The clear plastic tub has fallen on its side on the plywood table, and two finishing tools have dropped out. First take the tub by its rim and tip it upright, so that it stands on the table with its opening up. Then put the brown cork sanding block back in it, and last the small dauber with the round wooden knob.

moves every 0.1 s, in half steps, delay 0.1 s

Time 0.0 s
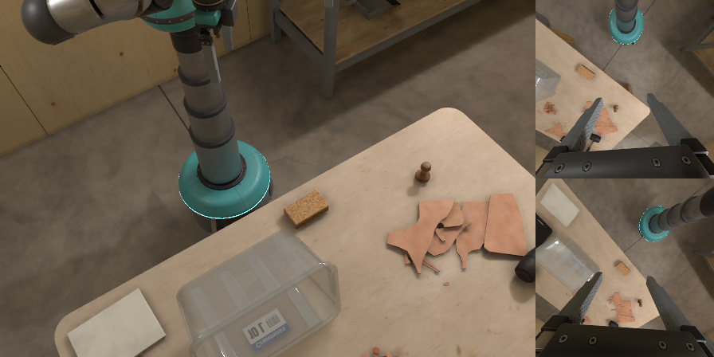C557 R466674428499600500523501597080e401631415 L523679486500600499523501597080e511638550

hold
R503500497499502499500
R512496487500508494500
R527490471499516486500e502518489
R542484449498528476500e504534481
R555478426499540469500e506542479
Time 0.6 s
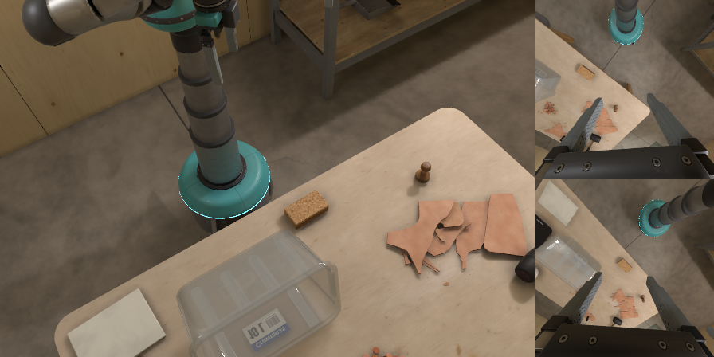C557 R469673425505600499529500596080e402633414 L523679486500600499523501597080e511638550

R561474404501552463500e512550475
R562474383503564459500e516560474
R559480363508576456500e522568474
R548492348515584457500e526576475
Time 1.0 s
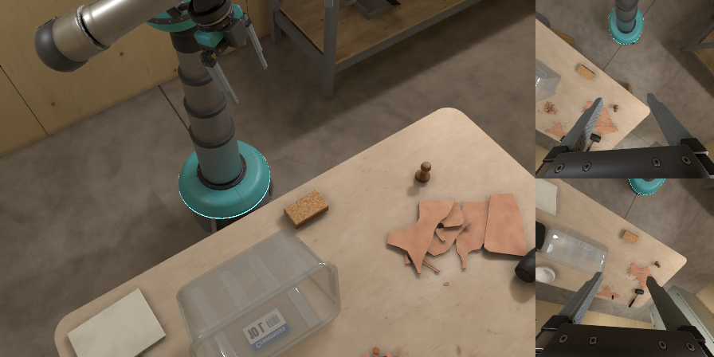C557 R481668405529595493561487578080e404643409 L523679486500600499523501597080e511638550

R533510337520590461500e535580477
R519534335524594465500e542582481
R505562341529594472500e545582487
R493588357533592479500e549578494
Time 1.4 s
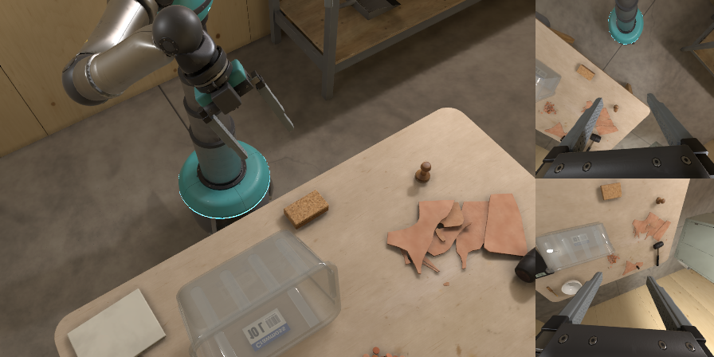C557 R488670371548585480587456523080e411660404 L523679486500600499523501597080e511638550

R487608382533588487500e551574501
R484622409532580495500e555568505
R485628434530570500500e548558509
R484622458526560505500e543548510
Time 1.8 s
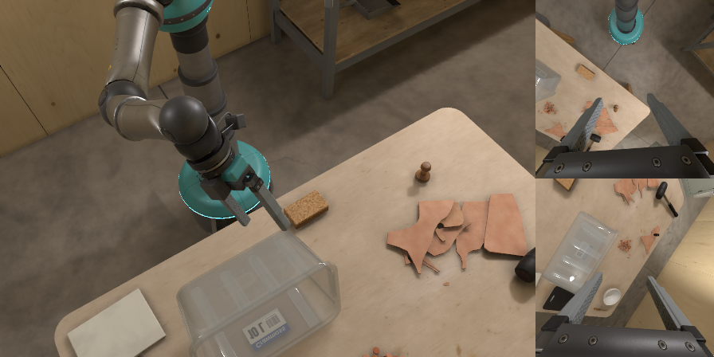C557 R485692345542586472575450456080e422676404 L523679486500600499523501597080e511638550

R486608476521550506500e536540511
R491584489516538506500e527530512
R493558496510524507500e520518508
R494532500504512504500e513514504
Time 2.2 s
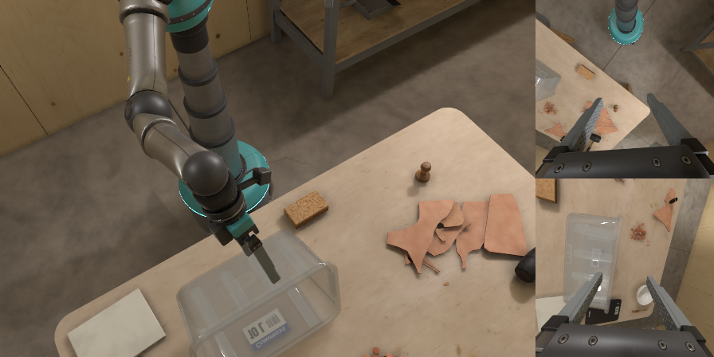C557 R482715338529592474553462424080e430684406 L523679486500600499523501597080e511638550

R497512500501506501500e504506501
hold
hold
hold
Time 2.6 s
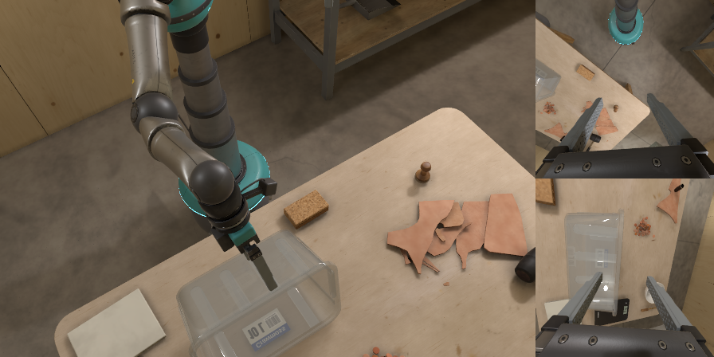C557 R482719338526593475548465420080e432686407 L523679486500600499523501597080e511638550

R504522498499498501460
R507546495499498501460
R508566494500498500460
R510570493500500500460
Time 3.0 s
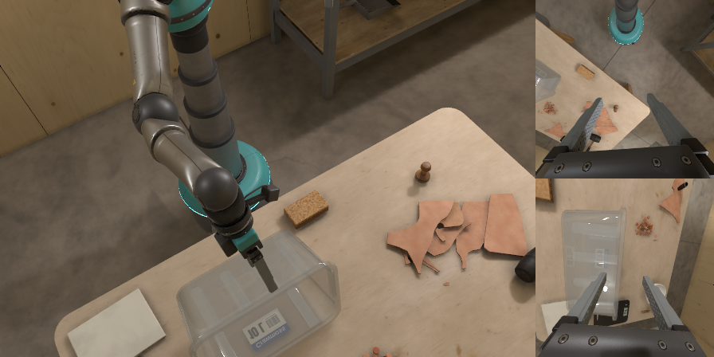C557 R483726337526593475549465421061e432687407 L523679486500600499523501597080e511638550

R508560494500500500468
R507542495
R503520497
R501506499
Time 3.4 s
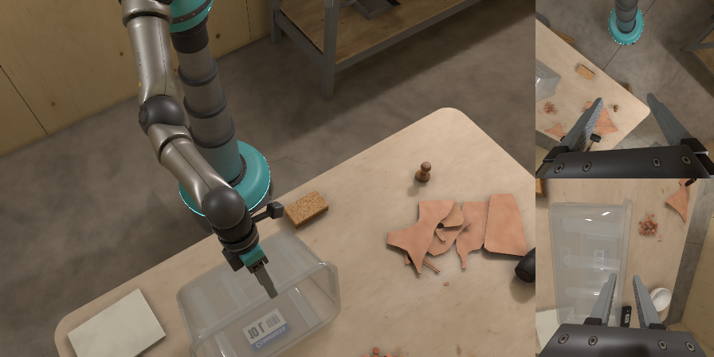C557 R484737336526593475550465421025e434690409 L523679486500600499523501597080e511638550

hold
hold
hold
R499504501
R499510501500502500500
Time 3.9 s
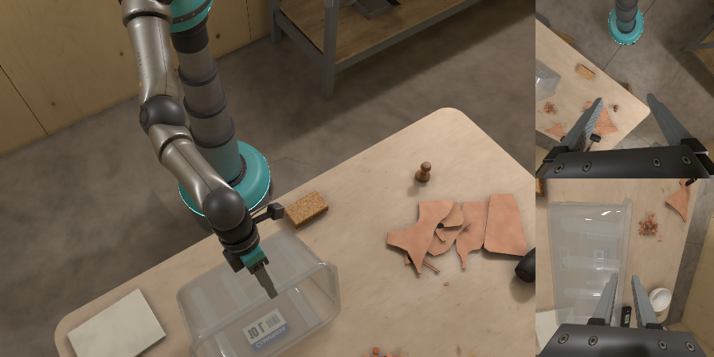C557 R484738336526593475550465421025e434690409 L523679486500600499523501597080e511638550

R500512500
R501510499
R503510497
R503510497
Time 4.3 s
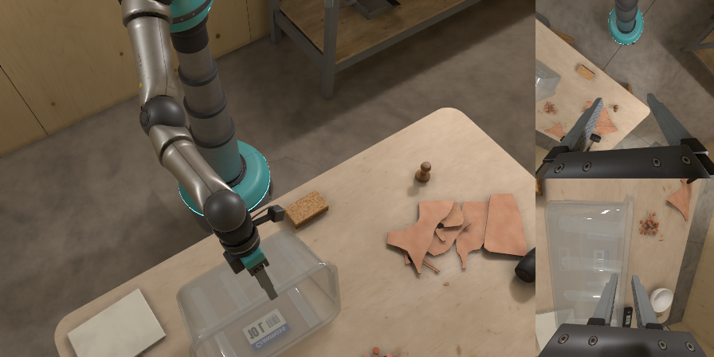C557 R484740336525593475549465420025e434691409 L523679486500600499523501597080e511638550

R503510497
R503510497
R504510498
R504510498
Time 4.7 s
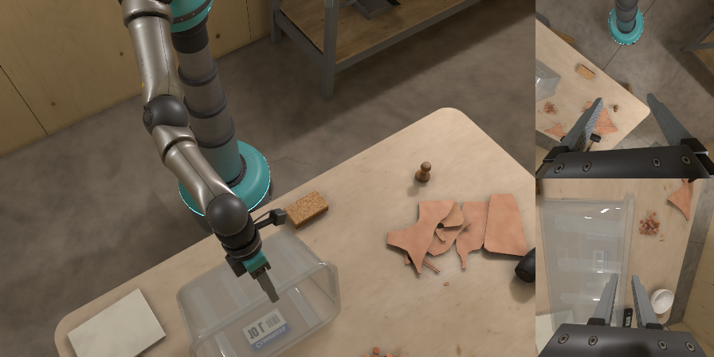C557 R485742335525593475549465420025e436691409 L523679486500600499523501597080e511638550

R503512497
R503512497
R503510497
R504510496
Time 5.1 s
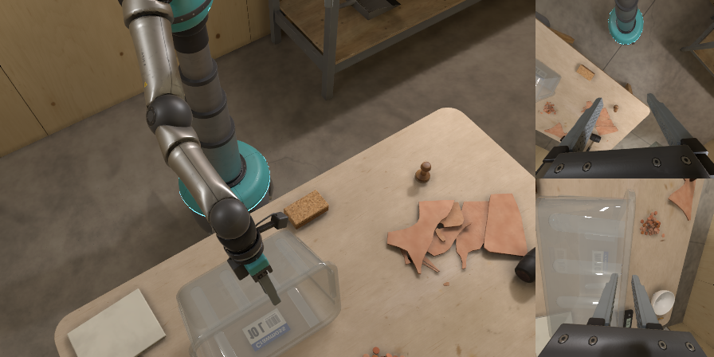C557 R485745335525593475549465420025e438690409 L523679486500600499523501597080e511638550

R500500500
hold
hold
hold
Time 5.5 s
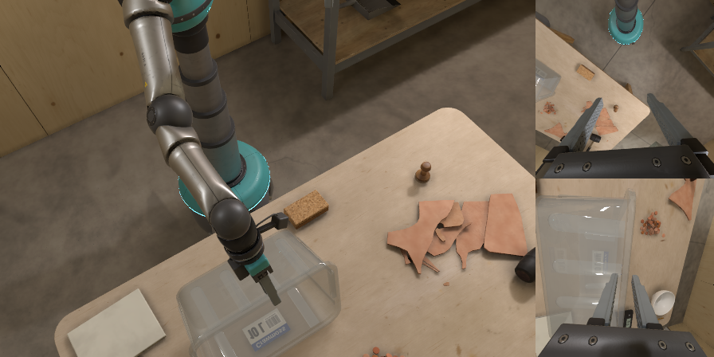C557 R485745335525593475549465420025e438690409 L523679486500600499523501597080e511638550

hold
hold
R499500501500500500475
R497502503501498499500
R497502503
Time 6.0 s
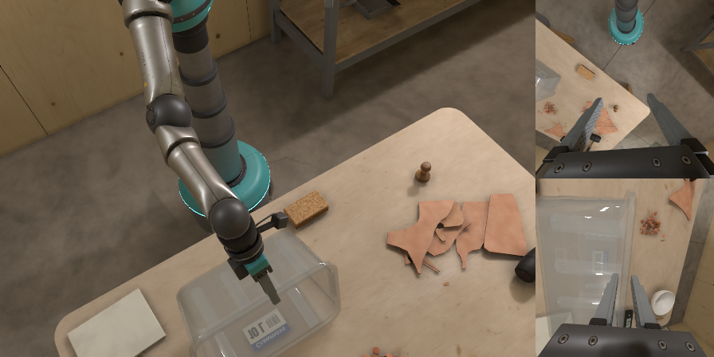C557 R485745335525593475549465420018e438690409 L523679486500600499523501597080e511638550

R497502503500500500500
hold
hold
hold
R493486505494500497500
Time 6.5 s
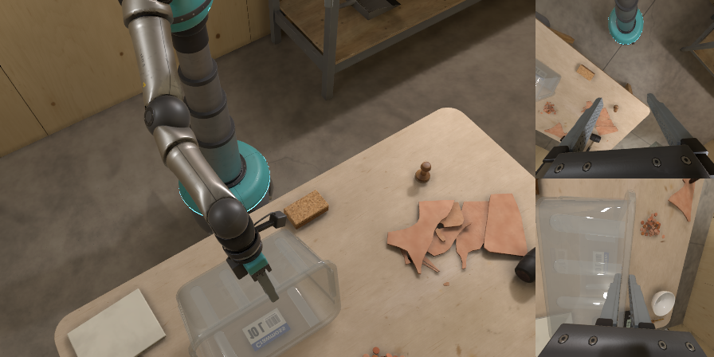C557 R485744336526593475549465420013e437691409 L523679486500600499523501597080e511638550

R489470512487500493500
R487468520481500491500e423548516
R484476526478500488500e427560528
R480486530477500487500e426562538
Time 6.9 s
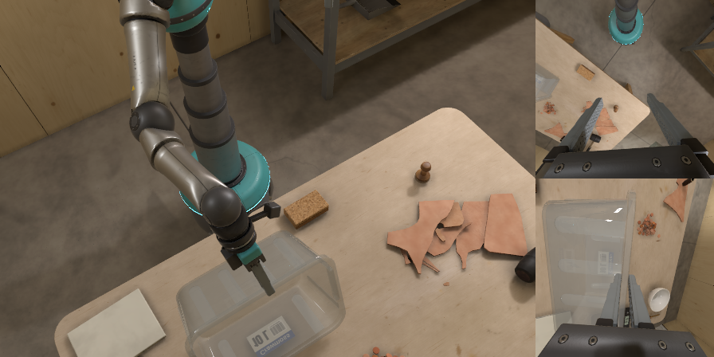C557 R483740338530590469548458423012e426697411 L523679486500600499523501597080e511638550

R473494538472502483500e414564551
R465502549468502481500e406570571
R458512562467500480500
R456522568467500480500
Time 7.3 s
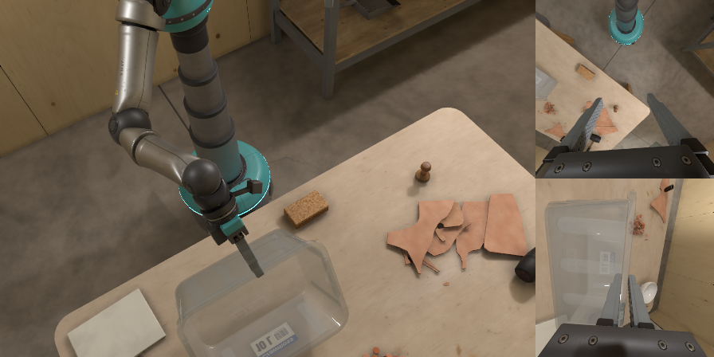C557 R478739348539578452541438433012e408711422 L523679486500600499523501597080e511638550

R455530570470500480500
R457538570471500481500e451558638
R460542567472500483500e467546644
R464548565472500483500e481532644
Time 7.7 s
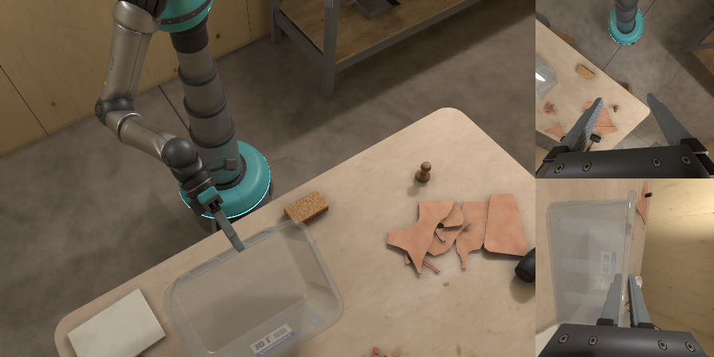C557 R468743363550556434530417452012e392726449 L523679486500600499523501597080e511638550

R466554564474500481500e495520637
R467556562474500481500e497504618
R470558559474500481500e482488579
R472562553472500483500e463476528
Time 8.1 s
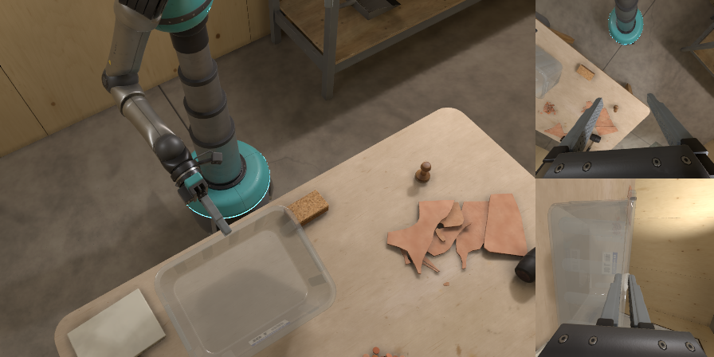C557 R459753377557532424517405473012e389730479 L523679486500600499523501597080e511638550

R472564548475500483500e457476485
R473562541477500484500e475486466
R480550530483500489500e496498466
R489534520490500493500e503502473
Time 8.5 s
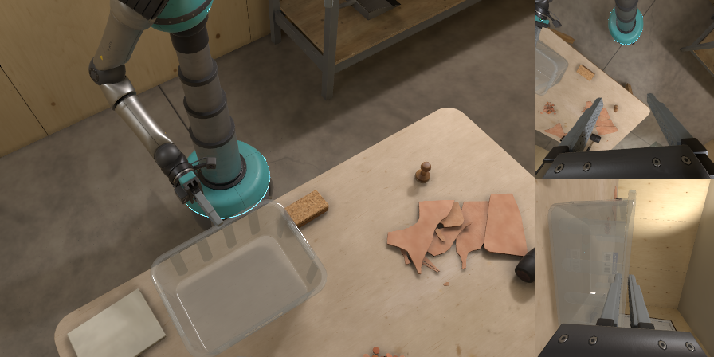C557 R453766387560506420504400495012e382725479 L523679486500600499523501597080e511638550

R497518509497502497500e502502486
Re501502496
R501506501503500500500
hold
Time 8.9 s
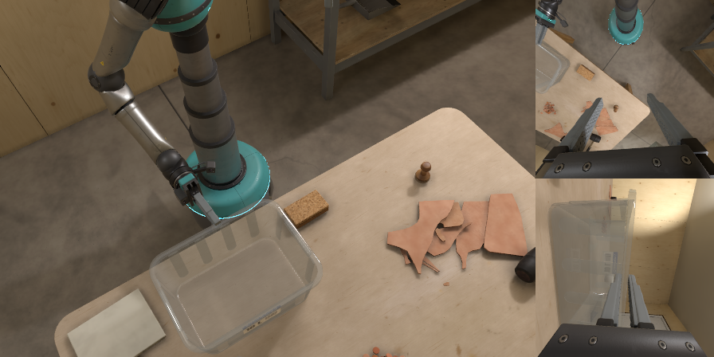C557 R451770390559499420500400501012e382726475 L523679486500600499523501597080e511638550

hold
R500500500500500500500
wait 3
R500500500500500500520
hold
hold
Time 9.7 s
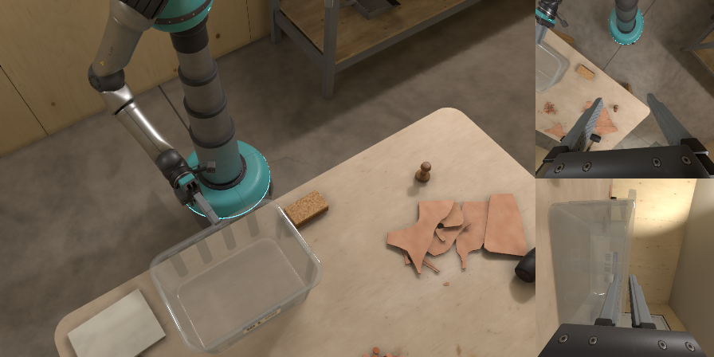C557 R451770390559499419500400501019e382726475 L523679486500600499523501597080e511638550

hold
hold
hold
R488502516503500500500
R479496532
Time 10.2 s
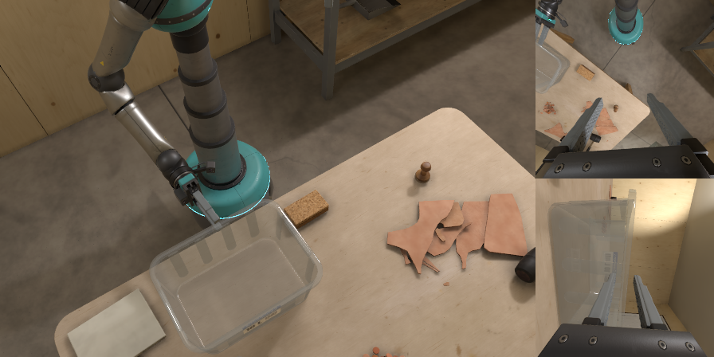C557 R451770390559499420500400501032e382726475 L523679486500600499523501597080e511638550

R478468529500500500503
R487436517
R492422506
R497424500
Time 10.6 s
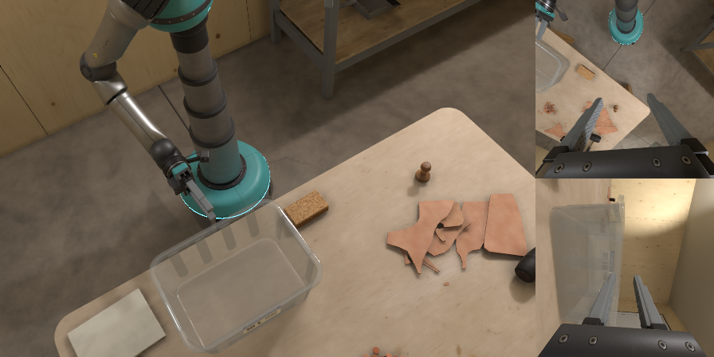C557 R447763395559500419500400500032e376721481 L523679486500600499523501597080e511638550

R499440499
R500458500
R500480500
hold
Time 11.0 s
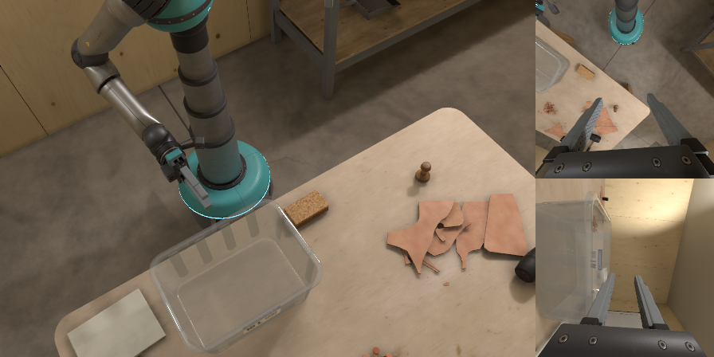C557 R447750395559500420501400500035e372716487 L523679486500600499523501597080e511638550

hold
hold
R506502500501498499500
R517504502505496494500
R533508506511494491500
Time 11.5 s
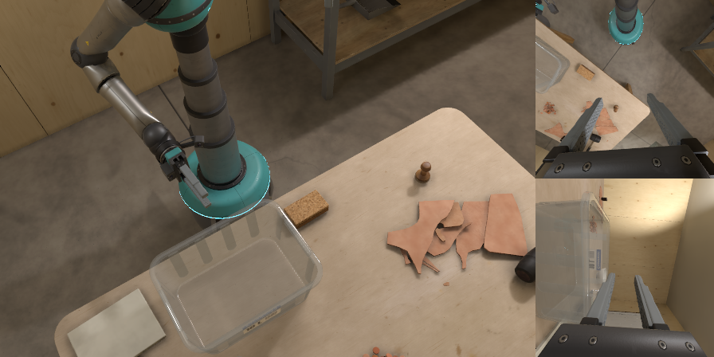C557 R447749395560500420500400500035e372716487 L523679486500600499523501597080e511638550

R550514511516490485500
R567516513522486479500
R584518518529482478500e526524475
R600516527534480475500e533528473
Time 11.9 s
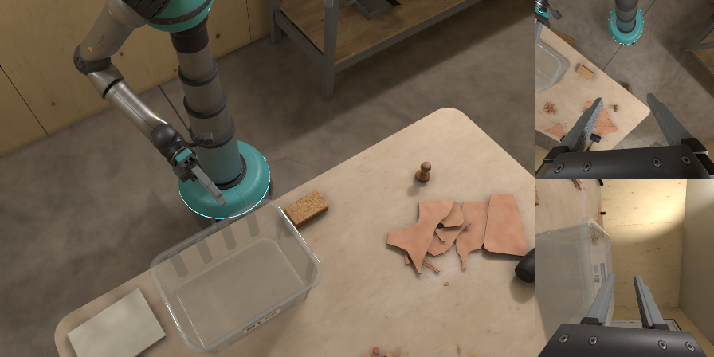C557 R458752397566502425490401488035e374719482 L523679486500600499523501597080e511638550

R615514538539476473500e535530462
R626510546543470471500e538530453
R635506554548466471500e545528446
R641500568554464474500e550524440
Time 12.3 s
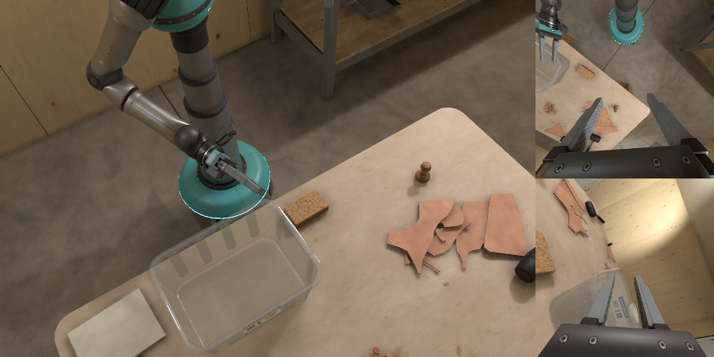C557 R482755405579507439476413458035e382726475 L523679486500600499523501597080e511638550

R642492582556460478500e556520434
R638486592556456484500e561516431
R628482600559454489500e565512427
R617480606559452498500e569504422
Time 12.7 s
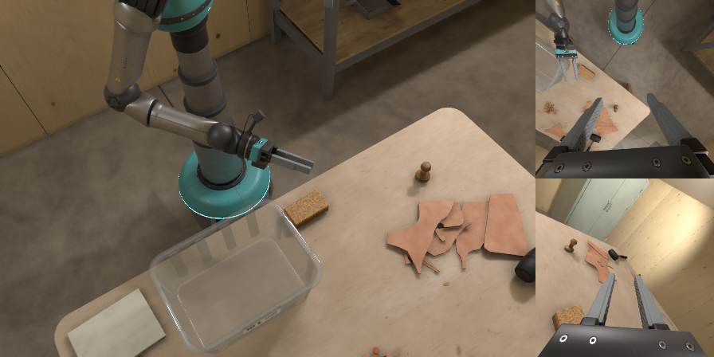C557 R512754422594512469481443420035e395731461 L523679486500600499523501597080e511638550

R600480607558452508500e575494419
R580482605554452518500e575482417
R559488598551456528500e575472417
R539494585545460536500e573462418
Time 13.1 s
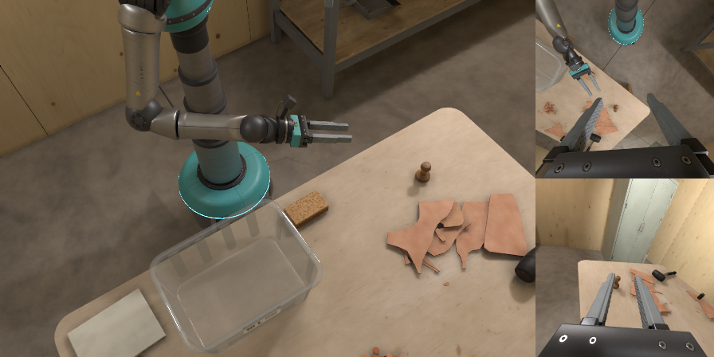C557 R535751444597521510514483402035e411730445 L523679486500600499523501597080e511638550

R521502566537466545500e571452421
R505506548526472549500e567444428
R491506533515478549500e560440435
R482508519505480545500e554440444
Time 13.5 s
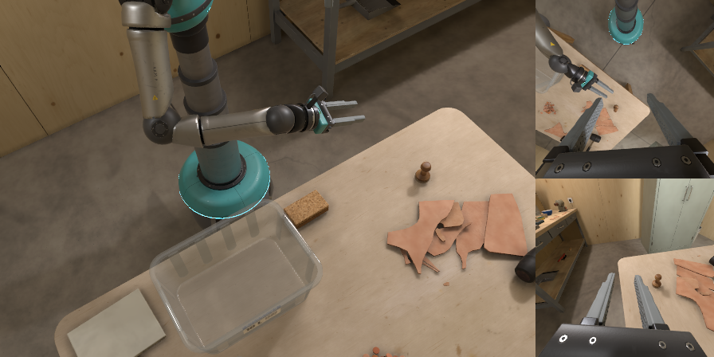C557 R541751460581542541537518409035e426721429 L523679486500600499523501597080e511638550

R479508508494480541500e551440454
R477506501486480533500e548442463
R476504494478480526500e543444469
R475504485474478522500e539444473
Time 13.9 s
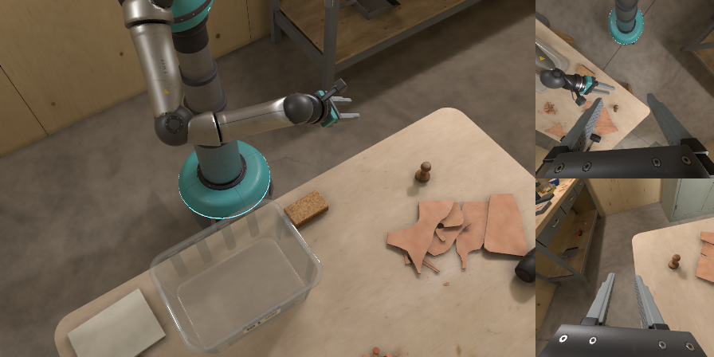C557 R537752462558564550542528414035e437708418 L523679486500600499523501597080e511638550

R474504476472478521500e535444477
R472504466471480519500e529446481
R470500456471484519500e522448482
R468498449472486518500e516446482
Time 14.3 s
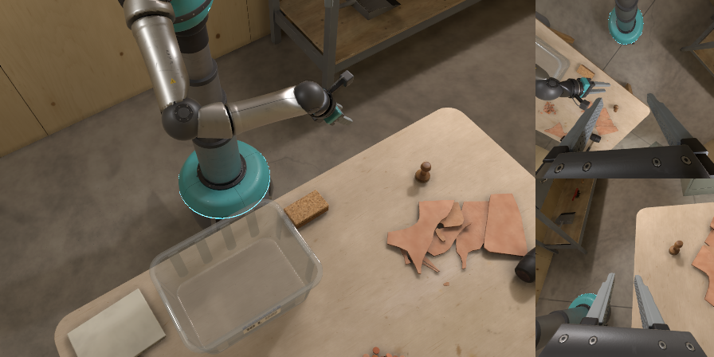C557 R531753457539582542552519416035e444696413 L523679486500600499523501597080e511638550

R467496442472488518500e511452485
R466494436474492517500e507454487
R466492436475496518500e504452487
R465488438478498518500e500456489
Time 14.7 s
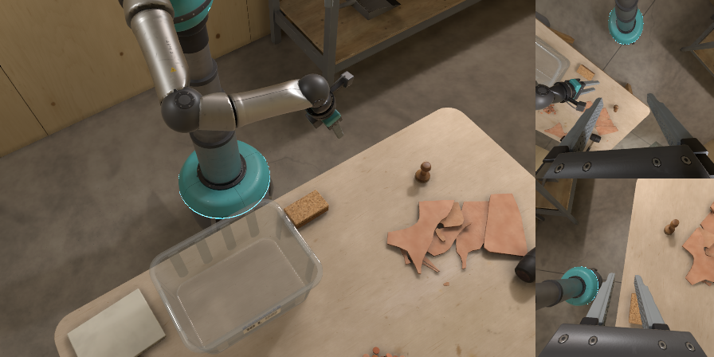C557 R524753445524593527557509418035e446685410 L523679486500600499523501597080e511638550

R467486439479498516500e497466492
R467486442484500515500e494466492
R468488446485502513500e495468493
R468486452485502513500e494474495
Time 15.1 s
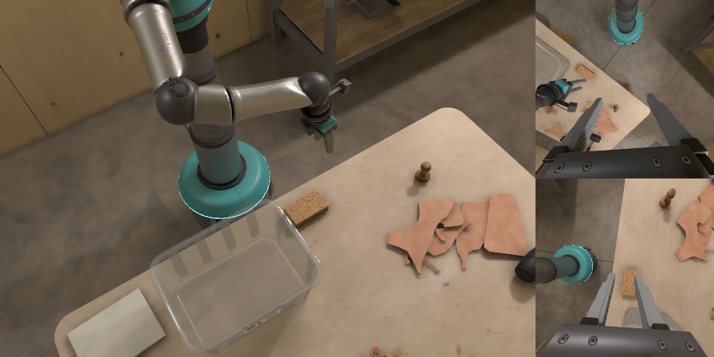C557 R516750432512598513557504418035e445676408 L523679486500600499523501597080e511638550

R471486457486500512500e496478496
R476488464490502510500e493482496
R479490470492502509500e497484497
R484492477495502506500e494486497
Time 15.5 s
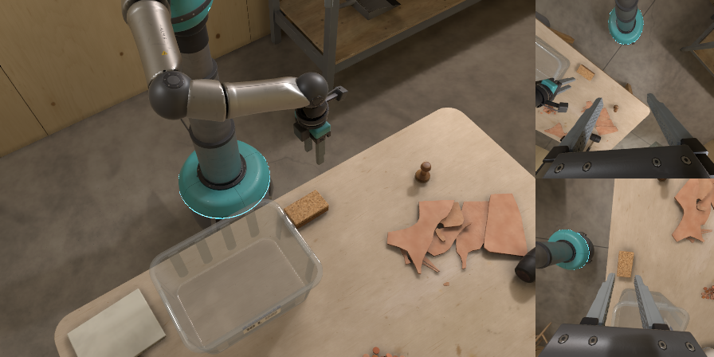C557 R510747422504600504556501417035e444671406 L523679486500600499523501597080e511638550

R487494482496502504500e499490499
R491496489
R494498495499500501500
R499498499499500501500
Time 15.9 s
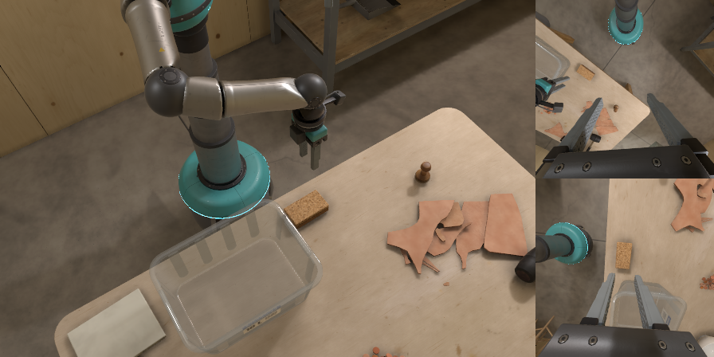C557 R507746418501600501554500416035e443669406 L523679486500600499523501597080e511638550

hold
hold
hold
R500500500500500500540
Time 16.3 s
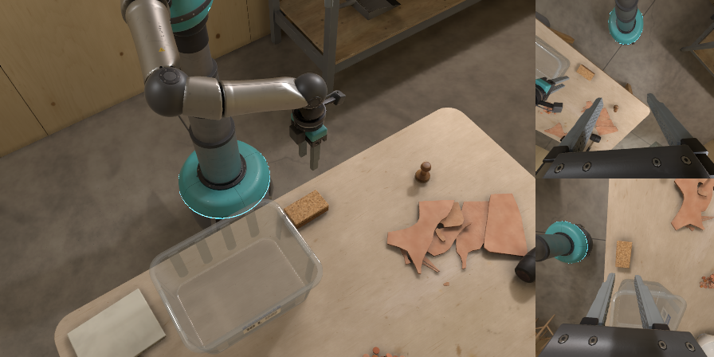C557 R507746418500600500554500416035e443669406 L523679486500600499523501597080e511638550

R500500500500500500540
R500500500500500500540
R500500500500500500535
hold
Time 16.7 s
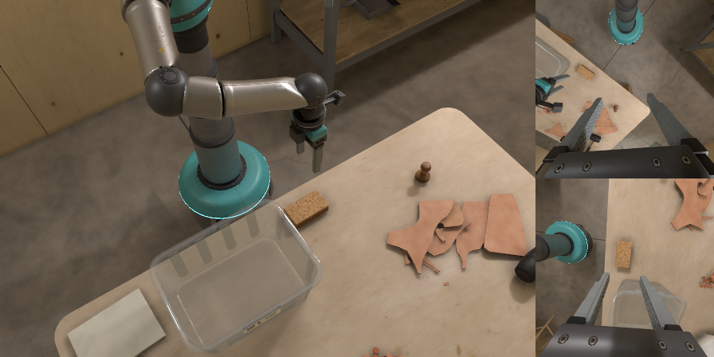C557 R507746418500600500554500416059e443669406 L523679486500600499523501597080e511638550

hold
hold
hold
R500502500
R500506500e500506500 L500506500e500506500
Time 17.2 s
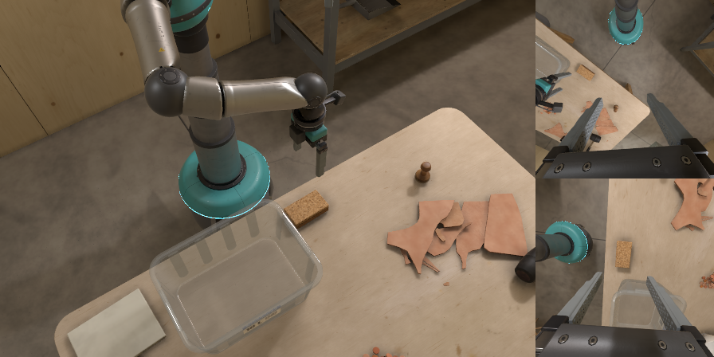C557 R507746418500600500554500416080e443669406 L523679486500600499523501597080e511638550

R500516500e499516499 L500516500e500518500
R500528500e499528499 L500530500e500530500
R500540500e500538500 L500540500e500538500
R500548500e500544500 L500548500e501544501
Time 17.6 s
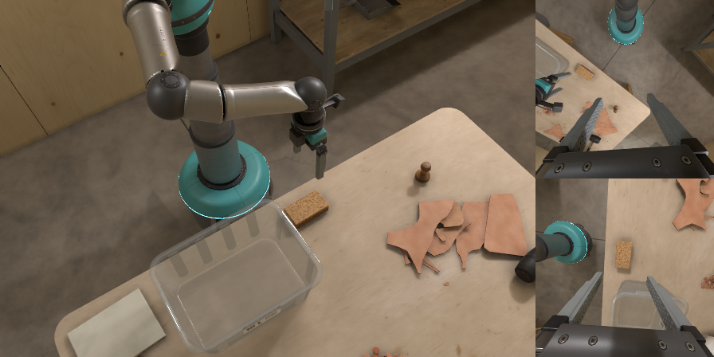C557 R507749418500600500554500416080e443672406 L523683486500600499523501597080e511641550

R500552500e500546500 L500552500e503548503
R503546500e500544500 L500548500e501544501
R500542500e500540500 L500542500e500542500
R500540500e499540499 L500540500e500540500
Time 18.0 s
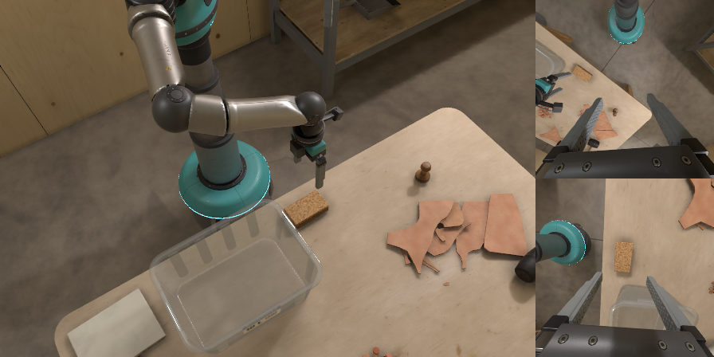C557 R507760418500600500554500416080e443682406 L523694486500600499523501597080e511651550

R500538500e499540499 L500538500e500540500
R500540500e499540499 L500538500e500540500
R500538500e499538499 L500538500e500540500
R500540500e499538499 L500540500e500538500
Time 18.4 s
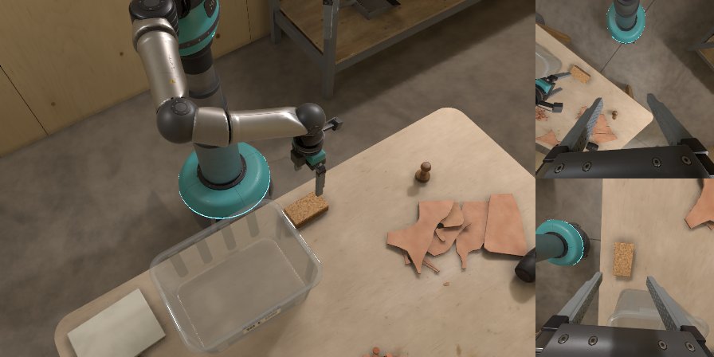C557 R507769418500600500554500416080e443691406 L523702486500600499523501597080e511660550

R500538500e499538499 L500538500e500538500
R500538500e499538499 L500536500e500538500
R500536500e499538499 L500536500e500538500
R500540500e499538499 L500540500e500538500
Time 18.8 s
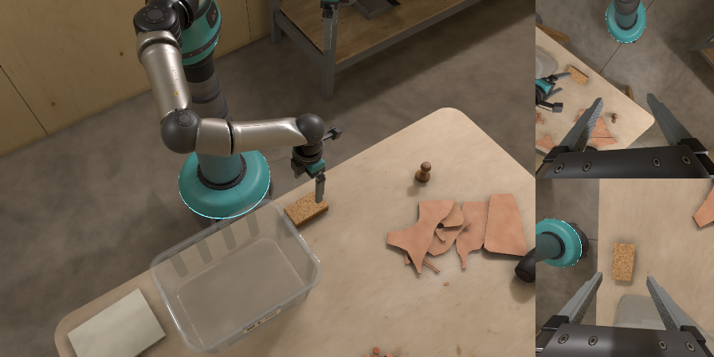C557 R507777418500600500554500416080e443699406 L523710486500600499523501597080e511668550

R500540500e499538499 L500540500e500538500
R500538500e499538499 L500538500e500538500
R500536500e499538499 L500536500e500538500
R500532500e497536500 L500532500e499536499
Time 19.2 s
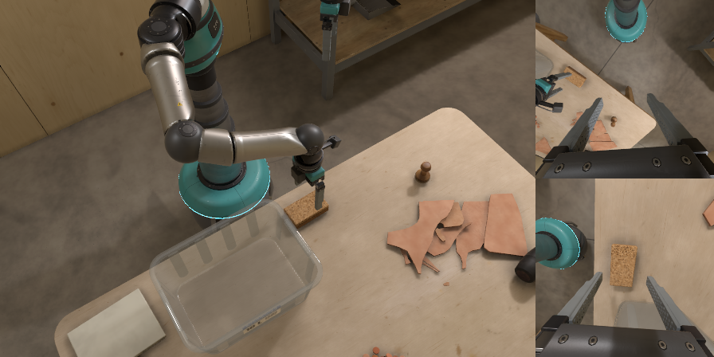C557 R507786418500600500554500416080e443708406 L523719486500600499523501597080e511677550

R500522500e496532499 L500524500e497530497
R500510500
hold
hold
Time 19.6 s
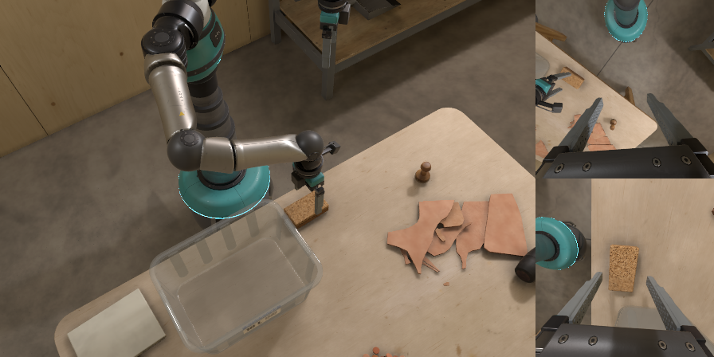C557 R507791418500600500554500416080e443714406 L523724486500600499523501597080e511683550

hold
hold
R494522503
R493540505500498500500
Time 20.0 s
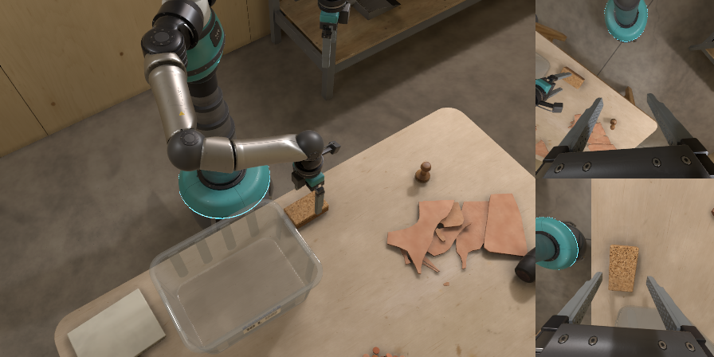C557 R507790418500600500554500416080e443714406 L523724486500600499523501597080e511683550

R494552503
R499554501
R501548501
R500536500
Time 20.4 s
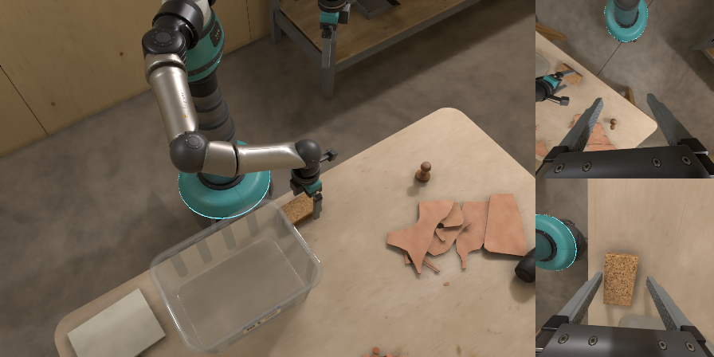C557 R506800419500600500555500417080e444717407 L523724486500600499523501597080e511683550

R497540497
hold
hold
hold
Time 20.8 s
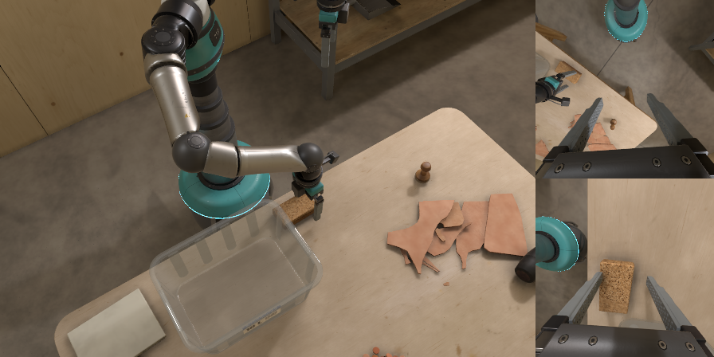C557 R506801419499600503555503417080e445718407 L523724486500600499523501597080e511683550

R497510497
R491486497
R476474497486502503500
R462472497485502510500
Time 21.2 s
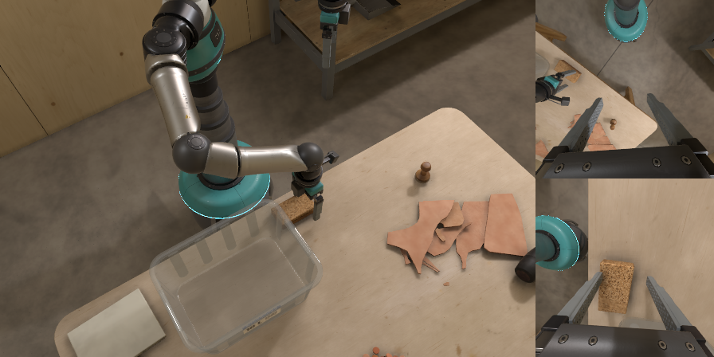C557 R505800419498600502555503417080e444717407 L523724486500600499523501597080e511683550

R466484498
R479494497
R490498499499500501500
hold
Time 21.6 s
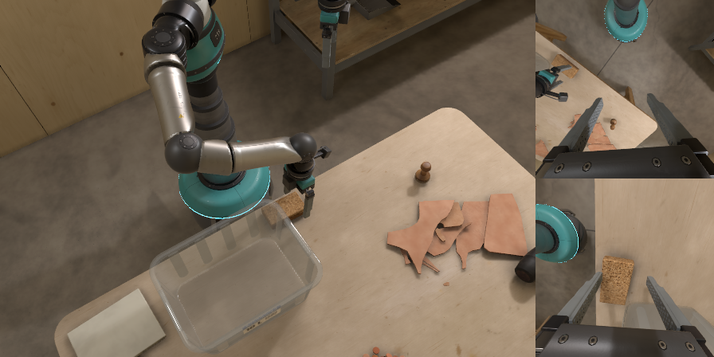C557 R499796419493600496554500416080e441716406 L523724486500600499523501597080e511683550

hold
hold
R492500500497504506500
R483500501493506510500
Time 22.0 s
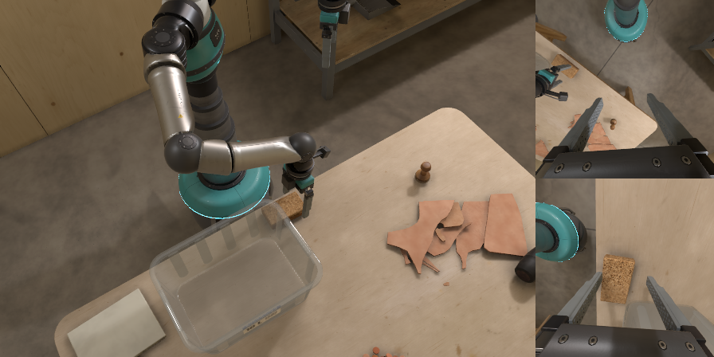C557 R498796419493600495554500416080e441716406 L523724486500600499523501597080e511683550

R475502501491508516500
R470510500488510519500
R474528498491508516500
R479544497495504509500
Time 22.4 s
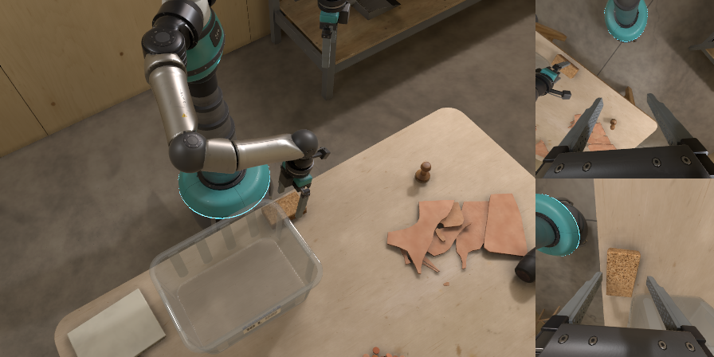C557 R493797419482598489549500413080e444716406 L523724486500600499523501597080e511683550

R486544495e506510503
R491536495e506508503
R497520497e501506501
hold
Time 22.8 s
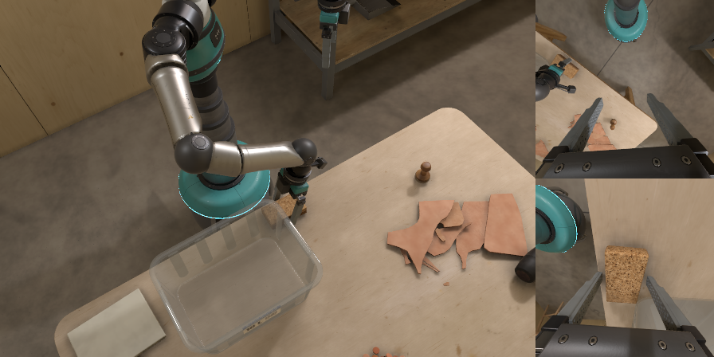C557 R490806418477597488548500412080e446719407 L523724486500600499523501597080e511683550

hold
hold
R500500500500500500470
hold
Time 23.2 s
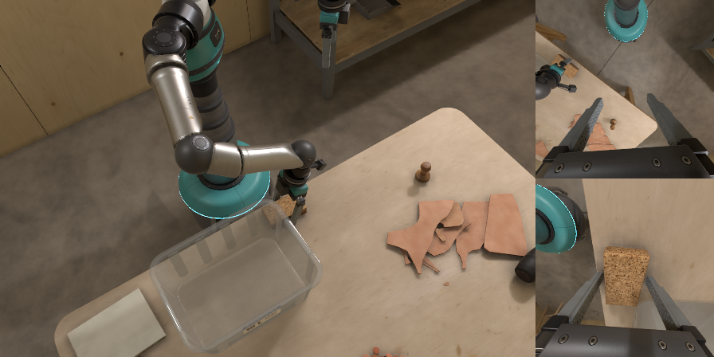C557 R490806418478597488548500412080e446719407 L523724486500600499523501597080e511683550

hold
hold
hold
hold
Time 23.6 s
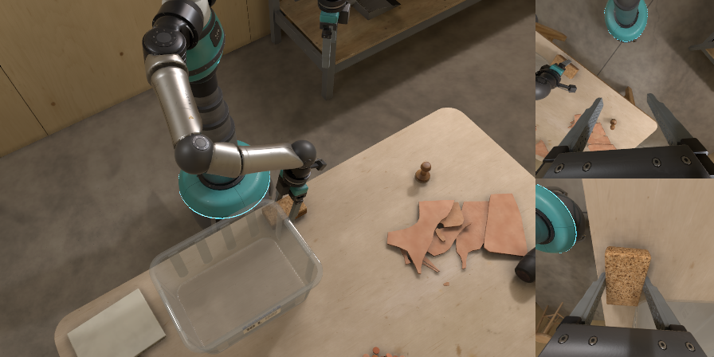C557 R490806418478597488548500412061e446719407 L523724486500600499523501597080e511683550

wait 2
R507476510500498500500
R516450518500496500500
R525428526500492500500
R529416530500490500500
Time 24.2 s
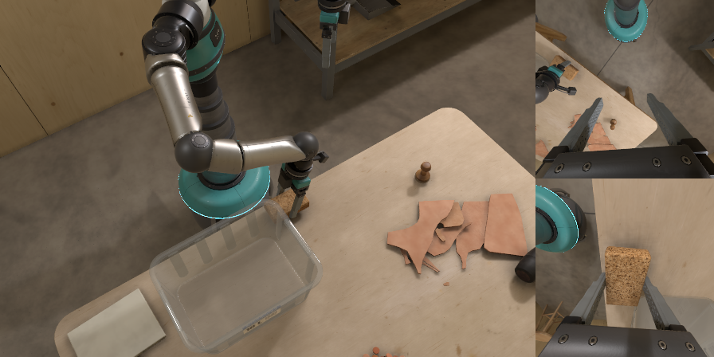C557 R492799420478597487550500413061e446717407 L523724486500600499523501597080e511683550

R532406533500490500500
R531404534501490501500
R529404530500490503500e529460510 Le500502500
R525402520499488501500
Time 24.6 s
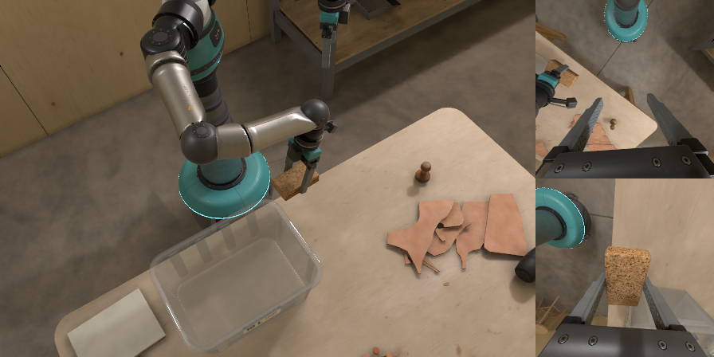C557 R499779427479597486557500417061e450712408 L523724486500600499523501597080e511683550

R513402501500486500500
R495408479500484500500
R474430449500484500500
R458456425501484501500
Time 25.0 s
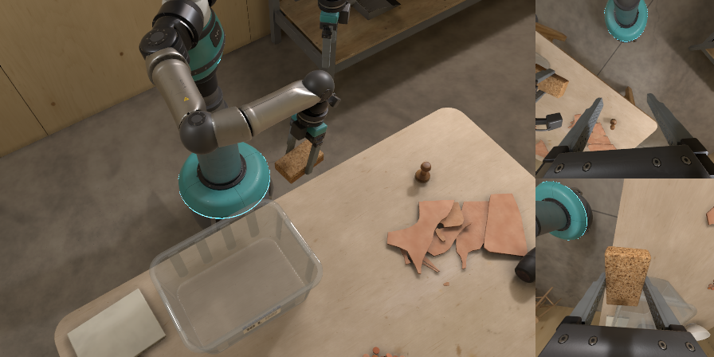C557 R500759426481597483565500424061e451703409 L523724486500600499523501597080e511683550

R447480413501486501500
R444492410499488501500
R444498410497490500500
R444500410500490500500
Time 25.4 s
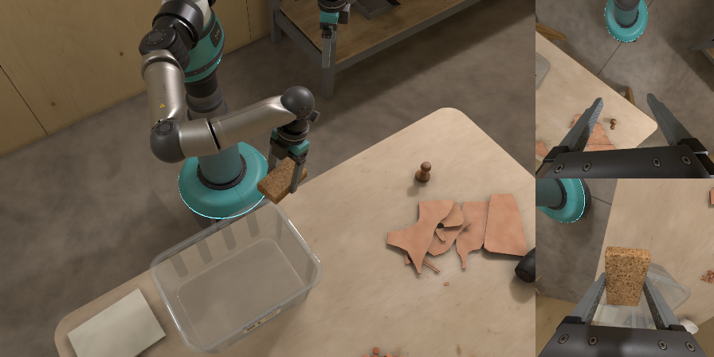C557 R489755407483597482573500431061e436704405 L523724486500600499523501597080e511683550

R443502412500490500500
R443504412499490501500
R446506411499490501500
R446510411500490500500
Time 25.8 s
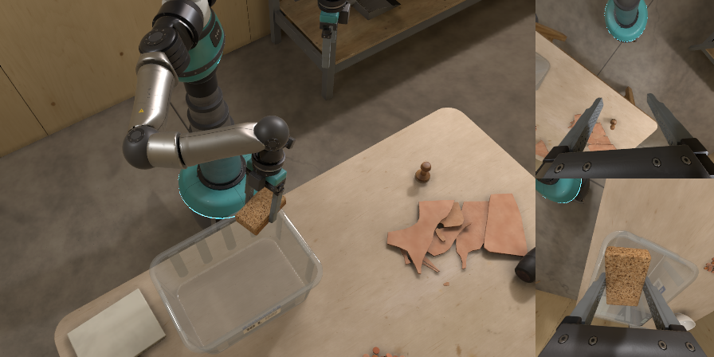C557 R477755387484597480577500437061e422707403 L523724486500600499523501597080e511683550

R446516411500488500500
R449520411500488500500
R453524415500490500500
R457528422497490500500
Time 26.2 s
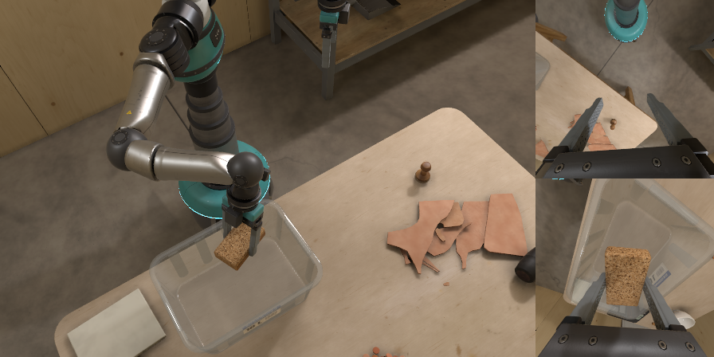C557 R465759368486597480582500443061e412709404 L523724486500600499523501597080e511683550

R468526440497492500500
R480520460500494500500
R489510479
hold
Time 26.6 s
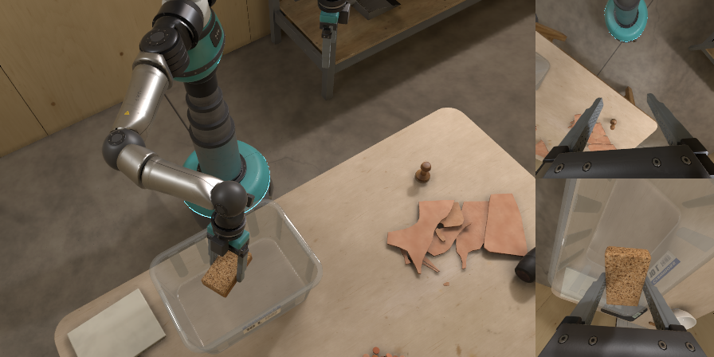C557 R459764356487597479585500447061e410710404 L523724486500600499523501597080e511683550

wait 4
R501500501
hold
R501500501
hold
hold
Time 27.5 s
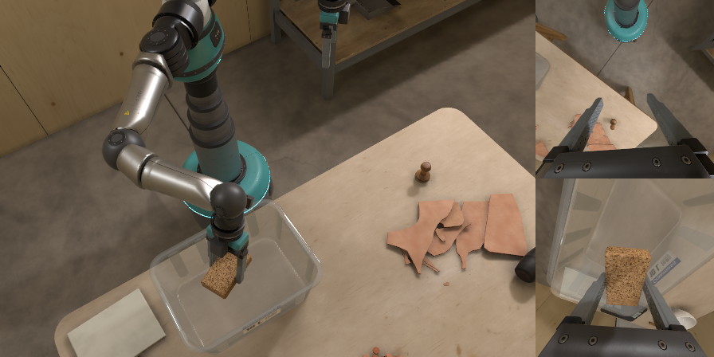C557 R459764356487597479585500448061e410710404 L523724486500600499523501597080e511683550

R500524497
R498550493
R495574490
R494590489499500499500
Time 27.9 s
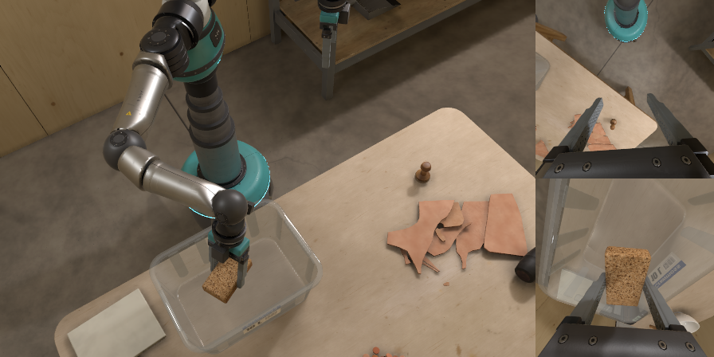C557 R458771355486597479585500447061e410710404 L523724486500600499523501597080e511683550

R495598487
R495596487
R497584489
R495568490499498499500
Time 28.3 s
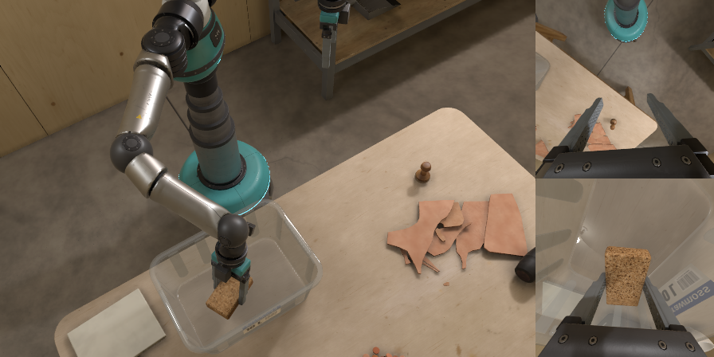C557 R457792353486597478585500447061e413712404 L523724486500600499523501597080e511683550

R495550493
R497534497
R500524497
R500516497e515498498 Le500502500
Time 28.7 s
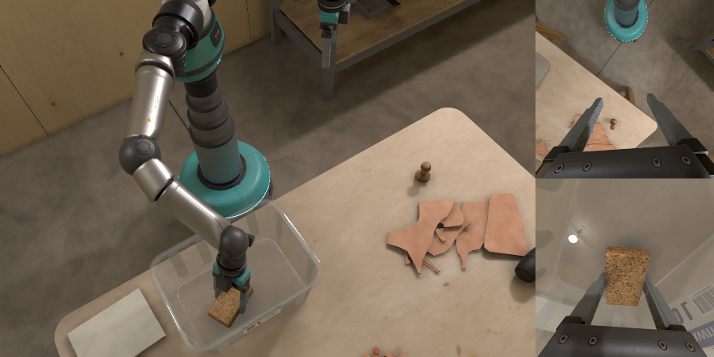C557 R456802352487597477586499448061e417714404 L523724486500600499523501597080e511683550

R499510499
hold
hold
hold
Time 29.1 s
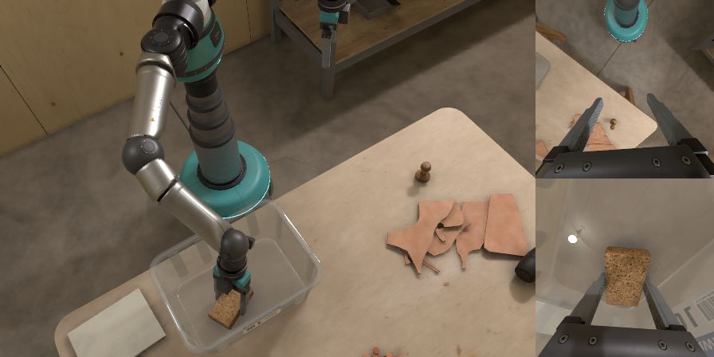C557 R456804351487597478585499448061e419714403 L523724486500600499523501597080e511683550

hold
hold
hold
R500498500
hold
hold
R500500500
hold
R500500500500500500519
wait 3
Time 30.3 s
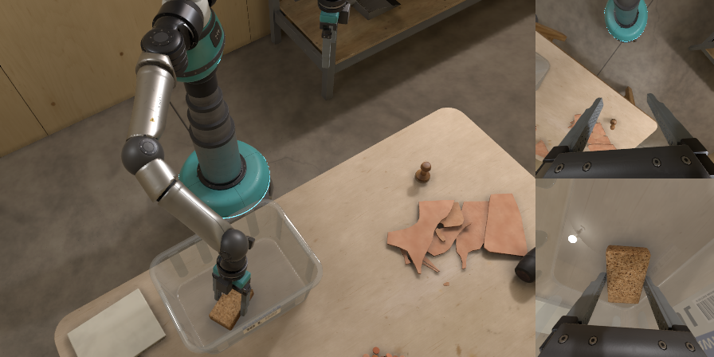C557 R456804351487597478585499448071e419714403 L523724486500600499523501597080e511683550

hold
hold
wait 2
R502474504503504497500
R505442507504510493500
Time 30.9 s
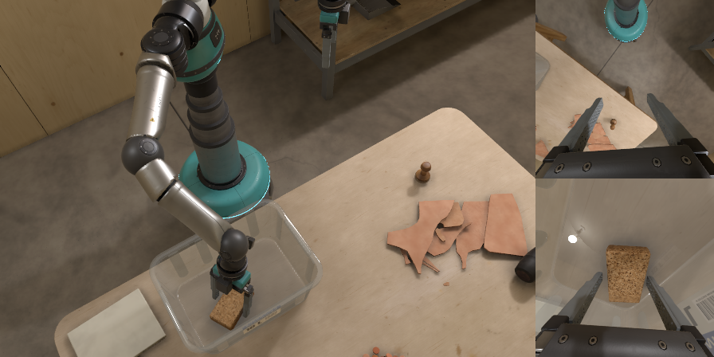C557 R456803352487597478585499448080e419714403 L523724486500600499523501597080e511683550

R508416512505514488500
R512402517505516486500
R519396523508518483500
R528398534509520481500
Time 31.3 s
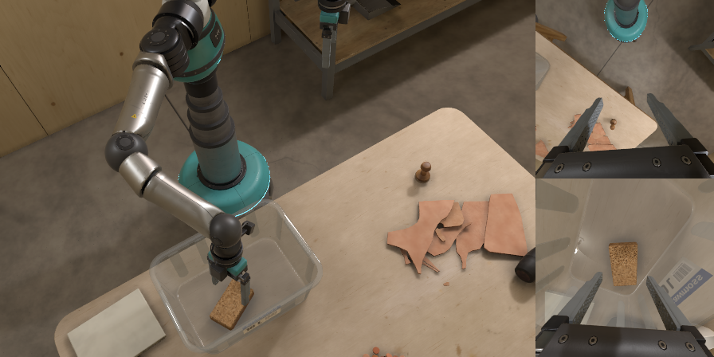C557 R459784354495598482579493439080e410712404 L523724486500600499523501597080e511683550

R543410548509522481500
R557426559509524481496
R569446570509522481500
R575466578508520483500
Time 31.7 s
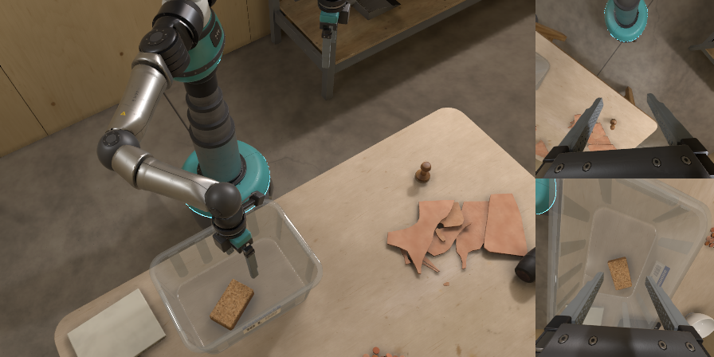C557 R469766365507599489566487426076e406711405 L523724486500600499523501597080e511683550

R578482581508520483500
R581494580508520483496
R582498582508518483500
R580500582506518484500
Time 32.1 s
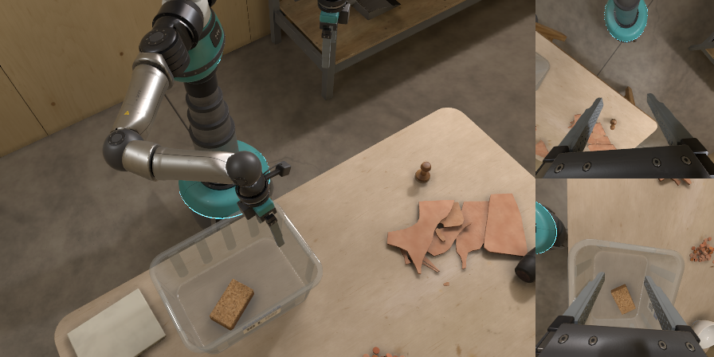C557 R486762383518598492552484416072e410710404 L523724486500600499523501597080e511683550

R580500582506518484500
R581500580508518483496
R581500580508516483500
R581498580506516484500e554488501
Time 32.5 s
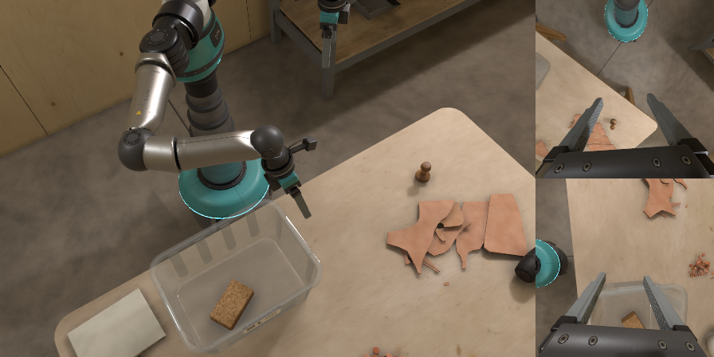C557 R504762401529596494539482410068e418709403 L523724486500600499523501597080e511683550

R581498580506518484500e560482503
R581498580508518483496
R579498579508518483500
R579498579506518484494
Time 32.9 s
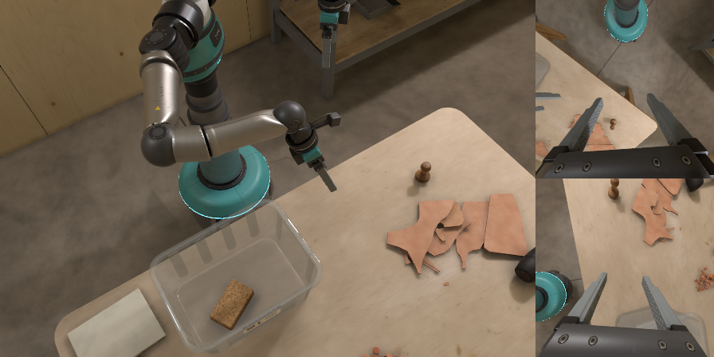C557 R521762418539592494525483405064e431706404 L523724486500600499523501597080e511683550

R581498580505518483500
R582500579506518481500
R583506575508518483500
R587512567508520483500e581504537
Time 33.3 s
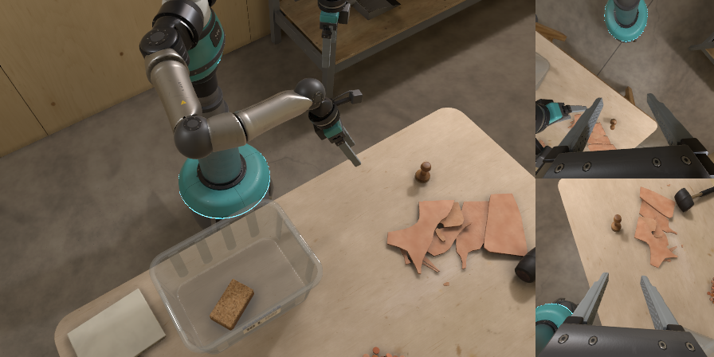C557 R539762435549587493510486402058e448705408 L523724486500600499523501597080e511683550

R593522559508520480500e578508542
R595534547508522480500e574524547 Le500504500
R593546529508522480500e567538548 Le501502501
R593556515508520480500
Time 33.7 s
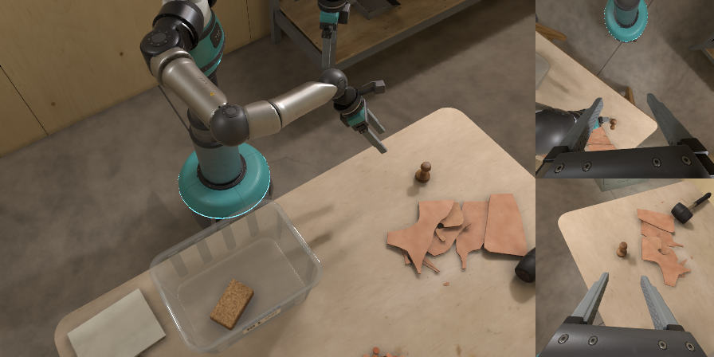C557 R559768447559580489493491401058e466708417 L523724486500600499524501597080e511684550

R585564500506518481500
R577566490506518484500
R559554486505514486500
R539538487504508490500
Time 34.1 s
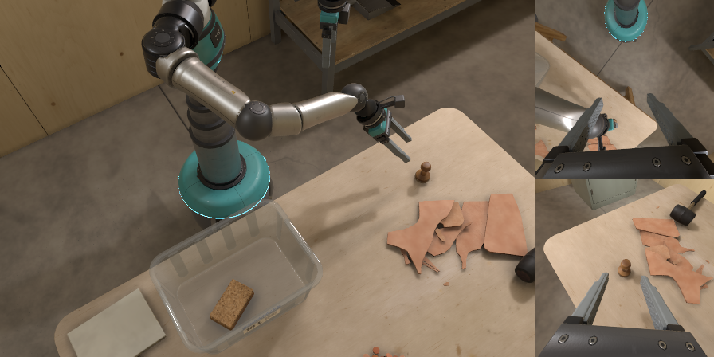C557 R577782448566573485479498402058e478719428 L523724486500600499523501597080e511684550

R518518489
R505506494500502497500
R500500497
hold
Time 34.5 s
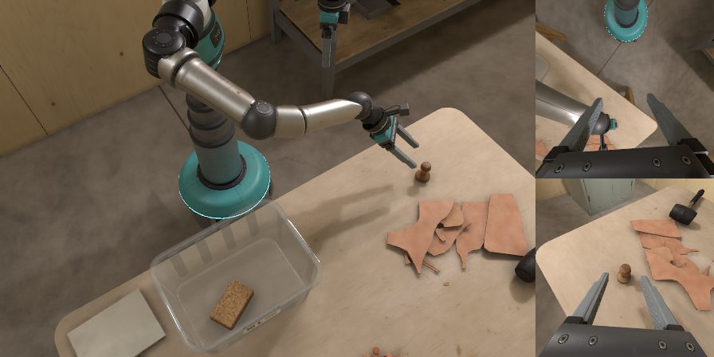C557 R581786446569571483476500403058e480723432 L523724486500600499523501597080e511684550

hold
hold
R514516497
R529532492
R538540491
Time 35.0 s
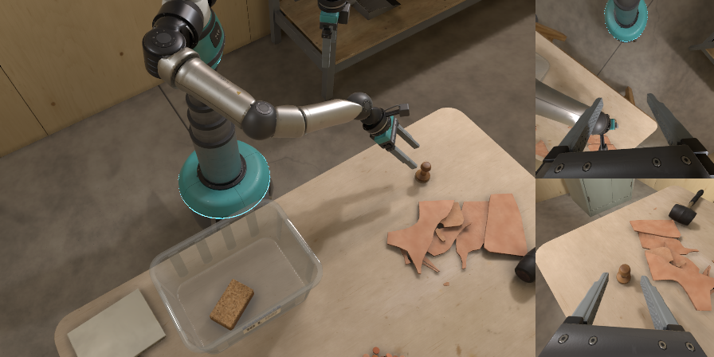C557 R582787446569571483476500403058e481724433 L523724486500600499523501597080e511684550

R538540491
R534536493
R528528496
R517516497
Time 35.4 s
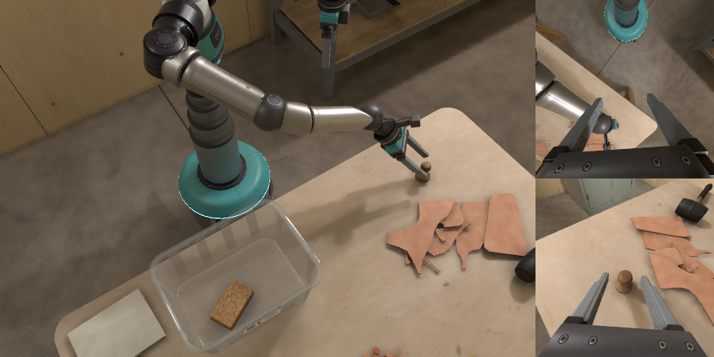C557 R589795444568571483476500403058e486730444 L523724486500600499523501597080e511684550

hold
hold
hold
R500500500500500500460
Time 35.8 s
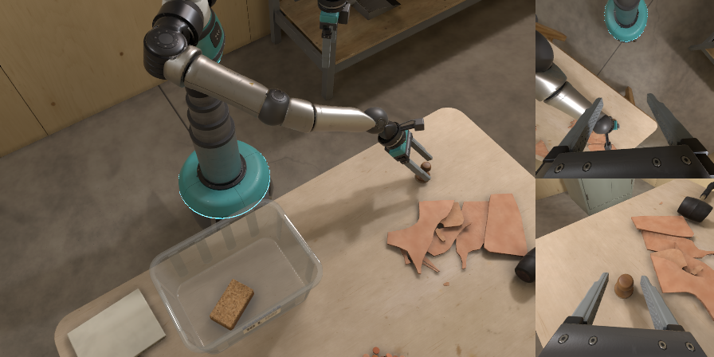C557 R592797443569571483476500403058e487731449 L523724486500600499523501597080e511684550

R500500500500500500460
R500500500500500500462
hold
hold
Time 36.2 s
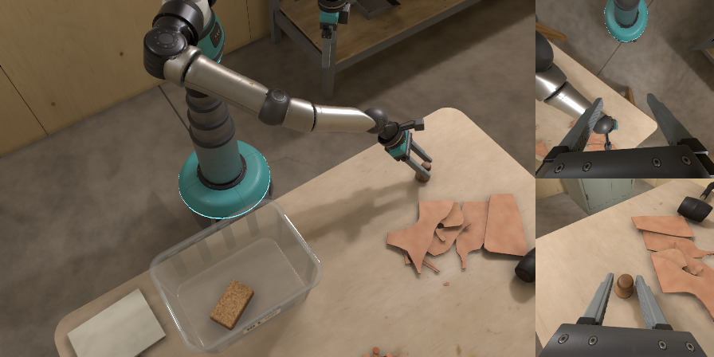C557 R592797443569571483476500403035e487731449 L523724486500600499523501597080e511684550

hold
hold
hold
R489474503500496500500
R478446507500494500500
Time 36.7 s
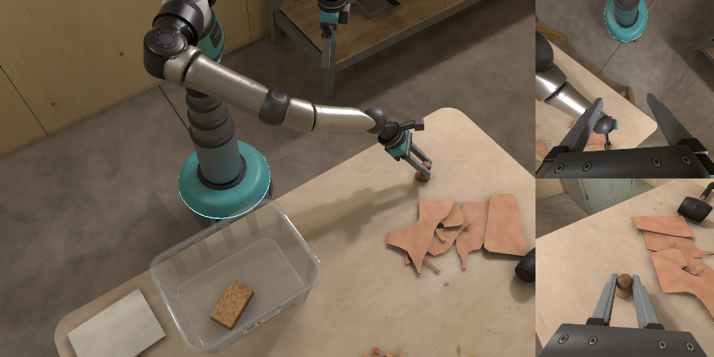C557 R592797444569571483476500403027e487731449 L523724486500600499523501597080e511684550

R466420504500490500500e473442423
R461406510500488500500
R457398512500486503500
R457396512500486503500
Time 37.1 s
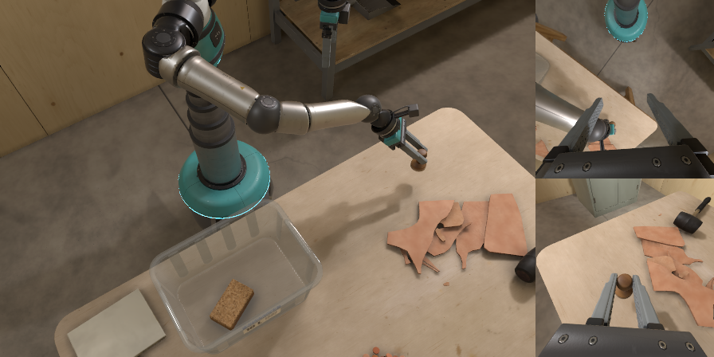C557 R585782445570570488483500401026e482721434 L523724486500600499523501597080e511683550

R454398506500486500500
R448400501500486500500
R437410488501484501500
R430420476501482501500
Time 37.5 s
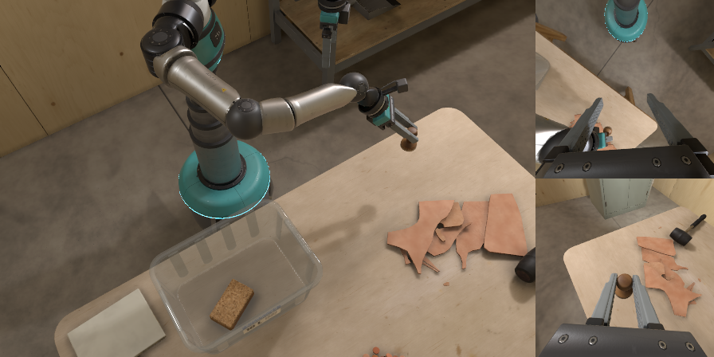C557 R575760447571571495493499400026e472710422 L523724486500600499523501597080e511684550

R421438459501482501500
R415456448500484503500e408480450
R413474438500484500500
R414486431500484500500
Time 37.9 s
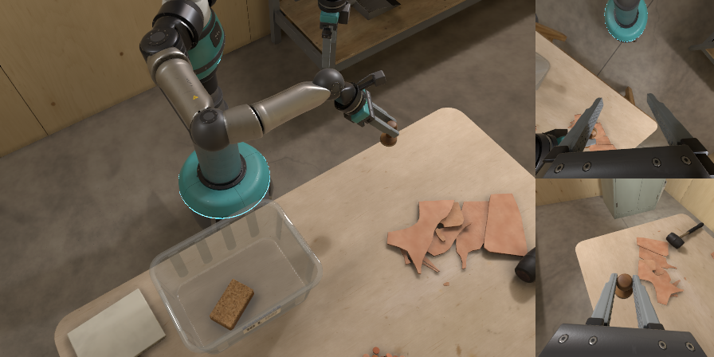C557 R558746439570571504505500400026e454704410 L523724486500600499523501597080e511684550

R415496427501486501500
R417498425501486501500
R417500428501486501500
R415502427500486500500
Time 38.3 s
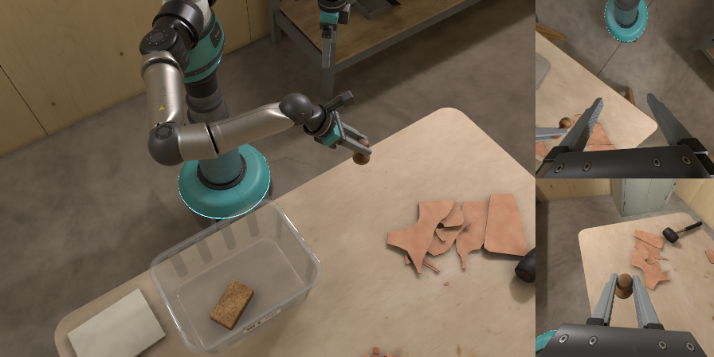C557 R540744424570571511516500401026e432706404 L523724486500600499523501597080e511684550

R415502427500486500500
R417500428499486501500
R417500428499486501500
R417504428500486500500
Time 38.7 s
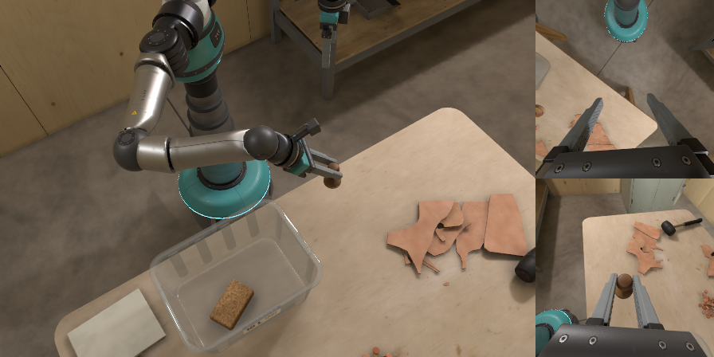C557 R521744408568571518526500403026e414709404 L523724486500600499523501597080e511684550

R414506431500486500500
R413508433500486500500
R413512433500486500500
R411518434499484501500e476512508 Le500498500
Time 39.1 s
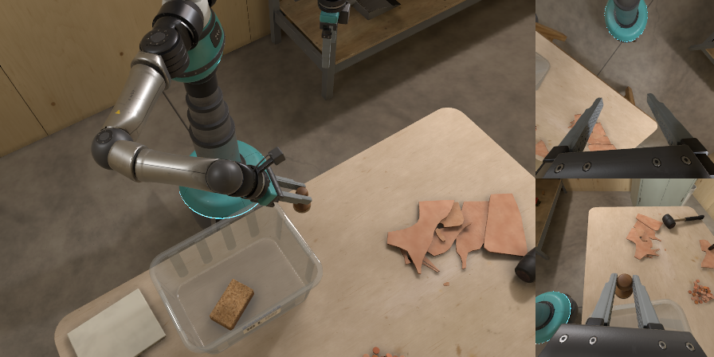C557 R502745393566571525535500406026e402710406 L523724486500600499523501597080e511684550

R410522438499484501500
R410522441500486500500
R410526444500488500500
R417526448500488500500
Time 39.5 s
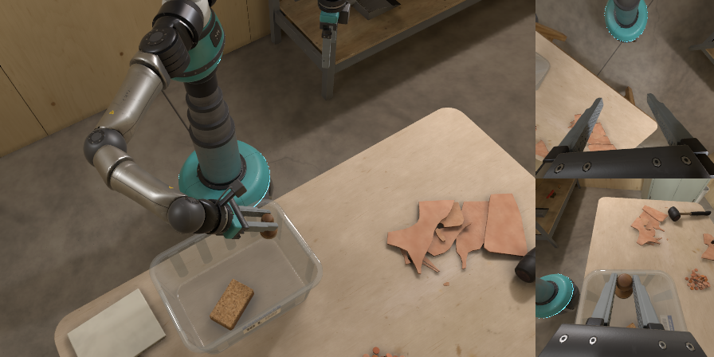C557 R482749379563571532545500411026e398712408 L523724486500600499523501597080e511683550

R436522460499490501500
R457516473499492501500
R477508487
hold
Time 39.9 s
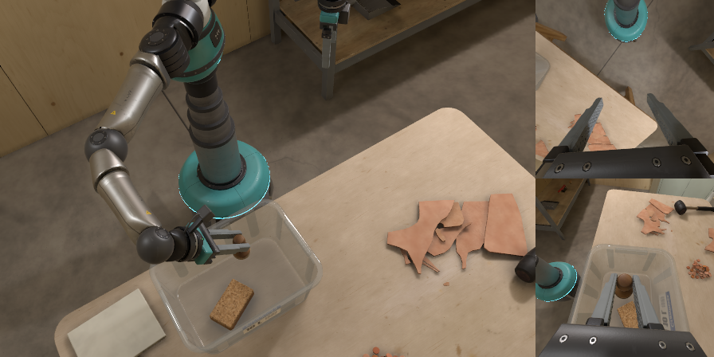C557 R468754370561571536551500414026e399712407 L523724486500600499523501597080e511683550

hold
R501500499
hold
R500500500
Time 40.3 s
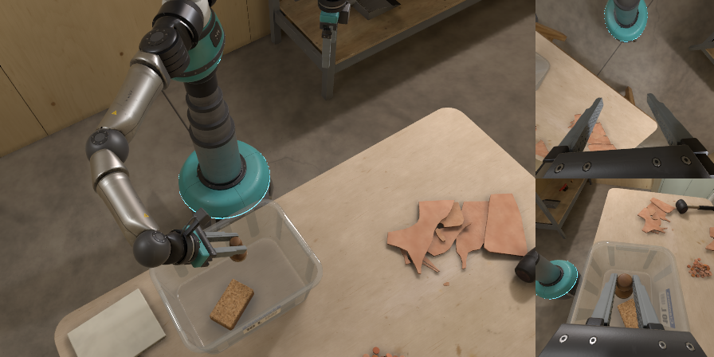C557 R467754370560571536552500414026e399712407 L523724486500600499523501597080e511683550

R501504501
R507522504
R514542508
R523564513
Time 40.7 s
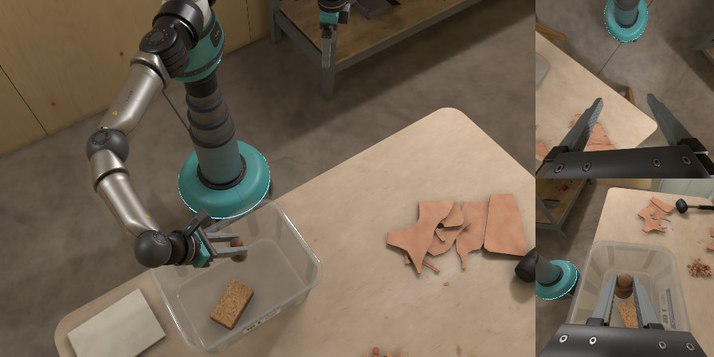C557 R468756370560571536552500414026e399712407 L523724486500600499523501597080e511683550

R530580517
R532588519
R532588519
R530584517
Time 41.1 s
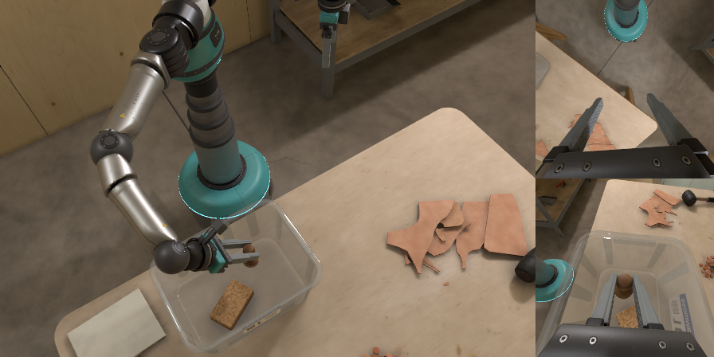C557 R473772373560571537552500415026e402713406 L523724486500600499523501597080e511683550

R529580516
R523566513
R517548511
R513534507
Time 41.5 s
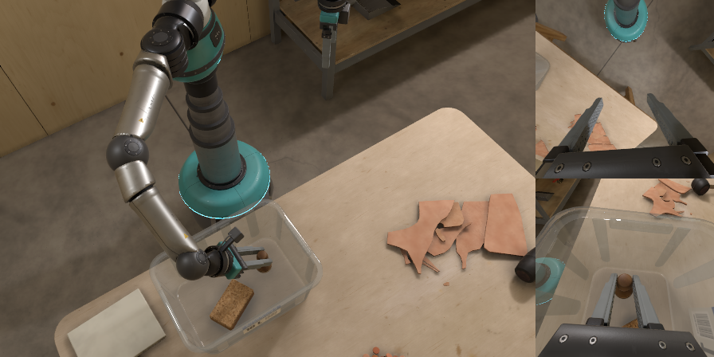C557 R479789377560571537552500414026e411714404 L523724486500600499523501597080e511683550

R512526505
R507514504
hold
hold
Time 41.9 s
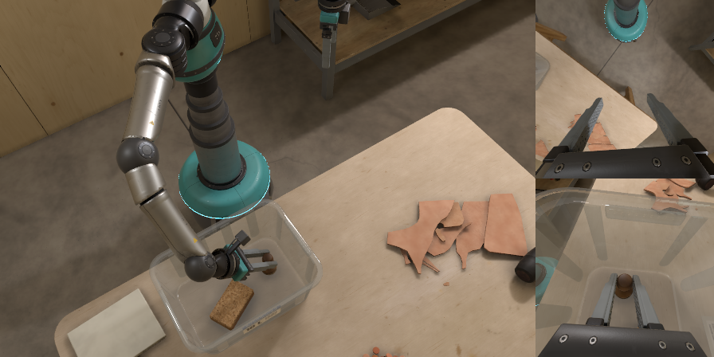C557 R482795378560571536552500414026e415715404 L523724486500600499523501597080e511683550

hold
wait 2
R500502500
R500504500
R500506500501498499500
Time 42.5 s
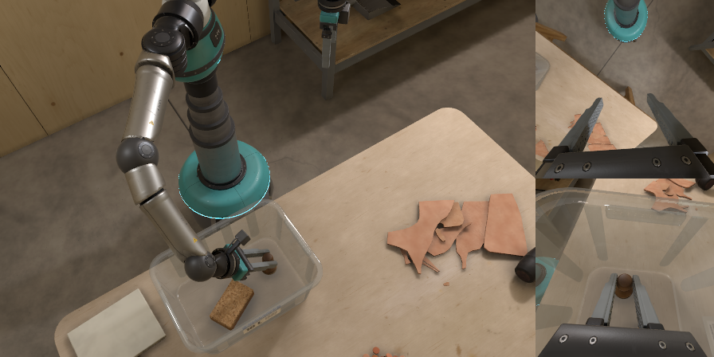C557 R482795378560571536552500414026e415715404 L523724486500600499523501597080e511683550

R500508500
R500500500500500500500
hold
hold
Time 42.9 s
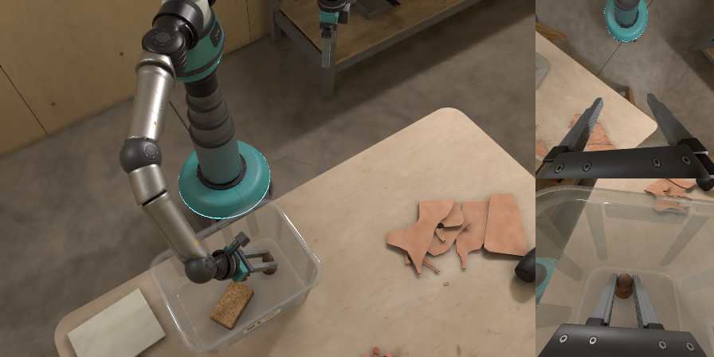C557 R482796378560571537552500415026e417716404 L523724486500600499523501597080e511683550

hold
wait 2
R500500500500500500523
hold
hold
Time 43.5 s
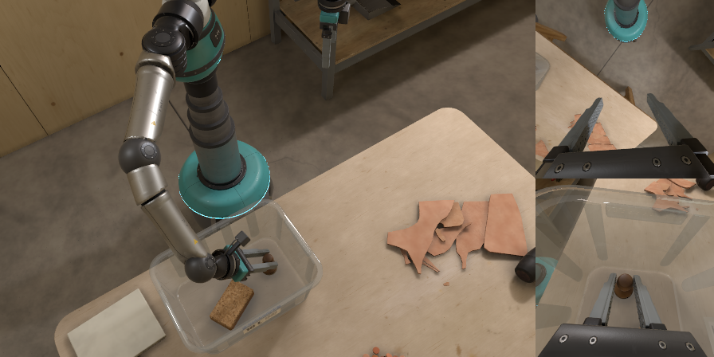C557 R482796378560571537552500415034e416716404 L523724486500600499523501597080e511683550

hold
hold
hold
R493480496
R484456491
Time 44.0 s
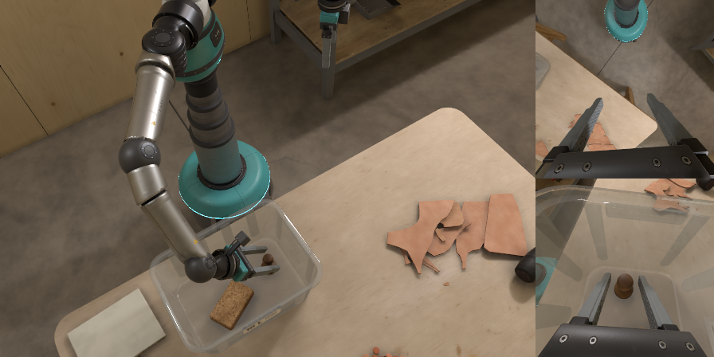C557 R482796378560571537552500415049e416716404 L523724486500600499523501597080e511683550

R475434485
R470420483
R468414481
R467412483
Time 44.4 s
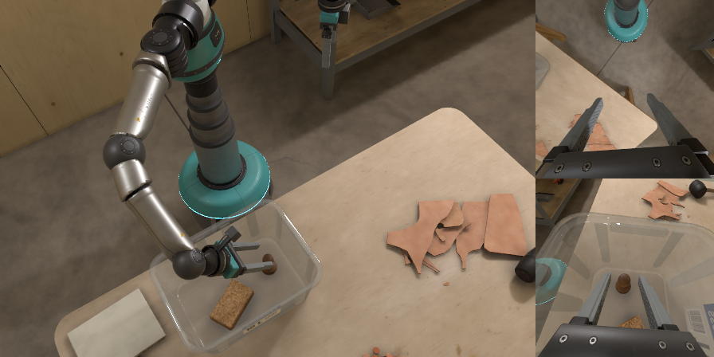C557 R477783375561571537552500415049e407713405 L523724486500600499523501597080e511683550

R468410487
R467414494
R468424517
R469438539
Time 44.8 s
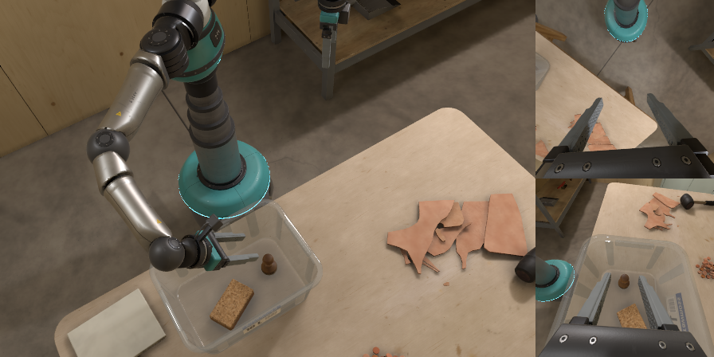C557 R470763373561571537552500415049e399712407 L523724486500600499523501597080e511683550

R476458543
R486476533
R495490517
hold
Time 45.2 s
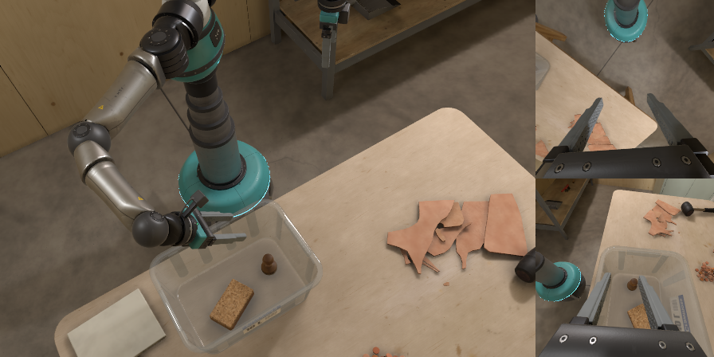C557 R465753380561571536552500415049e388711412 L523724486500600499523501597080e511683550

hold
R500500500
hold
hold
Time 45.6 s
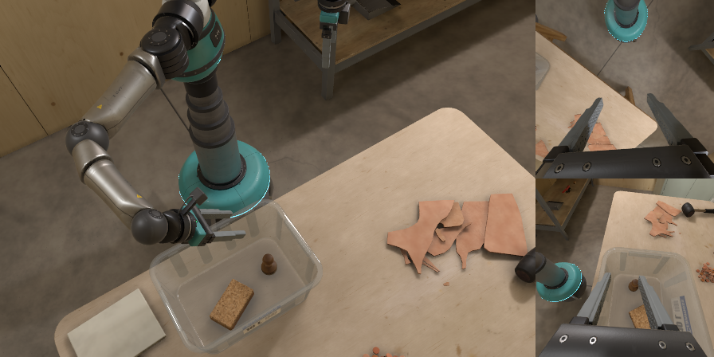C557 R465753381561571537552500415049e388711412 L523724486500600499523501597080e511683550

hold
hold
hold
hold
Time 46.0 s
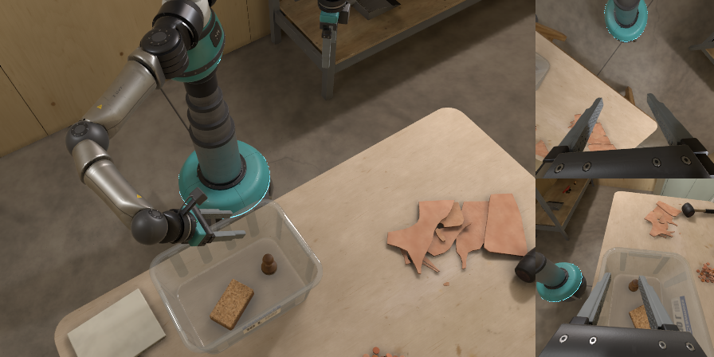C557 R465753381561570537552500415049e388711412 L523724486500600499523501597080e511683550

done
